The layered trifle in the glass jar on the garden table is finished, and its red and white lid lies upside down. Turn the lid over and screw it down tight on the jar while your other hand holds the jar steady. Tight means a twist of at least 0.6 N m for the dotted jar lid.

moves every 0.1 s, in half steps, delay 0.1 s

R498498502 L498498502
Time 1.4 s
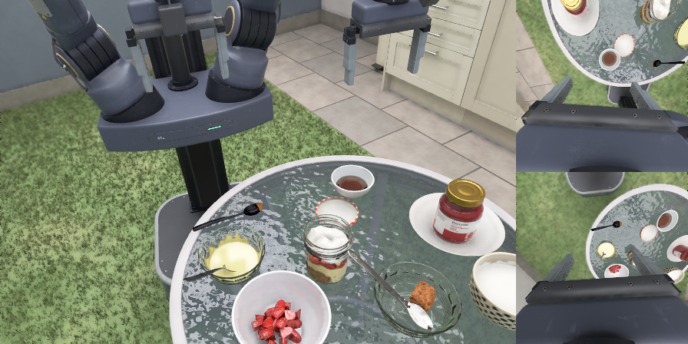C539 R468563387500600500597500523110e400501426 L550576405500600500403500477110e524498477

R507506503
R522518504
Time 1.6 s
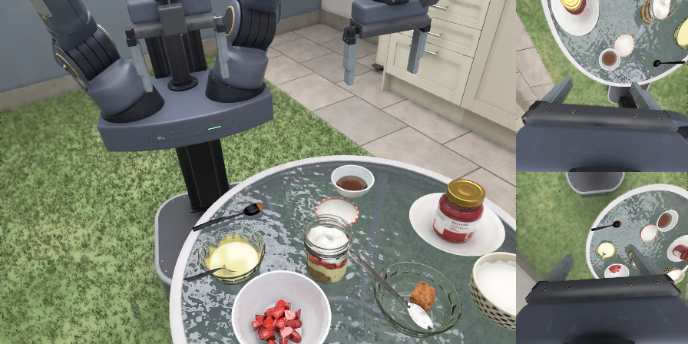C539 R468563387500600500597500522110e400501426 L550576405500600500403500478110e524498476

R542534506498502500500 L502500502497502504500
R564550506494506499500 L504500501494502509500
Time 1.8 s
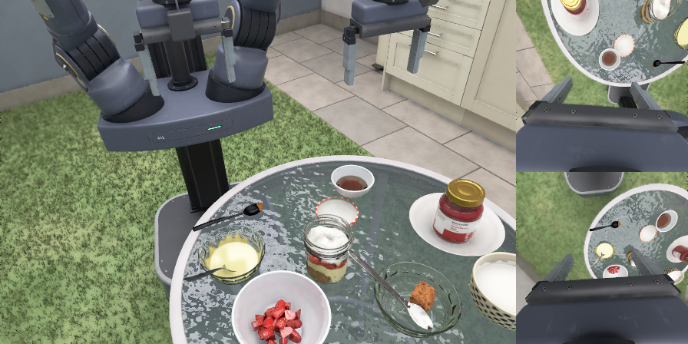C539 R471566387500600500597500522110e402502425 L550576405500600500403500478110e524498476

R574558506492508499500 L510500502492504513500
R578562507492510499500 L511502504491504517500
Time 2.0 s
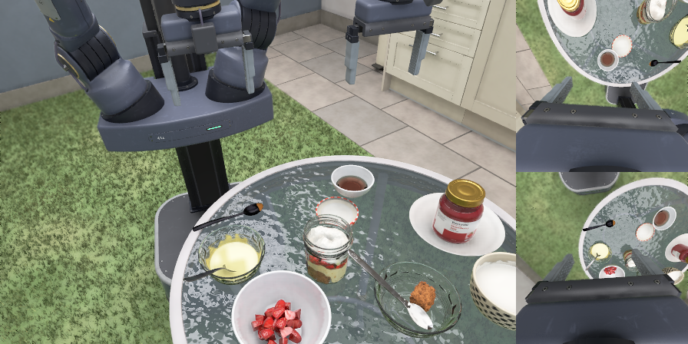C539 R479572387500600498598501520110e408504423 L551576404495600497402495479110e525498477

R578564509492512500500 L513504505490504519500
R576564506490512500500 L516506503490506519500
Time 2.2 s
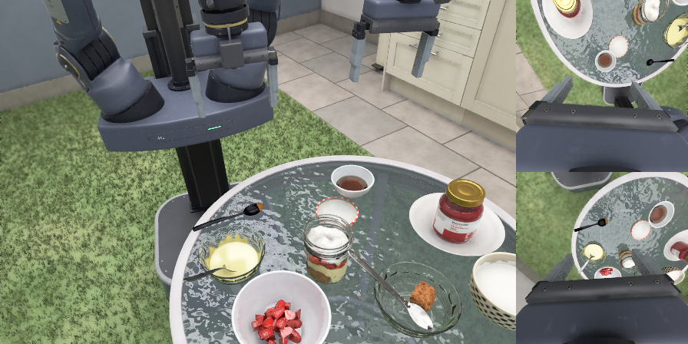C539 R488579388500600495599501515110e415507422 L552577405488599494403487481110e526499477

R576566506488512498500 L516504503490506521500
R574568506488512498500 L515504505488506520500
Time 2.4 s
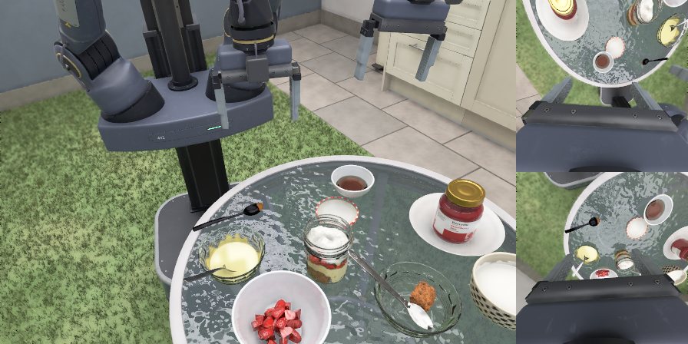C539 R497587389499600491599502511110e424511422 L554577405481598491403480484110e527500477

R574572506488514498500 L518504503486508522500
R570572505488514498500 L520504504487508524500
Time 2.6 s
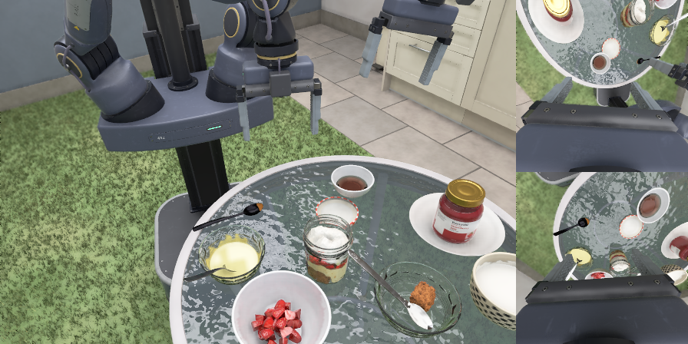C539 R506595389499599487600502506110e433515423 L556578405473595486405471487110e529501476

R566572504488514500500 L522504504487508526500
R566576504486516499500 L521504506487508528500
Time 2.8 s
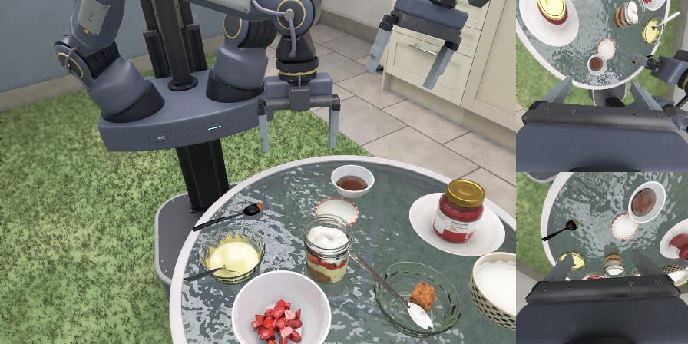C539 R514603389498598483600502500110e441521424 L559579406463591483408461492110e532503475

R560574503484518499500 L523502506484508530500
R553576502484518497500 L521502506482508531500
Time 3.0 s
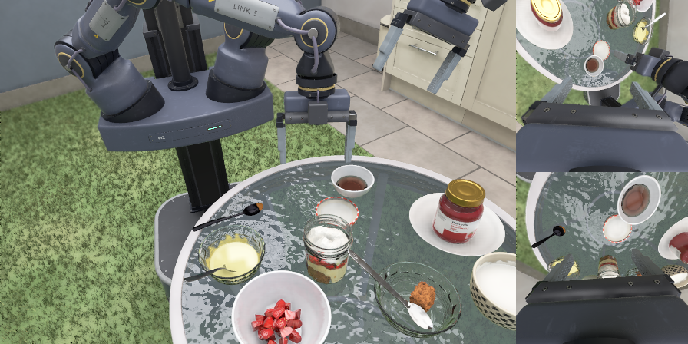C539 R521611390497597478600502493110e449529426 L562579406453586480413451497110e536506473

R543574500486514497500 L513500505485508528500
R533572500490510498500 L502496502487508524500
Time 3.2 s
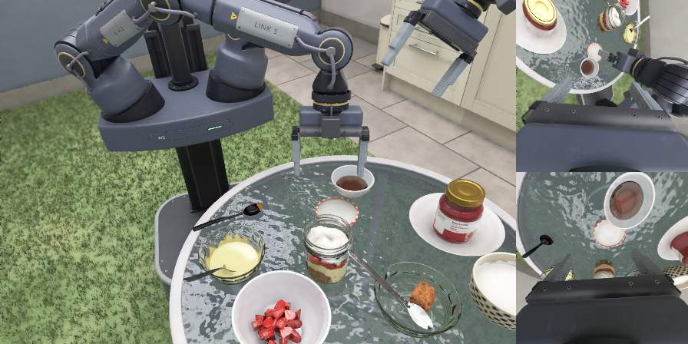C539 R527620390495596473599501487110e457537429 L564580407442578476419441504110e541510472

R522562502494506499500 L496494501491504517500
R510546502
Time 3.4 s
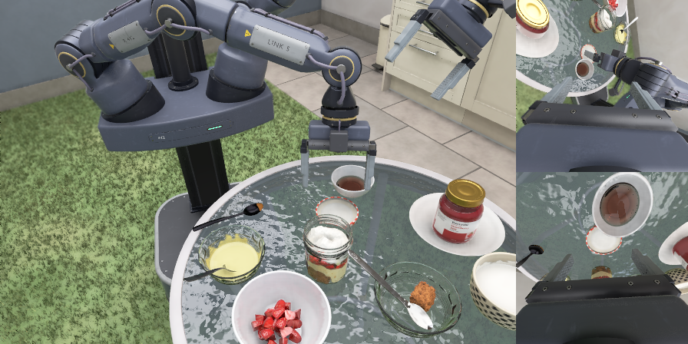C539 R530628390494595470599500483110e462545431 L565579407435572474425435509110e545513471

R500526500 L498498502500500502500
R498512500 L498498502
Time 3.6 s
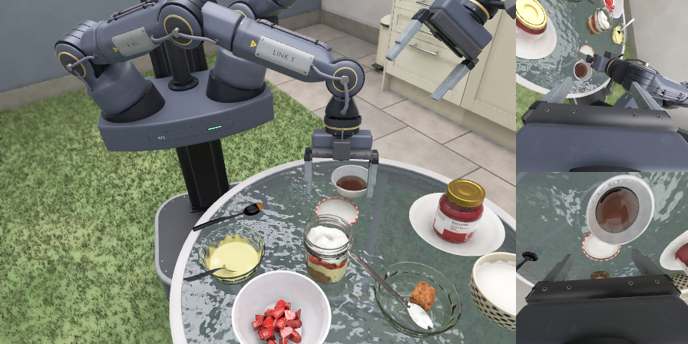C539 R531633390494595469599500483110e464550432 L564579407434570473426434509110e546514471

hold
hold
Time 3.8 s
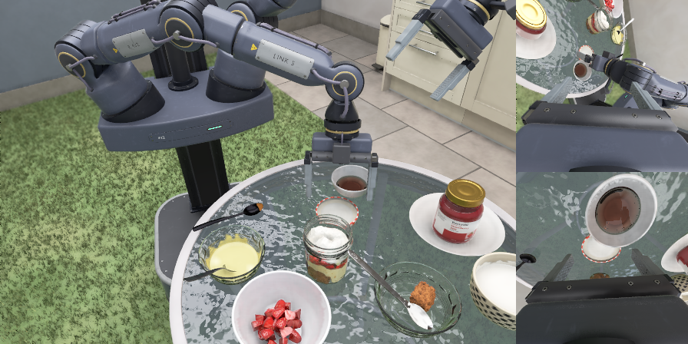C539 R531634390495595469599500483110e464551431 L565579407434570473426433509110e546514471

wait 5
R496496501 L496498501
R493496503 L493498503
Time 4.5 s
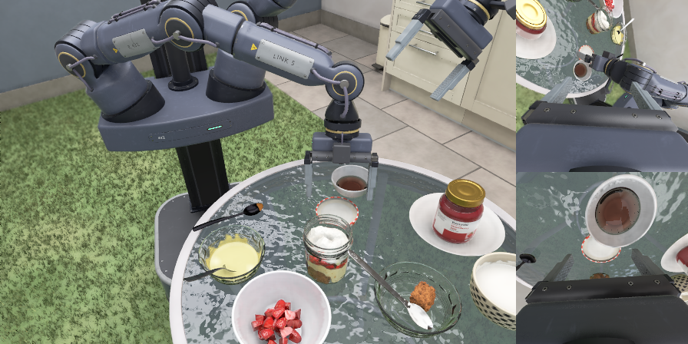C539 R531633390495595469599500483110e464551431 L565579407434570473426433509110e546514471

hold
R498498502 L498496502
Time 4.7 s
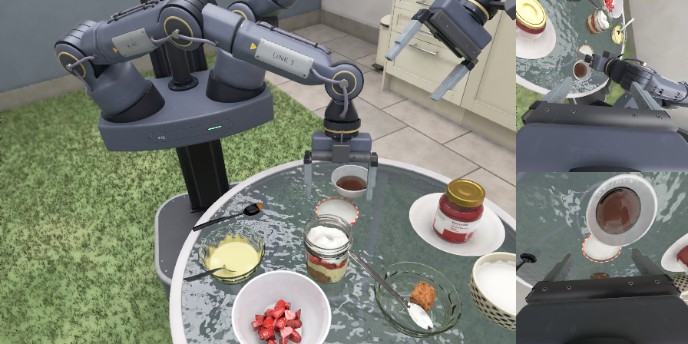C539 R531633390495595469599500483110e464550431 L564579407434570473426433509110e546514471

hold
hold
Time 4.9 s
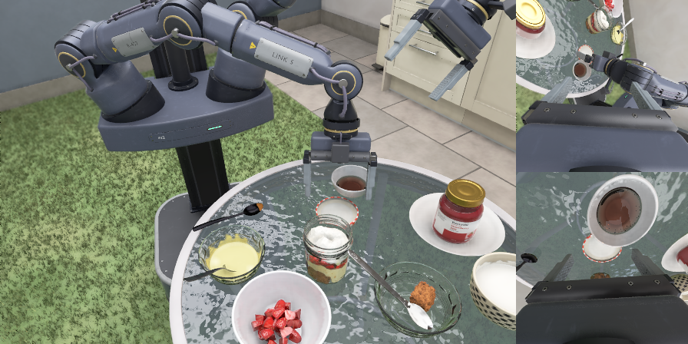C539 R531633390495595469599500483110e464550431 L564579407434570473426433509110e546514471

R496502499
R494510497
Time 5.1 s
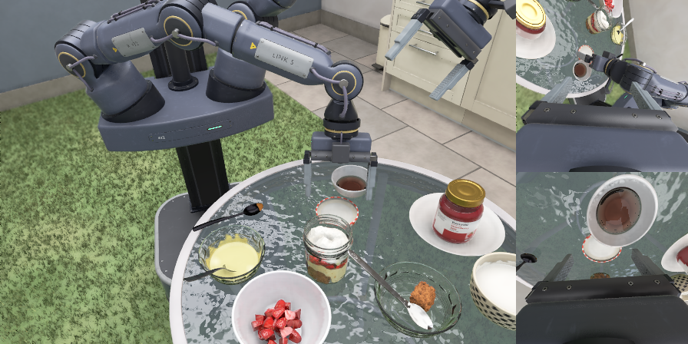C539 R531633390495595469599500483110e464550431 L564579407434570473426433509110e546514471

R493520493
R494530491
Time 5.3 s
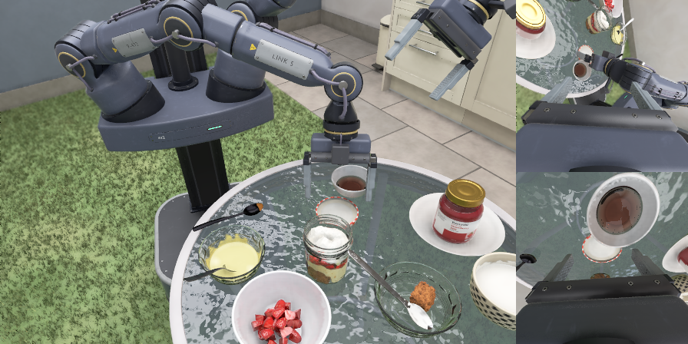C539 R531634389495595469599500483110e464551431 L564579407434570473426433509110e546514471

R496532491
R495528493
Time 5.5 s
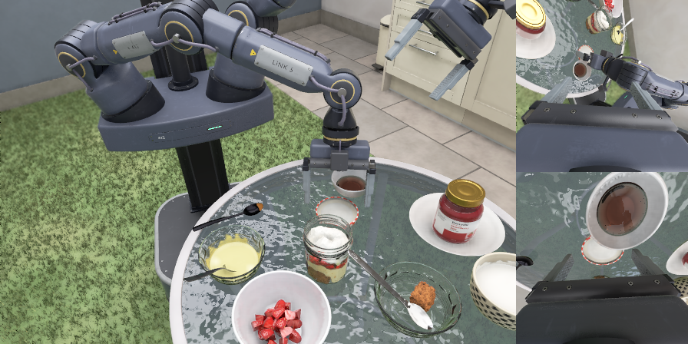C539 R530638388495595469599500483110e464553430 L564579407434570473426433509110e546514471

R497520493
R497512495
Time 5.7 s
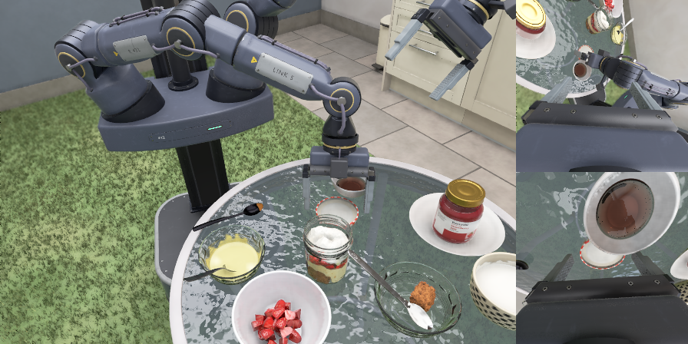C539 R530641387495595469599500483110e464555430 L564579407434570473426433509110e546514471

R498504498500500500472
hold
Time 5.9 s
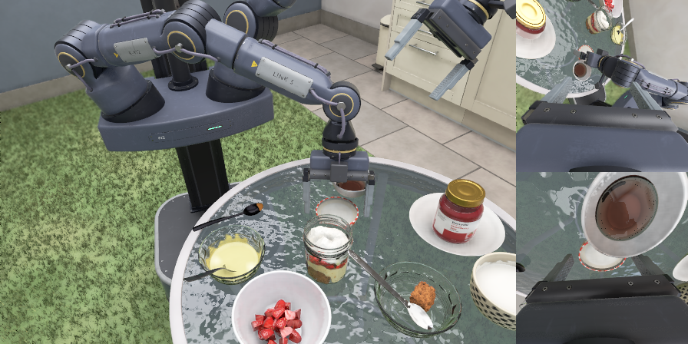C539 R530642387495595469599500483110e465557430 L564579407434570473426433509110e546514471

R496504499
hold
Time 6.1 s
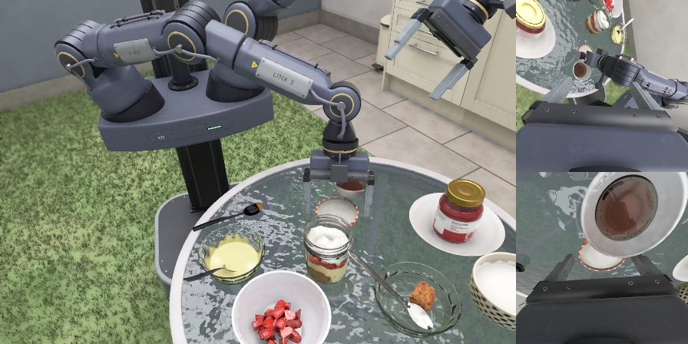C539 R530642386495595469599500483100e465557429 L564579407434570473426433509110e546514471

hold
hold
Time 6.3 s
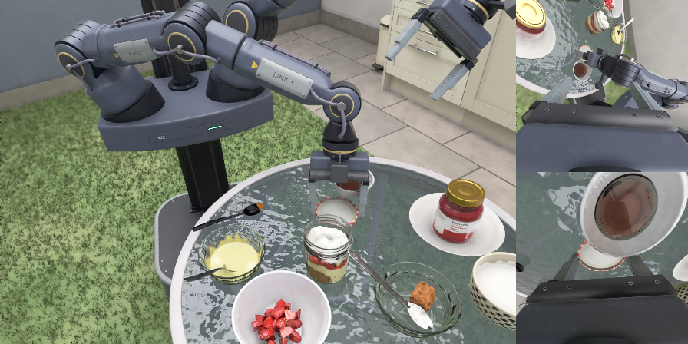C539 R530642386495595469599500483086e465557429 L564579407434570473426433509110e546514471

R496504501500500500495
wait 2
R494502499500500498500 L484506499
R493496497503502496500 L470516496497502504500
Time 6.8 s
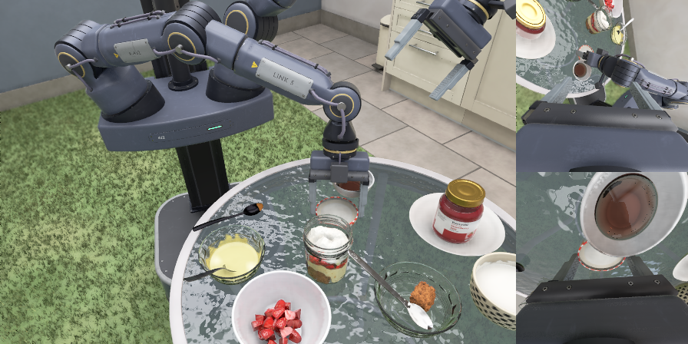C539 R530642386495595470599500483086e465557429 L564579407434570473426433509110e546514471

R491484492508506487500e475472473 L461518493494504509500
R492470490513508476500e461450456 L457518492493504513500
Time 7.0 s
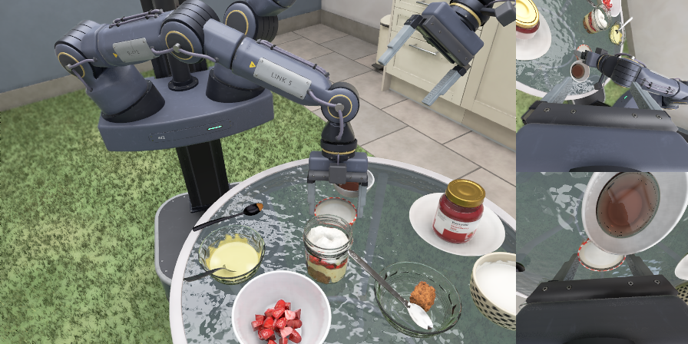C539 R529642386497596471598498482086e464556429 L560582406432568473427432511110e545513471

R492462490516510470500 L457516492491504515500
R491464494518510471500 L461516493491504515500
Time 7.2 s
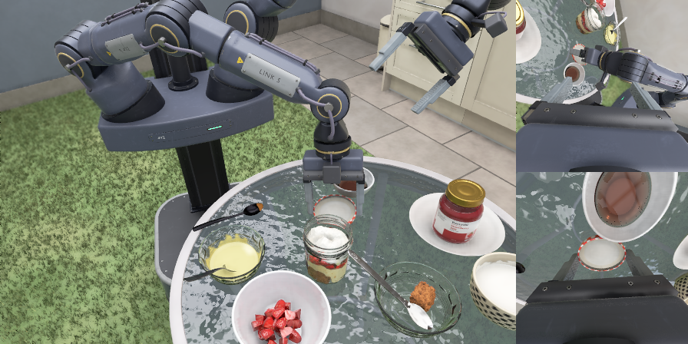C539 R529638384506597476597489478086e459550424 L555584405428564473431429514110e546514471

R492462499520512471500 L460516495493504515500
R492462499520512471500 L458514494491504515500
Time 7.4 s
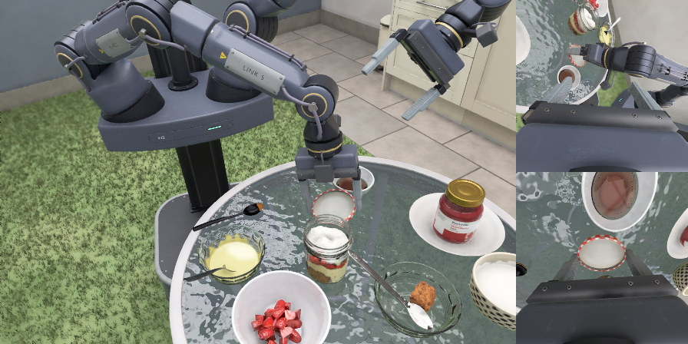C539 R528635384516597483594480473086e454544419 L551586404424558472436425517110e547515471

R490462500518510471500 L461512493491504515500
R489460502518510469500 L461512493493504515500
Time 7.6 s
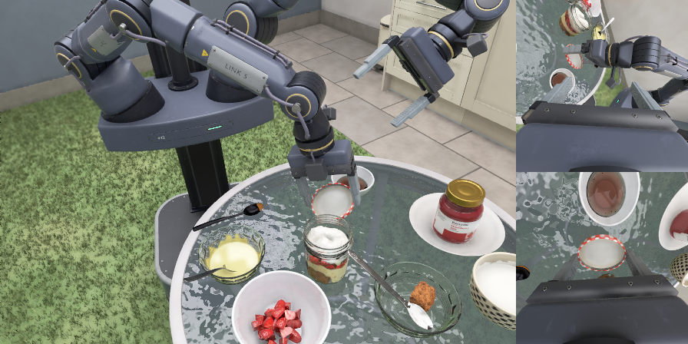C539 R527631383526596489590472467086e448540415 L547587403420553471441422521110e548516470

R489460504518512469500 L462510495493504515500
R489460506518512471500 L462508495491504515500
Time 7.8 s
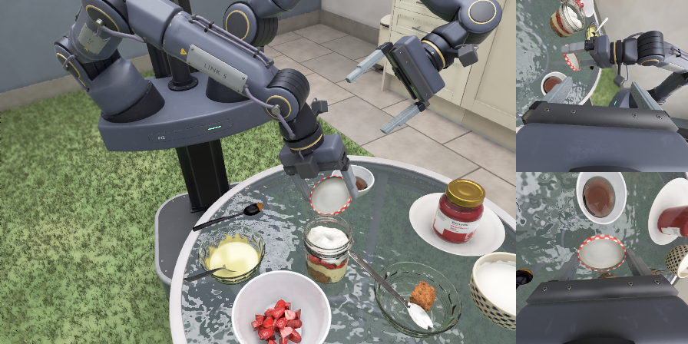C539 R526626384537593494585464461086e441535411 L543589402417548471446419523110e549518469

R488458508518510471500 L463510493491504515500
R486458510520510471500 L463510493491504515500
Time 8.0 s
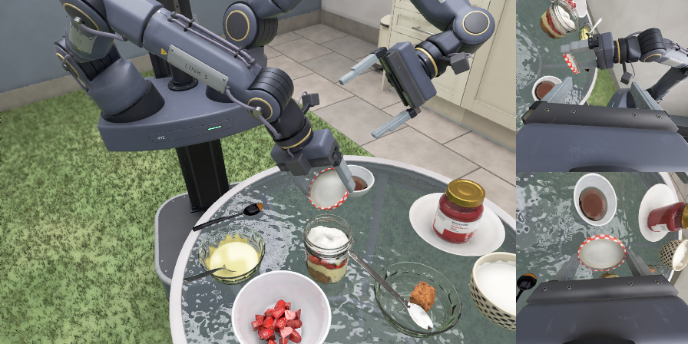C539 R525622384547588498578458455086e434532408 L539590401414542471451417527110e550519469

R486460512520510471500 L462506495491504515500
R485460513518510469500 L462506495491506515500
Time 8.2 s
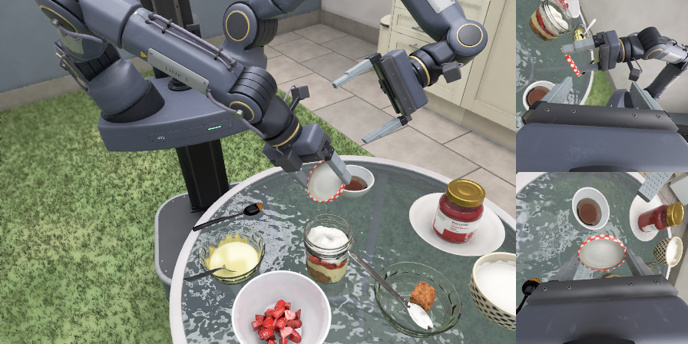C539 R524618385556583502572453448086e427531404 L535591400411536471456416531110e551521468

R483458513518510469500 L462504495493506515500
R481458513518512471500 L465504493493504515500
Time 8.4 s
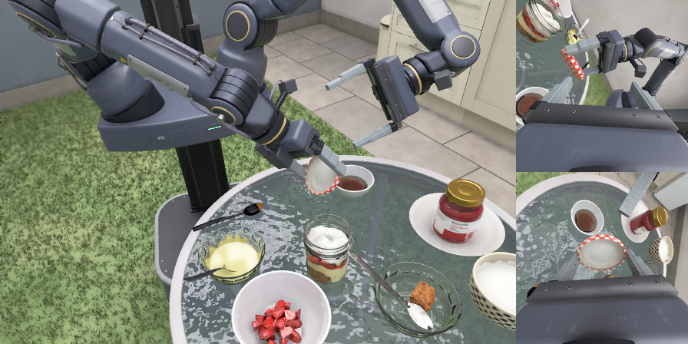C539 R522613387565575505564449443086e419530401 L531592399409530472462414534110e553523467

R481460517520512469500 L465504493491504515500
R480462519518510469500 L464504495492504513500
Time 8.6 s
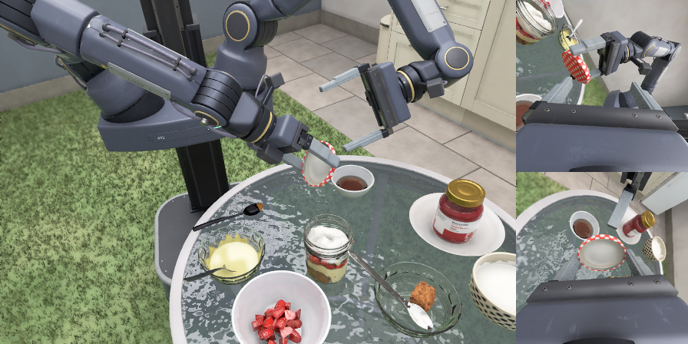C539 R520609388574567507555446436086e411531397 L527593398407523473467413537110e554525466

R476462518518510471500 L464502495491504515500
R476462520518510471500 L466500496493504515500
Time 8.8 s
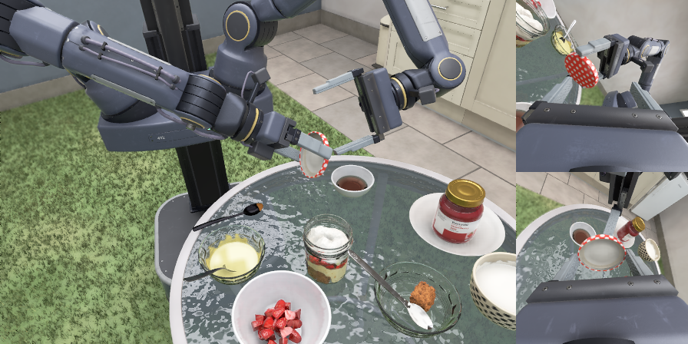C539 R518605390582557508545445430086e403534394 L523593398405518474473413541110e555527464

R476464520518510471500 L466500496493504515500
R472464519518510469500 L464500495491504515500
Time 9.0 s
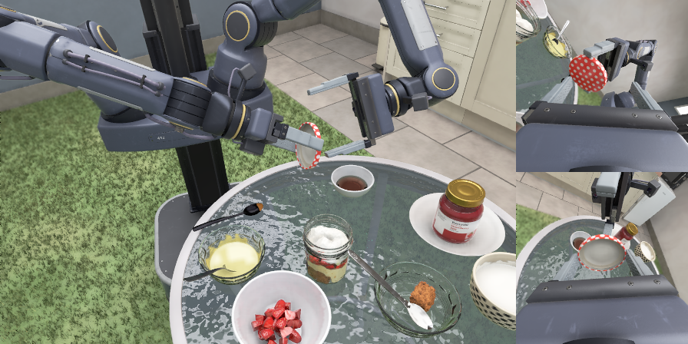C539 R516601392588548508537445425086e395538391 L520593397404511475478412543110e556530463

R474468518518510471500 L462500495491504513500
R481474515515508474500 L460498495494504511500
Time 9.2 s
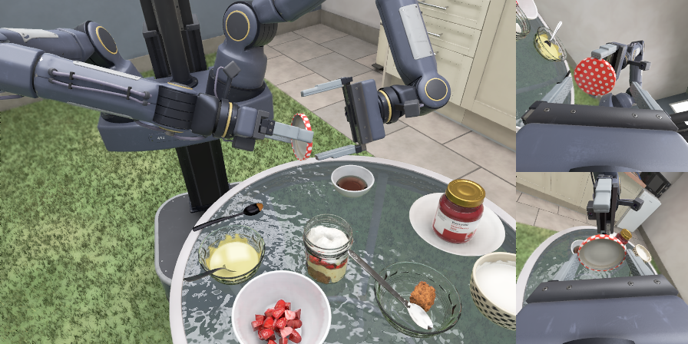C539 R513597394593537507527447419086e387546388 L516594396403505476484413547110e557532462

R488484510509504483500 L461498493497502507500
L465500493
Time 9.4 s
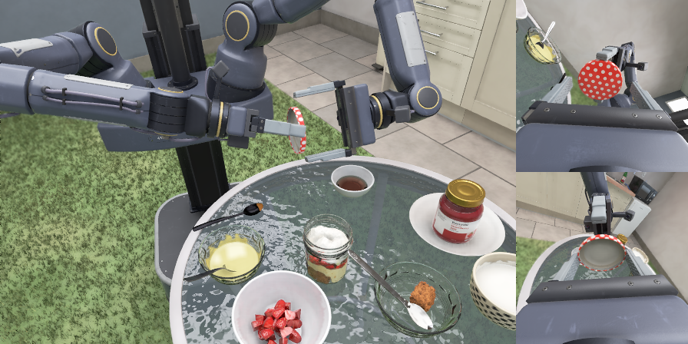C539 R511594395596528506520450416086e381554386 L512594396403501477488413549110e558534460

L478500498
R500500502500500500500 L492498500
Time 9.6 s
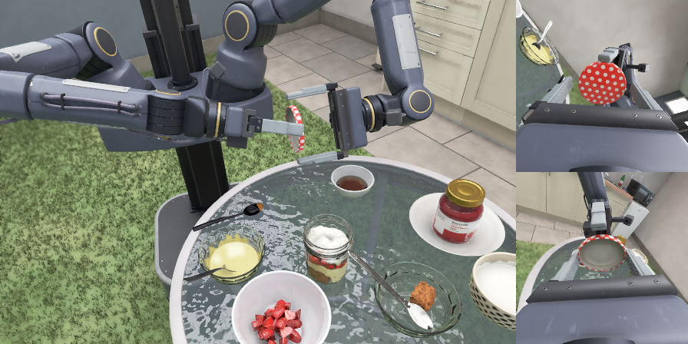C539 R511594395596527506520450416086e379556386 L508594395403500477489413549110e557535459

hold
hold
R498498500
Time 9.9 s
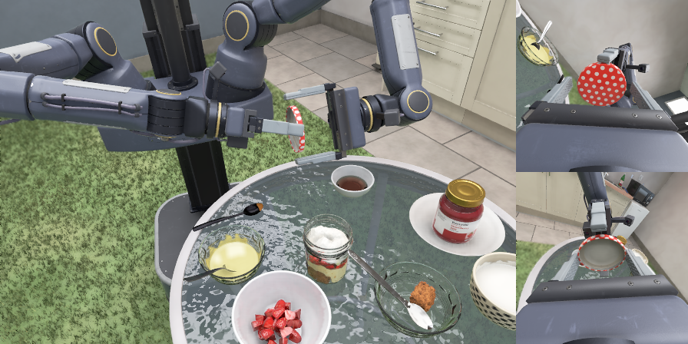C539 R511594395596527506520450416086e380557386 L508594395403500477489413549110e557535459

hold
hold
L500498502
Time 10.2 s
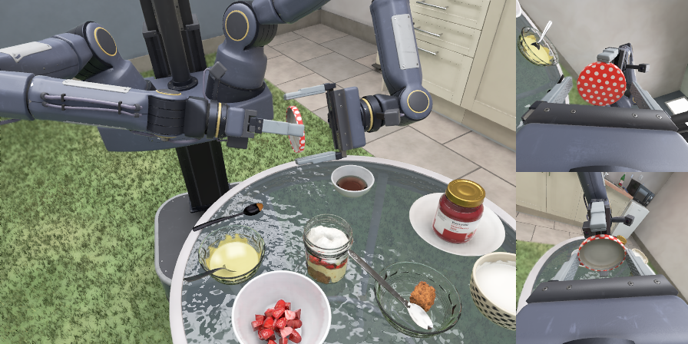C539 R511594395596527506520450416086e380557386 L508594395403500477488413549110e557534459

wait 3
L498498502500500500466
hold
hold
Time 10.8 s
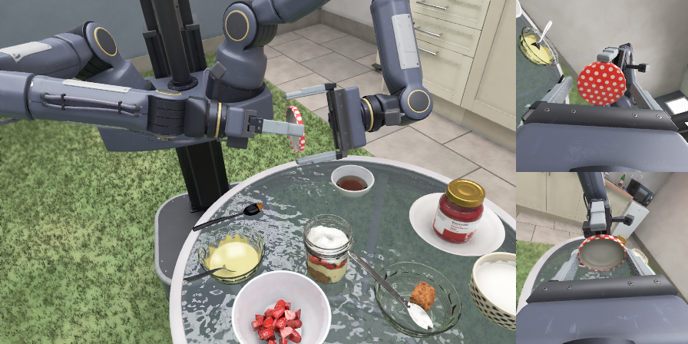C539 R511594395596527506520450416086e380557386 L509594395403500477488413549110e557534459

hold
hold
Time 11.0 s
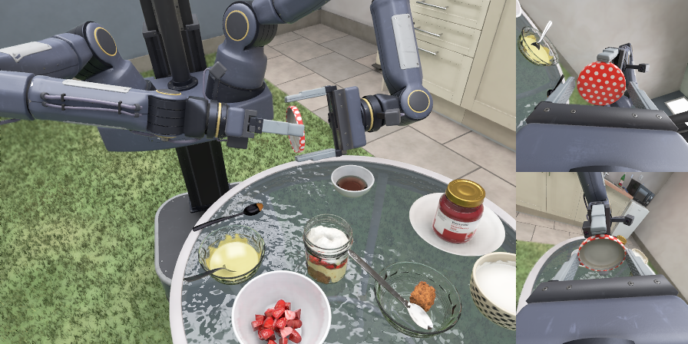C539 R511594395596527506520450416086e380557386 L508594395403500477489413549093e557534459

L498498502
R498500502500500500510
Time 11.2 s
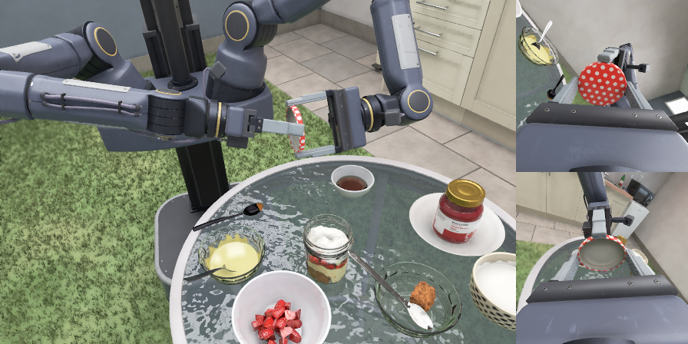C539 R511594395596527506520450416086e380556386 L508594395403500477488413549086e557534459

R498500502500500500508
hold
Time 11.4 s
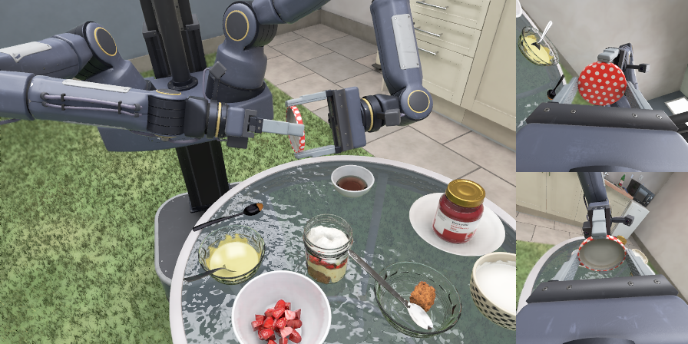C539 R511594395596527506520450416086e379557386 L508594395403500477488413549086e557535459

hold
hold
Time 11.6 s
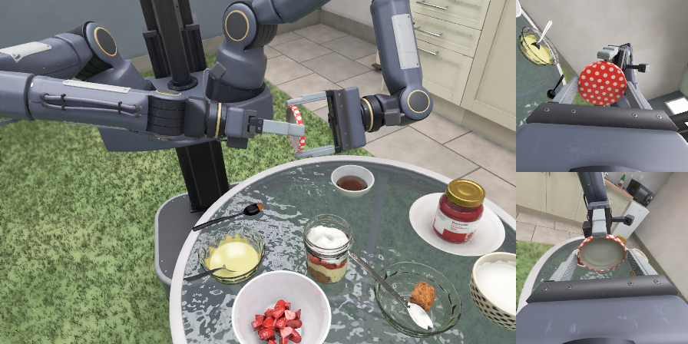C539 R511594395596527506520450416094e379557386 L508594395403500477489413549086e557535459

hold
R490498500500502500506 L504500501
R476498496 L514500501500500498500
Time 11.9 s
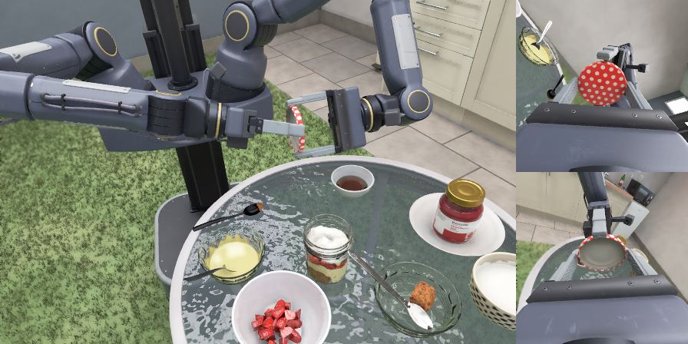C539 R511594395596527506520450416094e379557386 L509594395403500477489413549086e557535459

R467502490503508496500 L521500498502500488500
R466504485507518495500 L522502490504500476500
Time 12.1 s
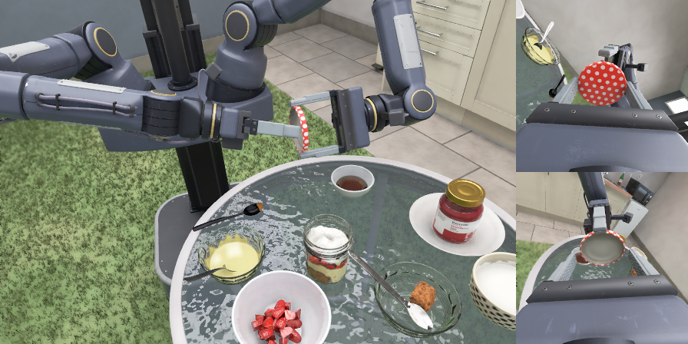C539 R508594394596527505518450415100e377556386 L511594395403502477487413548086e558535459

R472506485511526494500 L519504483506500469500
R479510482512532492500e490512500 L519504477508500467500
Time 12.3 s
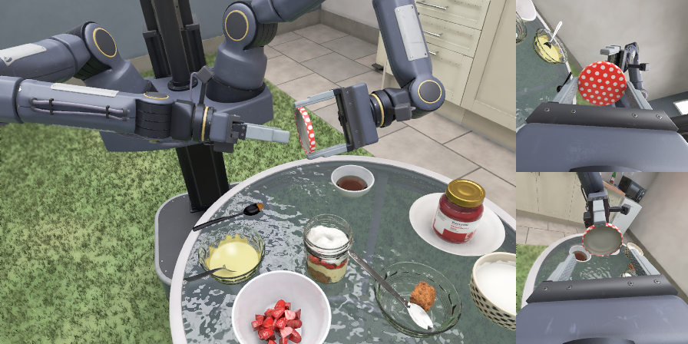C539 R504595392597525497510453412100e373558386 L513595393403512477478414546086e556532460

R483514481512532492500e498516498 L516504470509500465500
R489514482512532492500e507522495 L513504466509500465500
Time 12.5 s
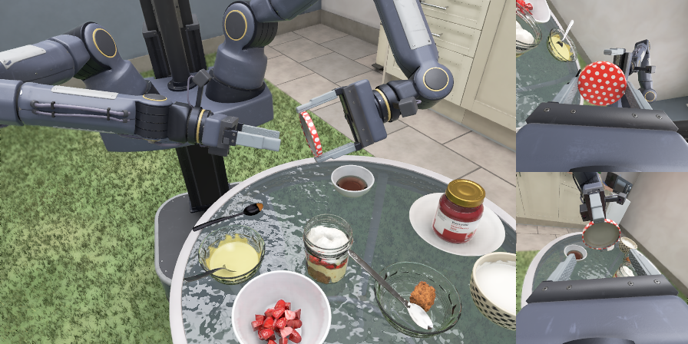C539 R502597390597522487497457410100e372560386 L516595390406525478467416544086e553529459

R491518482514532492500e514530492 L510504459507500463500
R497520483513532494500e522534490 L511504455507500463500
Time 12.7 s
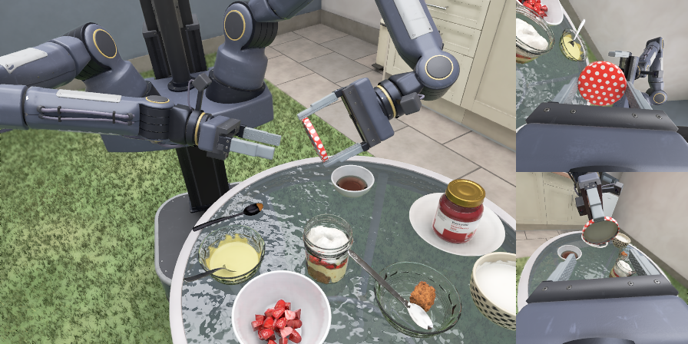C539 R501599388595520476485462409100e373562386 L517596386410539479456420541086e550526457

R502520480511532494500e529538489 L509504453507500465500
R504524480512532492500 L505508452509500465500
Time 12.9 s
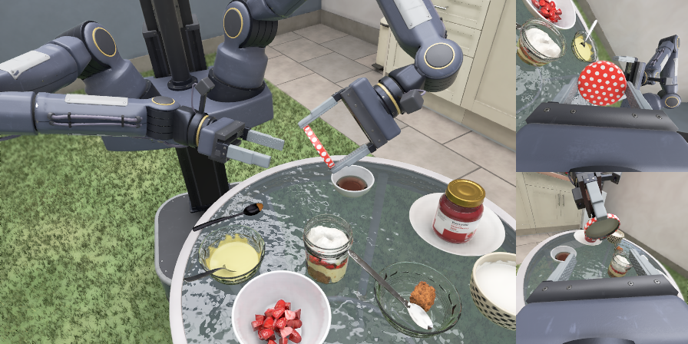C539 R501601386592520465473467410100e375566385 L518596380417552481445426539086e547523454

R506524481512532492500 L503506450509500463500
R508528481512532492500 L504506448507500463500
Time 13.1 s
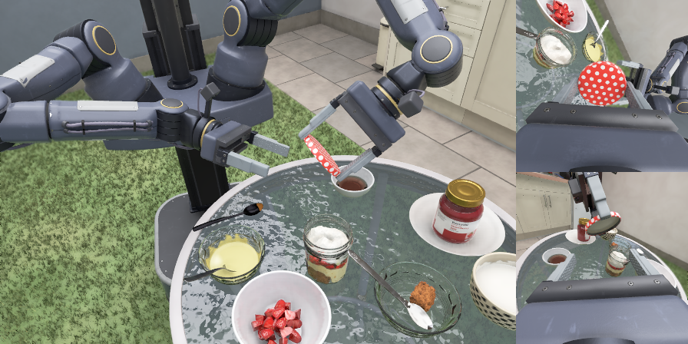C539 R502604383587519455461472412100e379571384 L519597375424563483436433536086e543521451

R510528479512532492500 L503506450507500465500
R512528478513532494500 L499506449507500465500
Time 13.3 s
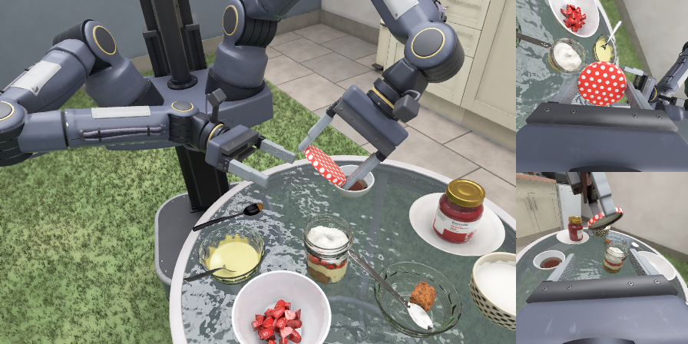C539 R503607381582519446450477416100e384577383 L520598369434573485427441535086e539520446

R512528478513532494500 L498506449507500465500
R512528480512532492500 L499508451509498465500
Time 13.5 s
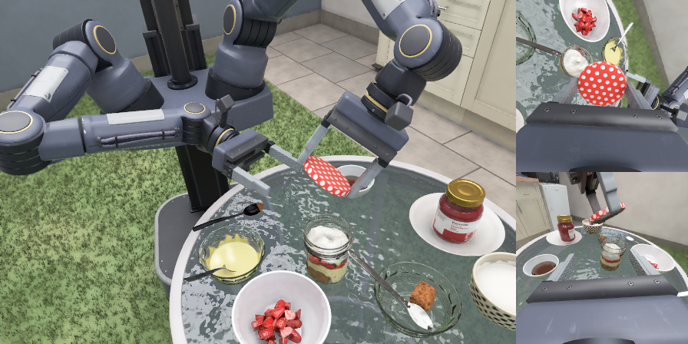C539 R505610378575520437440483422100e389582384 L520599363444582487420451533086e535520442

R514532480512532492500 L498510455509498465500
R514532478511532494500 L496512457507500465500
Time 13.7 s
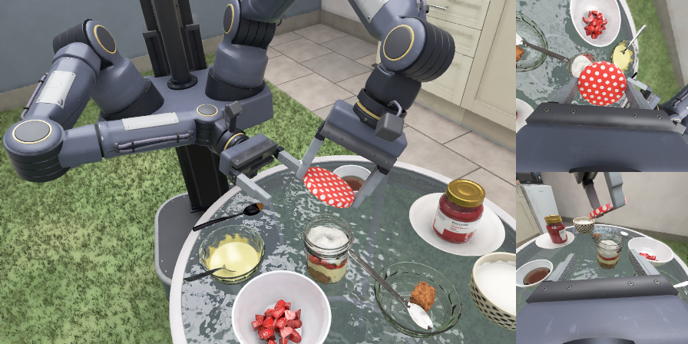C539 R506614375567521429430488430100e395587384 L520600357456589490413461531086e529521437

R514530480511532494500 L495512462507500465500
R514532480512530492500e558526515 L494514466507500463500
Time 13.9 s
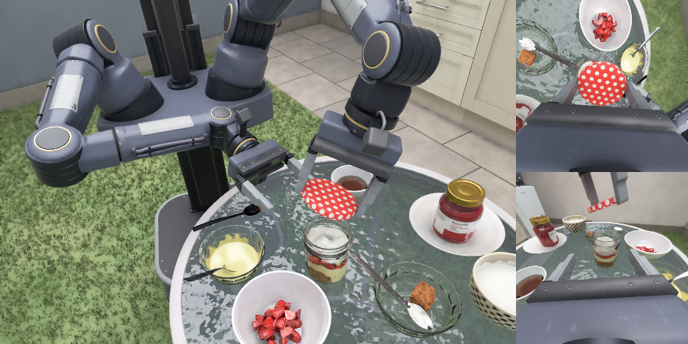C539 R508618373559523423422493438100e402592386 L520602353468595493409472530086e524523432

R514532480509526494500e553504510 L493516470509500463500
R512528480507516497500e537496507 L494518477508500467500
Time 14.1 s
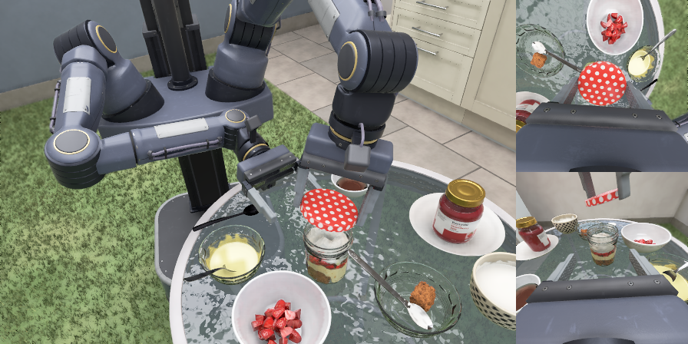C539 R510622371551525417415498447100e408596388 L519604349482598496406484530086e518525427

R512526482502508498500e524492504 L491516482505500472500
R511524484e518484501 L490516490503500482500
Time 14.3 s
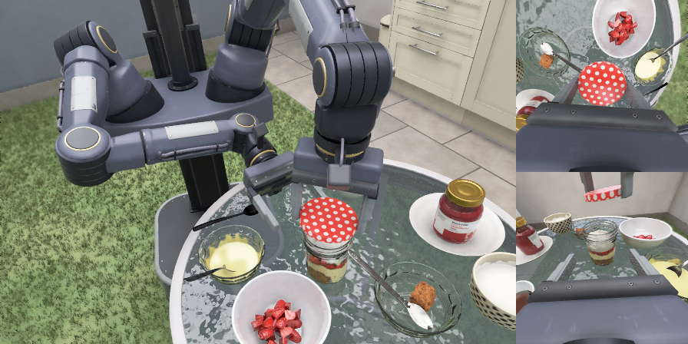C539 R511625368546526415412500452100e413595389 L519606346494600499405495529086e512528423

R508514489500500500500e511480498 L491512496501500492500
R503506494
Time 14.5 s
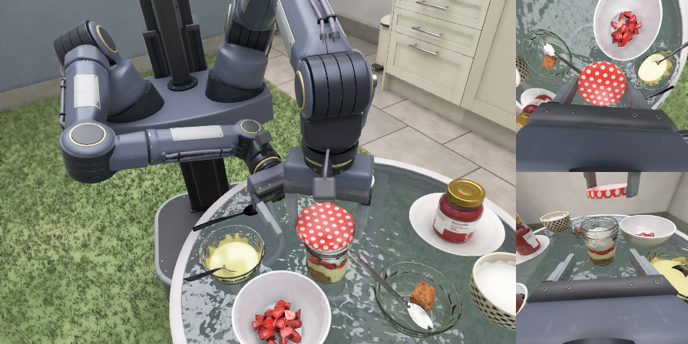C539 R513627366546526415412500452100e415594389 L518608345500600500404500529086e508529421

hold
L498498502
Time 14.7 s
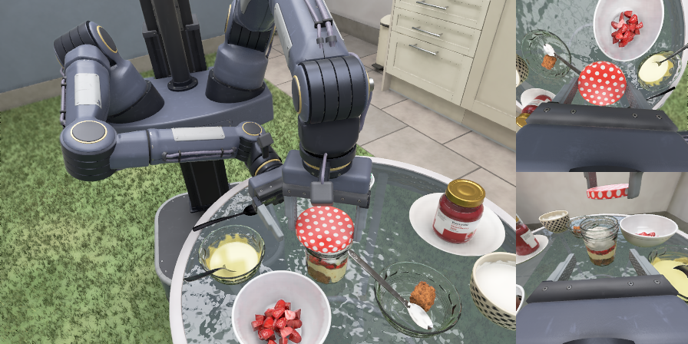C539 R513628366546526415412500453100e416592389 L518608345500600500404500529086e507530420

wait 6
R500498502
hold
hold
hold
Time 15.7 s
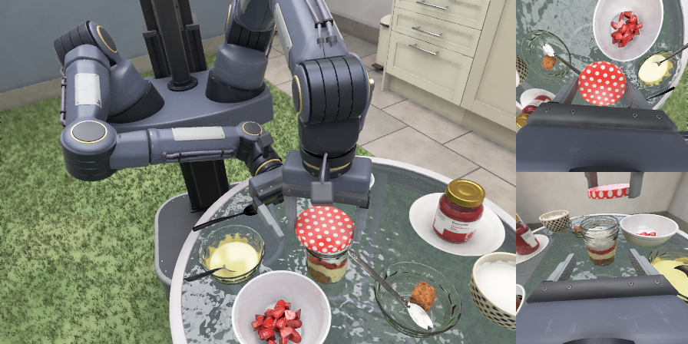C539 R513628366546526415412500452100e416592389 L517608345500600500404500529086e507530420

R506502491
R512506478
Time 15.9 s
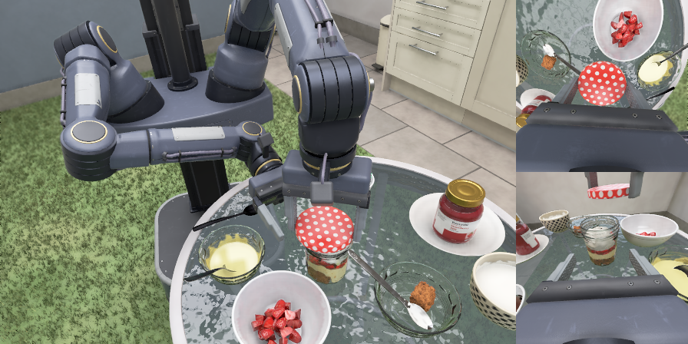C539 R513628366546526415412500452100e416592389 L517608345500600500404500529086e507530420

R521510463
R527512454
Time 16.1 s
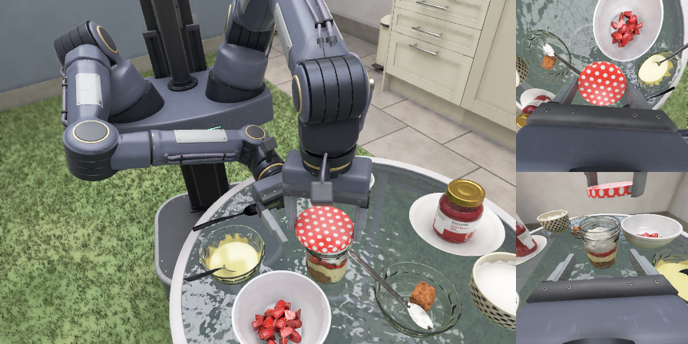C539 R515629362546526415412500452100e416592389 L517608345500600500404500529086e507530420

R525514452
R522510459
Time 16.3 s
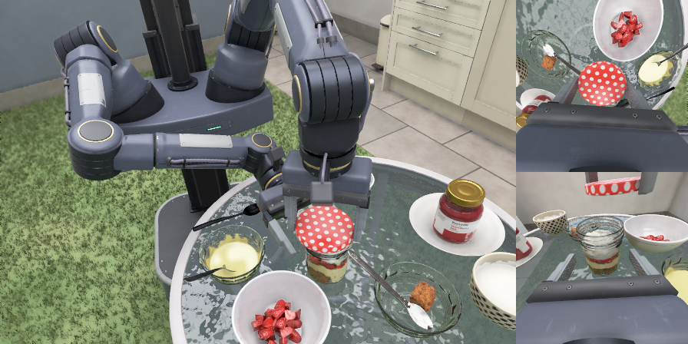C539 R518631357546526415412500453100e418593390 L517608345500600500404500529086e507530420

R516506470
R509504483
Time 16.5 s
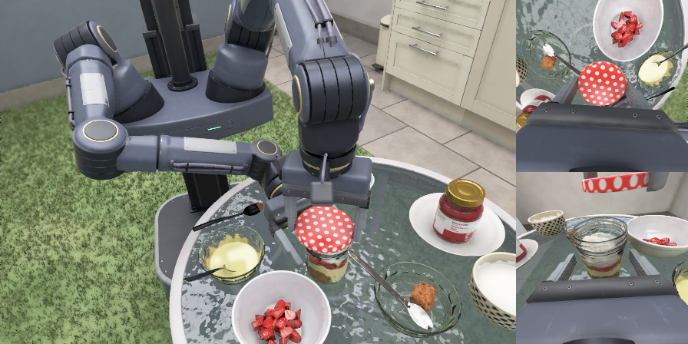C539 R521632352546526415412500452100e420593390 L517608345500600500404500529086e507530420

R501502492
R500498500
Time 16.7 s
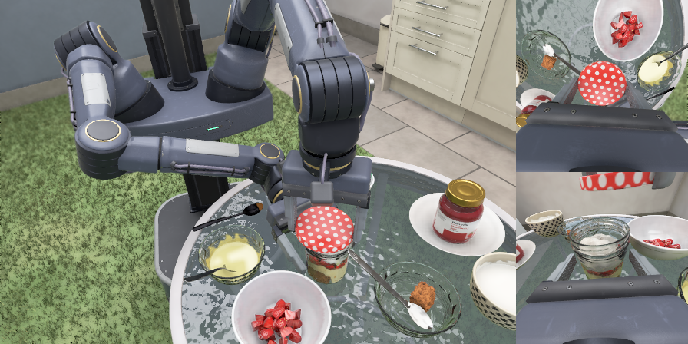C539 R522633351546526415412500452100e421593391 L517608345500600500404500529086e507530420

hold
R498498502500500500462
hold
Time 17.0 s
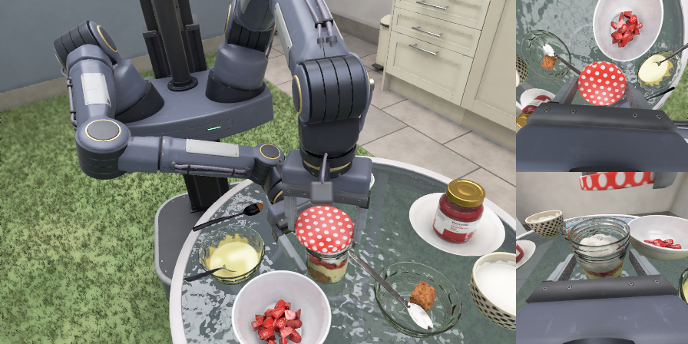C539 R522633351546526415412500452100e421593391 L517608345500600500404500529086e507530420

hold
R500498502
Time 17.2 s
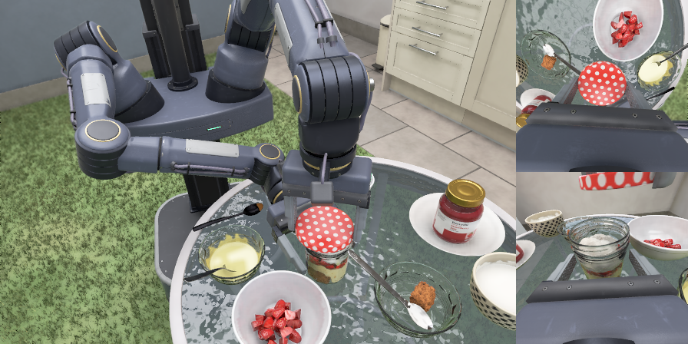C539 R522633351546526415412500452096e421593391 L517608345500600500404500529086e507530420

hold
hold
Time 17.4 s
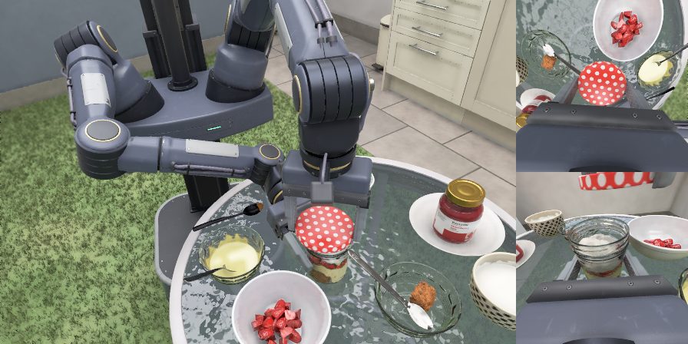C539 R522633351546526415412500452076e421593391 L517608345500600500404500529086e507530420

hold
hold
L502500511
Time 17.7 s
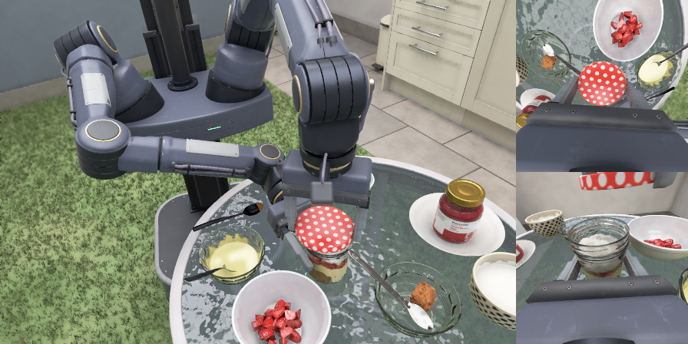C539 R522633351546526415412500452075e421593391 L517608345500600500404500529086e507530420

L505504519
L509510530
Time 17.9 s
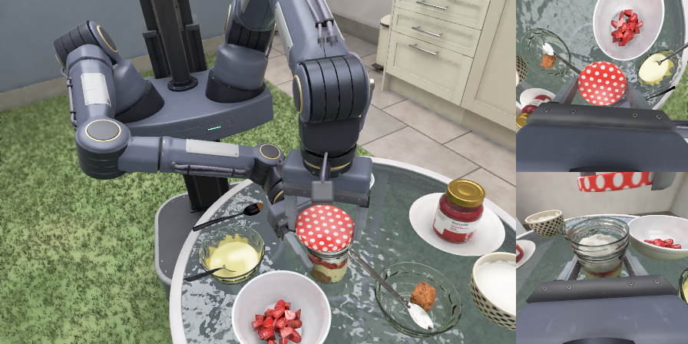C539 R522633351546526415412500452075e421593391 L518609346500600500404500529086e508529421

L511518537
L510528532
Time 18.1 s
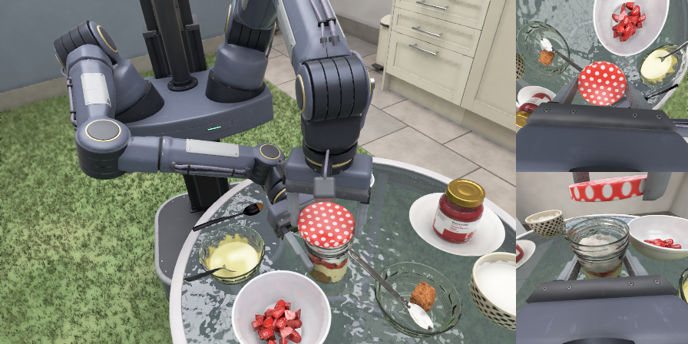C539 R522633351546526415412500452075e421593391 L519610349500600500404500529086e509527423

L506534523
L503530515
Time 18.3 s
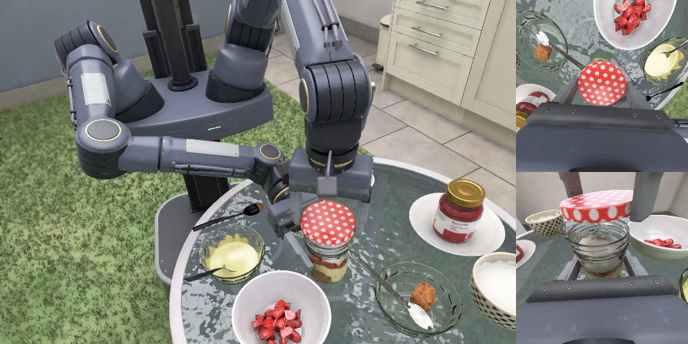C539 R522633351546526415412500452075e421593391 L520614352500600500404500529086e510525424

L501520506
L498514502
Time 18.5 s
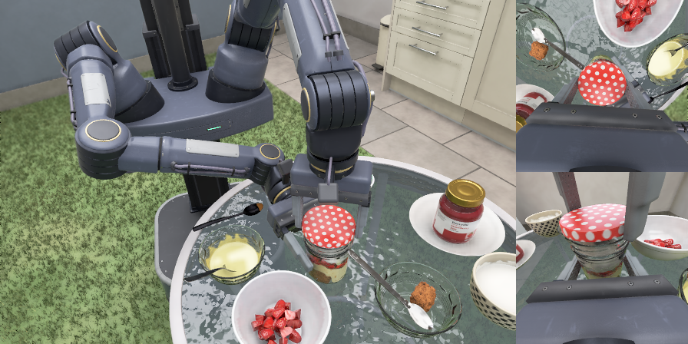C539 R522633351546526415412500452075e421593391 L521617354500600500404500529086e510525425

L498512502
L498510502
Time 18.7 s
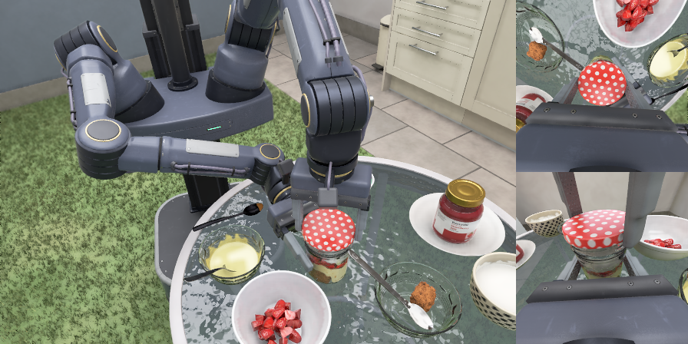C539 R522633351546526415412500452075e421593391 L520619353500600500404500529086e511526424

L500506502
L498504502
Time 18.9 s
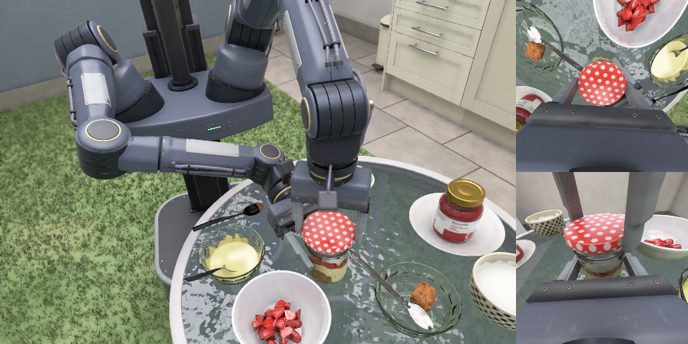C539 R522633351546526415412499452075e421593391 L521620353500600500404500529086e511526424

L498502502
hold
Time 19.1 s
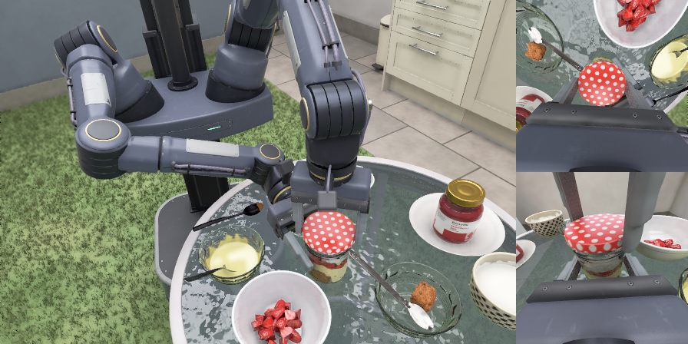C539 R522633351546526415412500452075e421593391 L521620353500600500404500529086e510526424

hold
L498502502500520500500
L497502504500542500500
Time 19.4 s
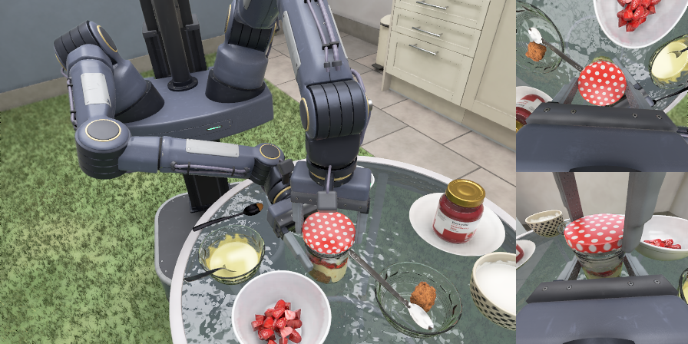C539 R522633351546526415412500452075e421593391 L521620353500600500404500529086e510526424

L497502504502566500500
L498502502502588500500
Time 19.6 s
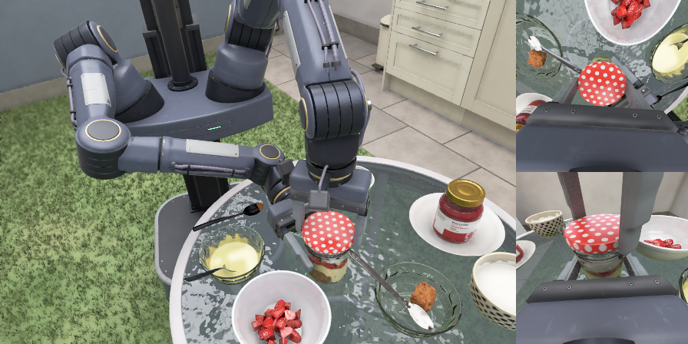C539 R522633351546526415412500452075e421594391 L520620353501600499410501543086e511526424

L500504502502600500500
L499504504502602500500
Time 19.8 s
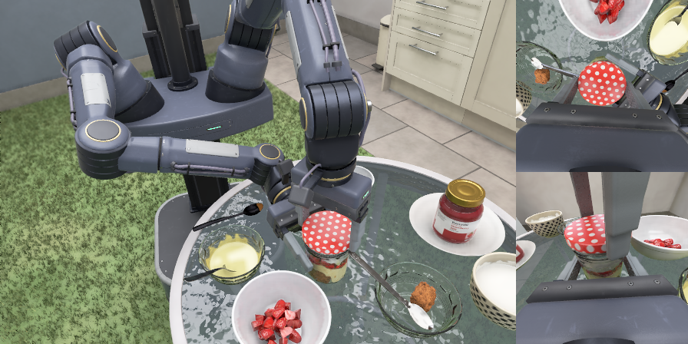C539 R522633351546526415412500452075e421594391 L520620353500600499429501570086e514527424

L499504504502598500500
L497504504502594500500
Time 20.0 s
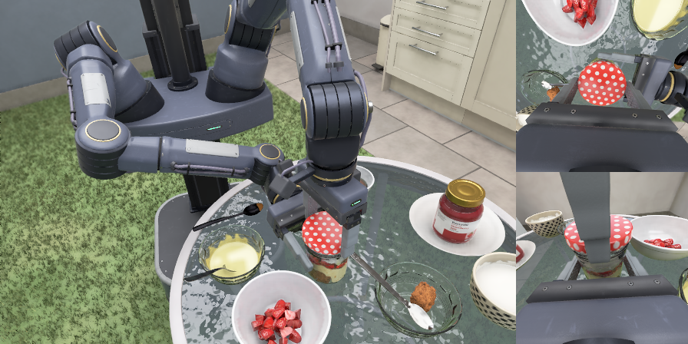C539 R522633351546526415412500452075e421594391 L520620353500600499459501591086e516528425

L497502504502578500500
L498502502500562498500
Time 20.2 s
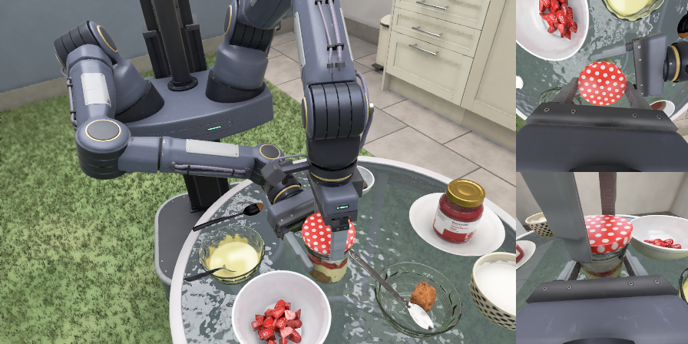C539 R522633351546526415412500452075e421594391 L520620353500600499494501600086e519529425

L498502502500546498500
L500502502502532500500
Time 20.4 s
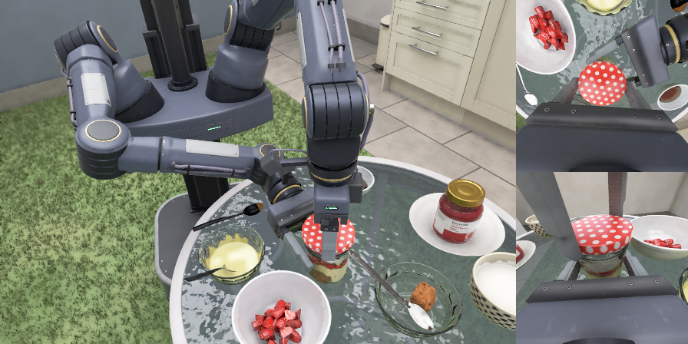C539 R522633351546526415412500453075e421594391 L520620353500600499518501598086e520529426

L500502502502522500500
L499502504500516498500
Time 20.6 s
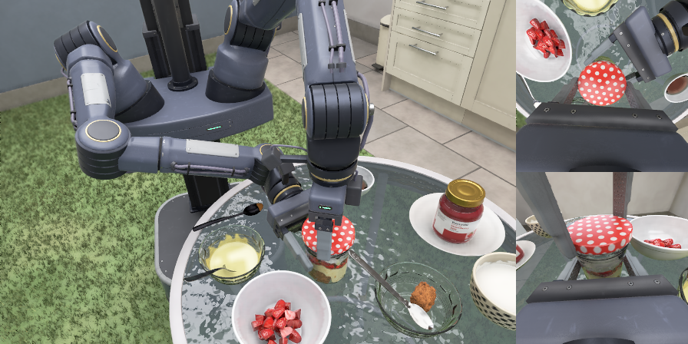C539 R522633351546526415412500453075e421594391 L520620353499600500530501596086e521530426

L499502504
hold
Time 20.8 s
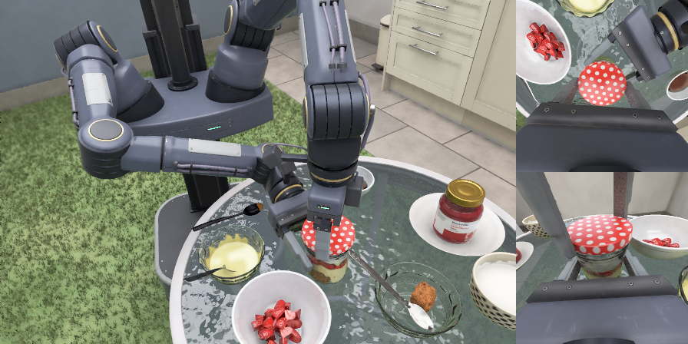C539 R522633351543526414411500455075e422594392 L520620353499600499532501595086e522530426

hold
L498498502500500500500
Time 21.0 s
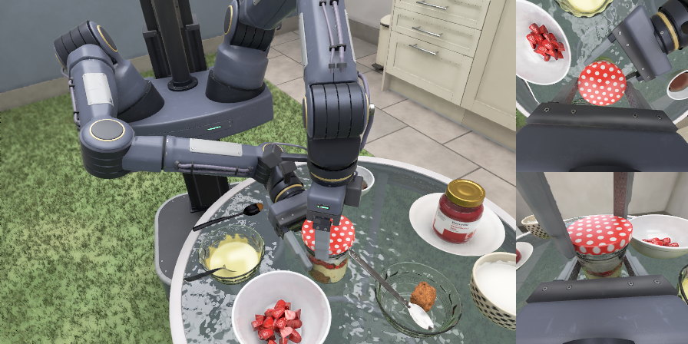C539 R522633351543526413410500456075e422594392 L520620353499600499533501595086e522530426

hold
hold
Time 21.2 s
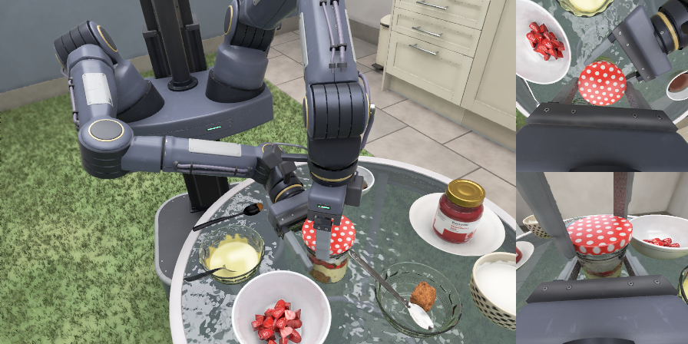C539 R522633351544526414411500454075e422594391 L521620353499600499531501595086e522530426

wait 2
R500498502500496500518 L498498502500504500515
hold
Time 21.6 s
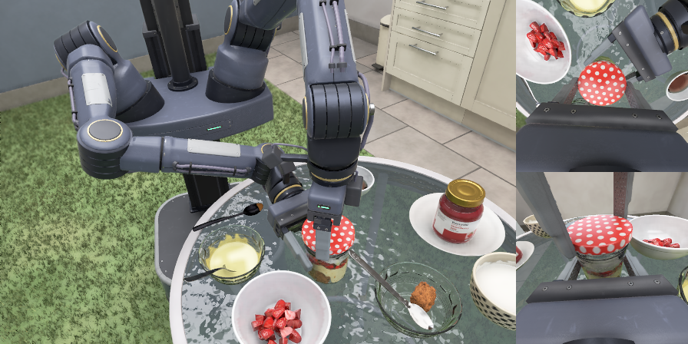C539 R522633351544526414411500454075e422594391 L520620353499600499531501595086e522530426

hold
hold
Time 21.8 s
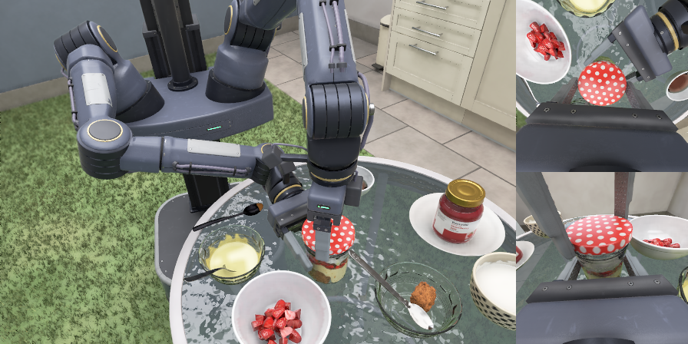C539 R522633351545526414412500453075e422594391 L520620353499600499531501595096e522530426

hold
hold
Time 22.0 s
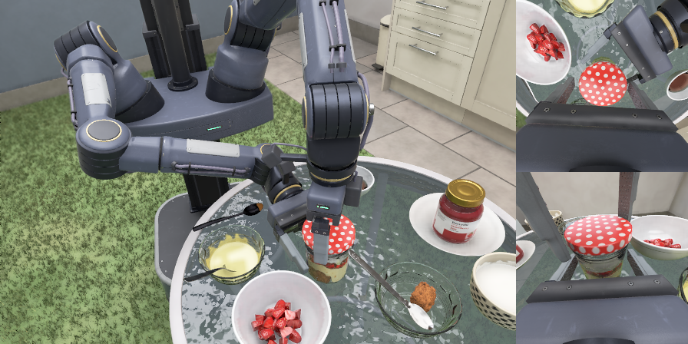C539 R522633351546526415412500453093e421594391 L520620353499600499532501595101e522530426

R497498504 L500496502500502500500
R492494513 L500488502500506498500
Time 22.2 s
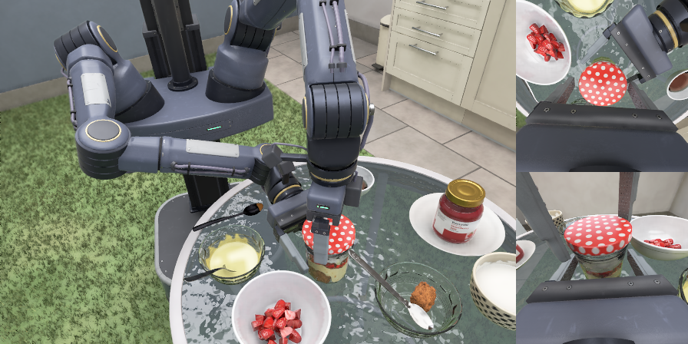C539 R522633351546526415412500452093e421594391 L520620353499600499533501594101e522530426

R485490524 L499474504500508498500
R476482542 L496450509
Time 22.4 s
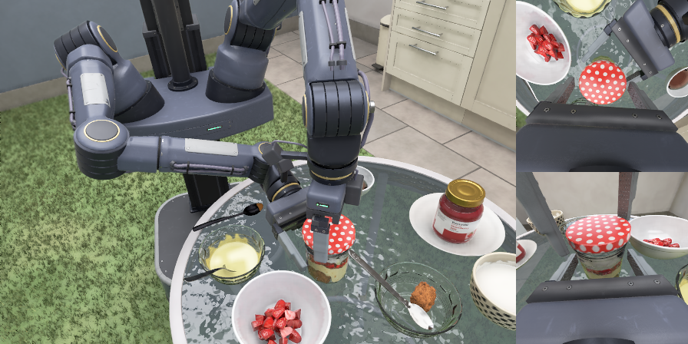C539 R521632353546526415412500452093e420593391 L520619353500600499535501594101e522529426

R469472555 L495434515
R466464559 L492428523
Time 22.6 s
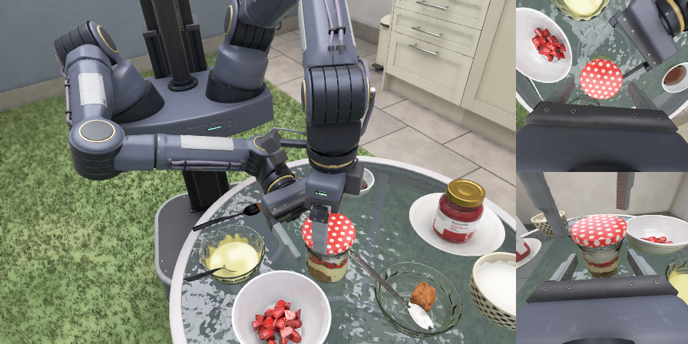C539 R518630358546526415412500452093e419593390 L520613354500600499536501593101e521527428

R470462553 L492436531
R479468537 L492456529
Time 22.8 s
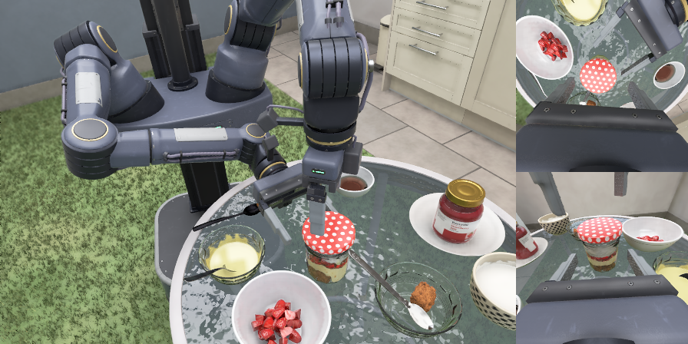C539 R515626364546526415412500452093e417591389 L520605357500600499536501593101e521523431

R488478520 L494478521
R494490509 L496490511
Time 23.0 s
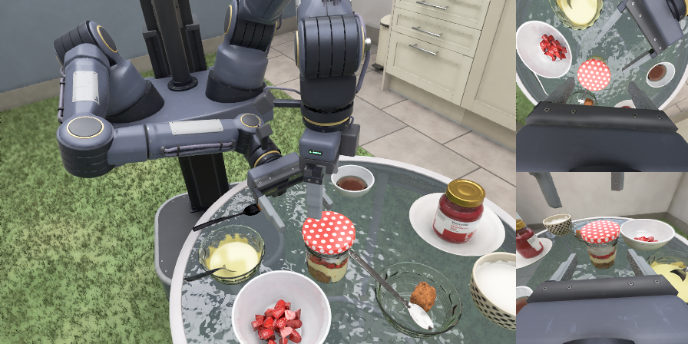C539 R513623367546526415412500452093e415590388 L519601360500600499536501593101e521519435

hold
hold
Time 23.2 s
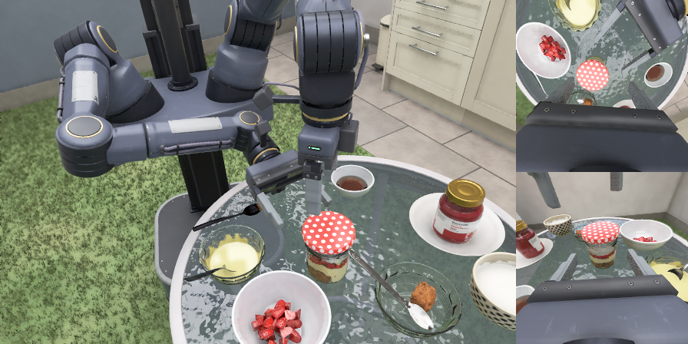C539 R512622368546526415412500452093e415590388 L519601361500600499536501593101e521518436

hold
hold
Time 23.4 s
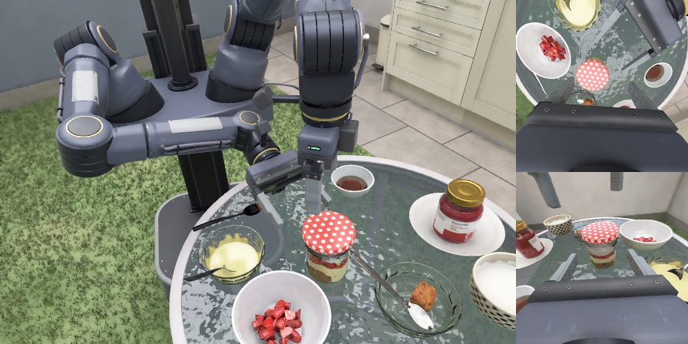C539 R512622368546526415412500452093e415590388 L519601361500600500536501593101e521518436

hold
hold
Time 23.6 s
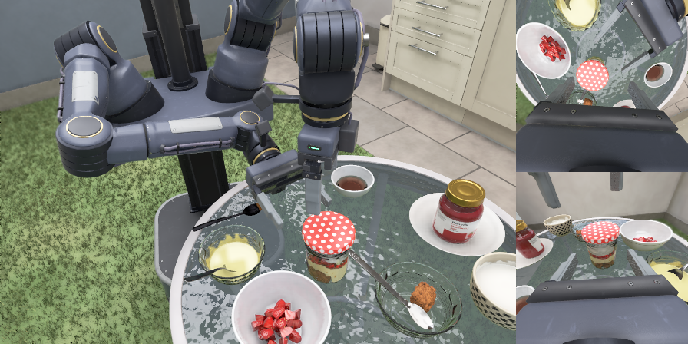C539 R512622368546526415412500452093e415590388 L519601361500600500536501593101e521518436

hold
hold
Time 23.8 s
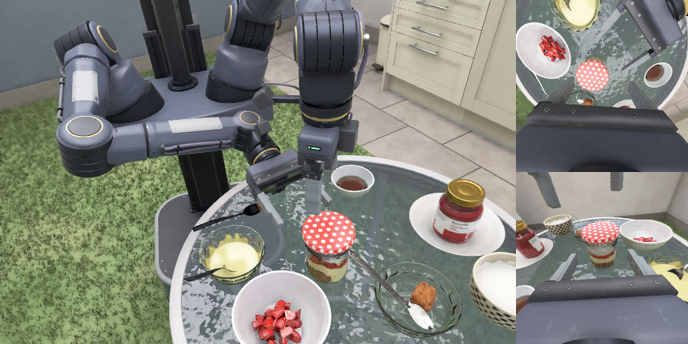C539 R512622368546526415412500452093e415590388 L519601361500600500536500593101e521518436

hold
hold
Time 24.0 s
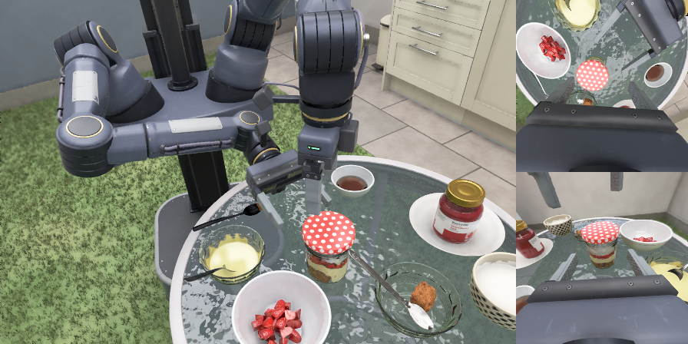C539 R512622368546526415412500452093e415590388 L519601361500600500536500593101e521518436

done
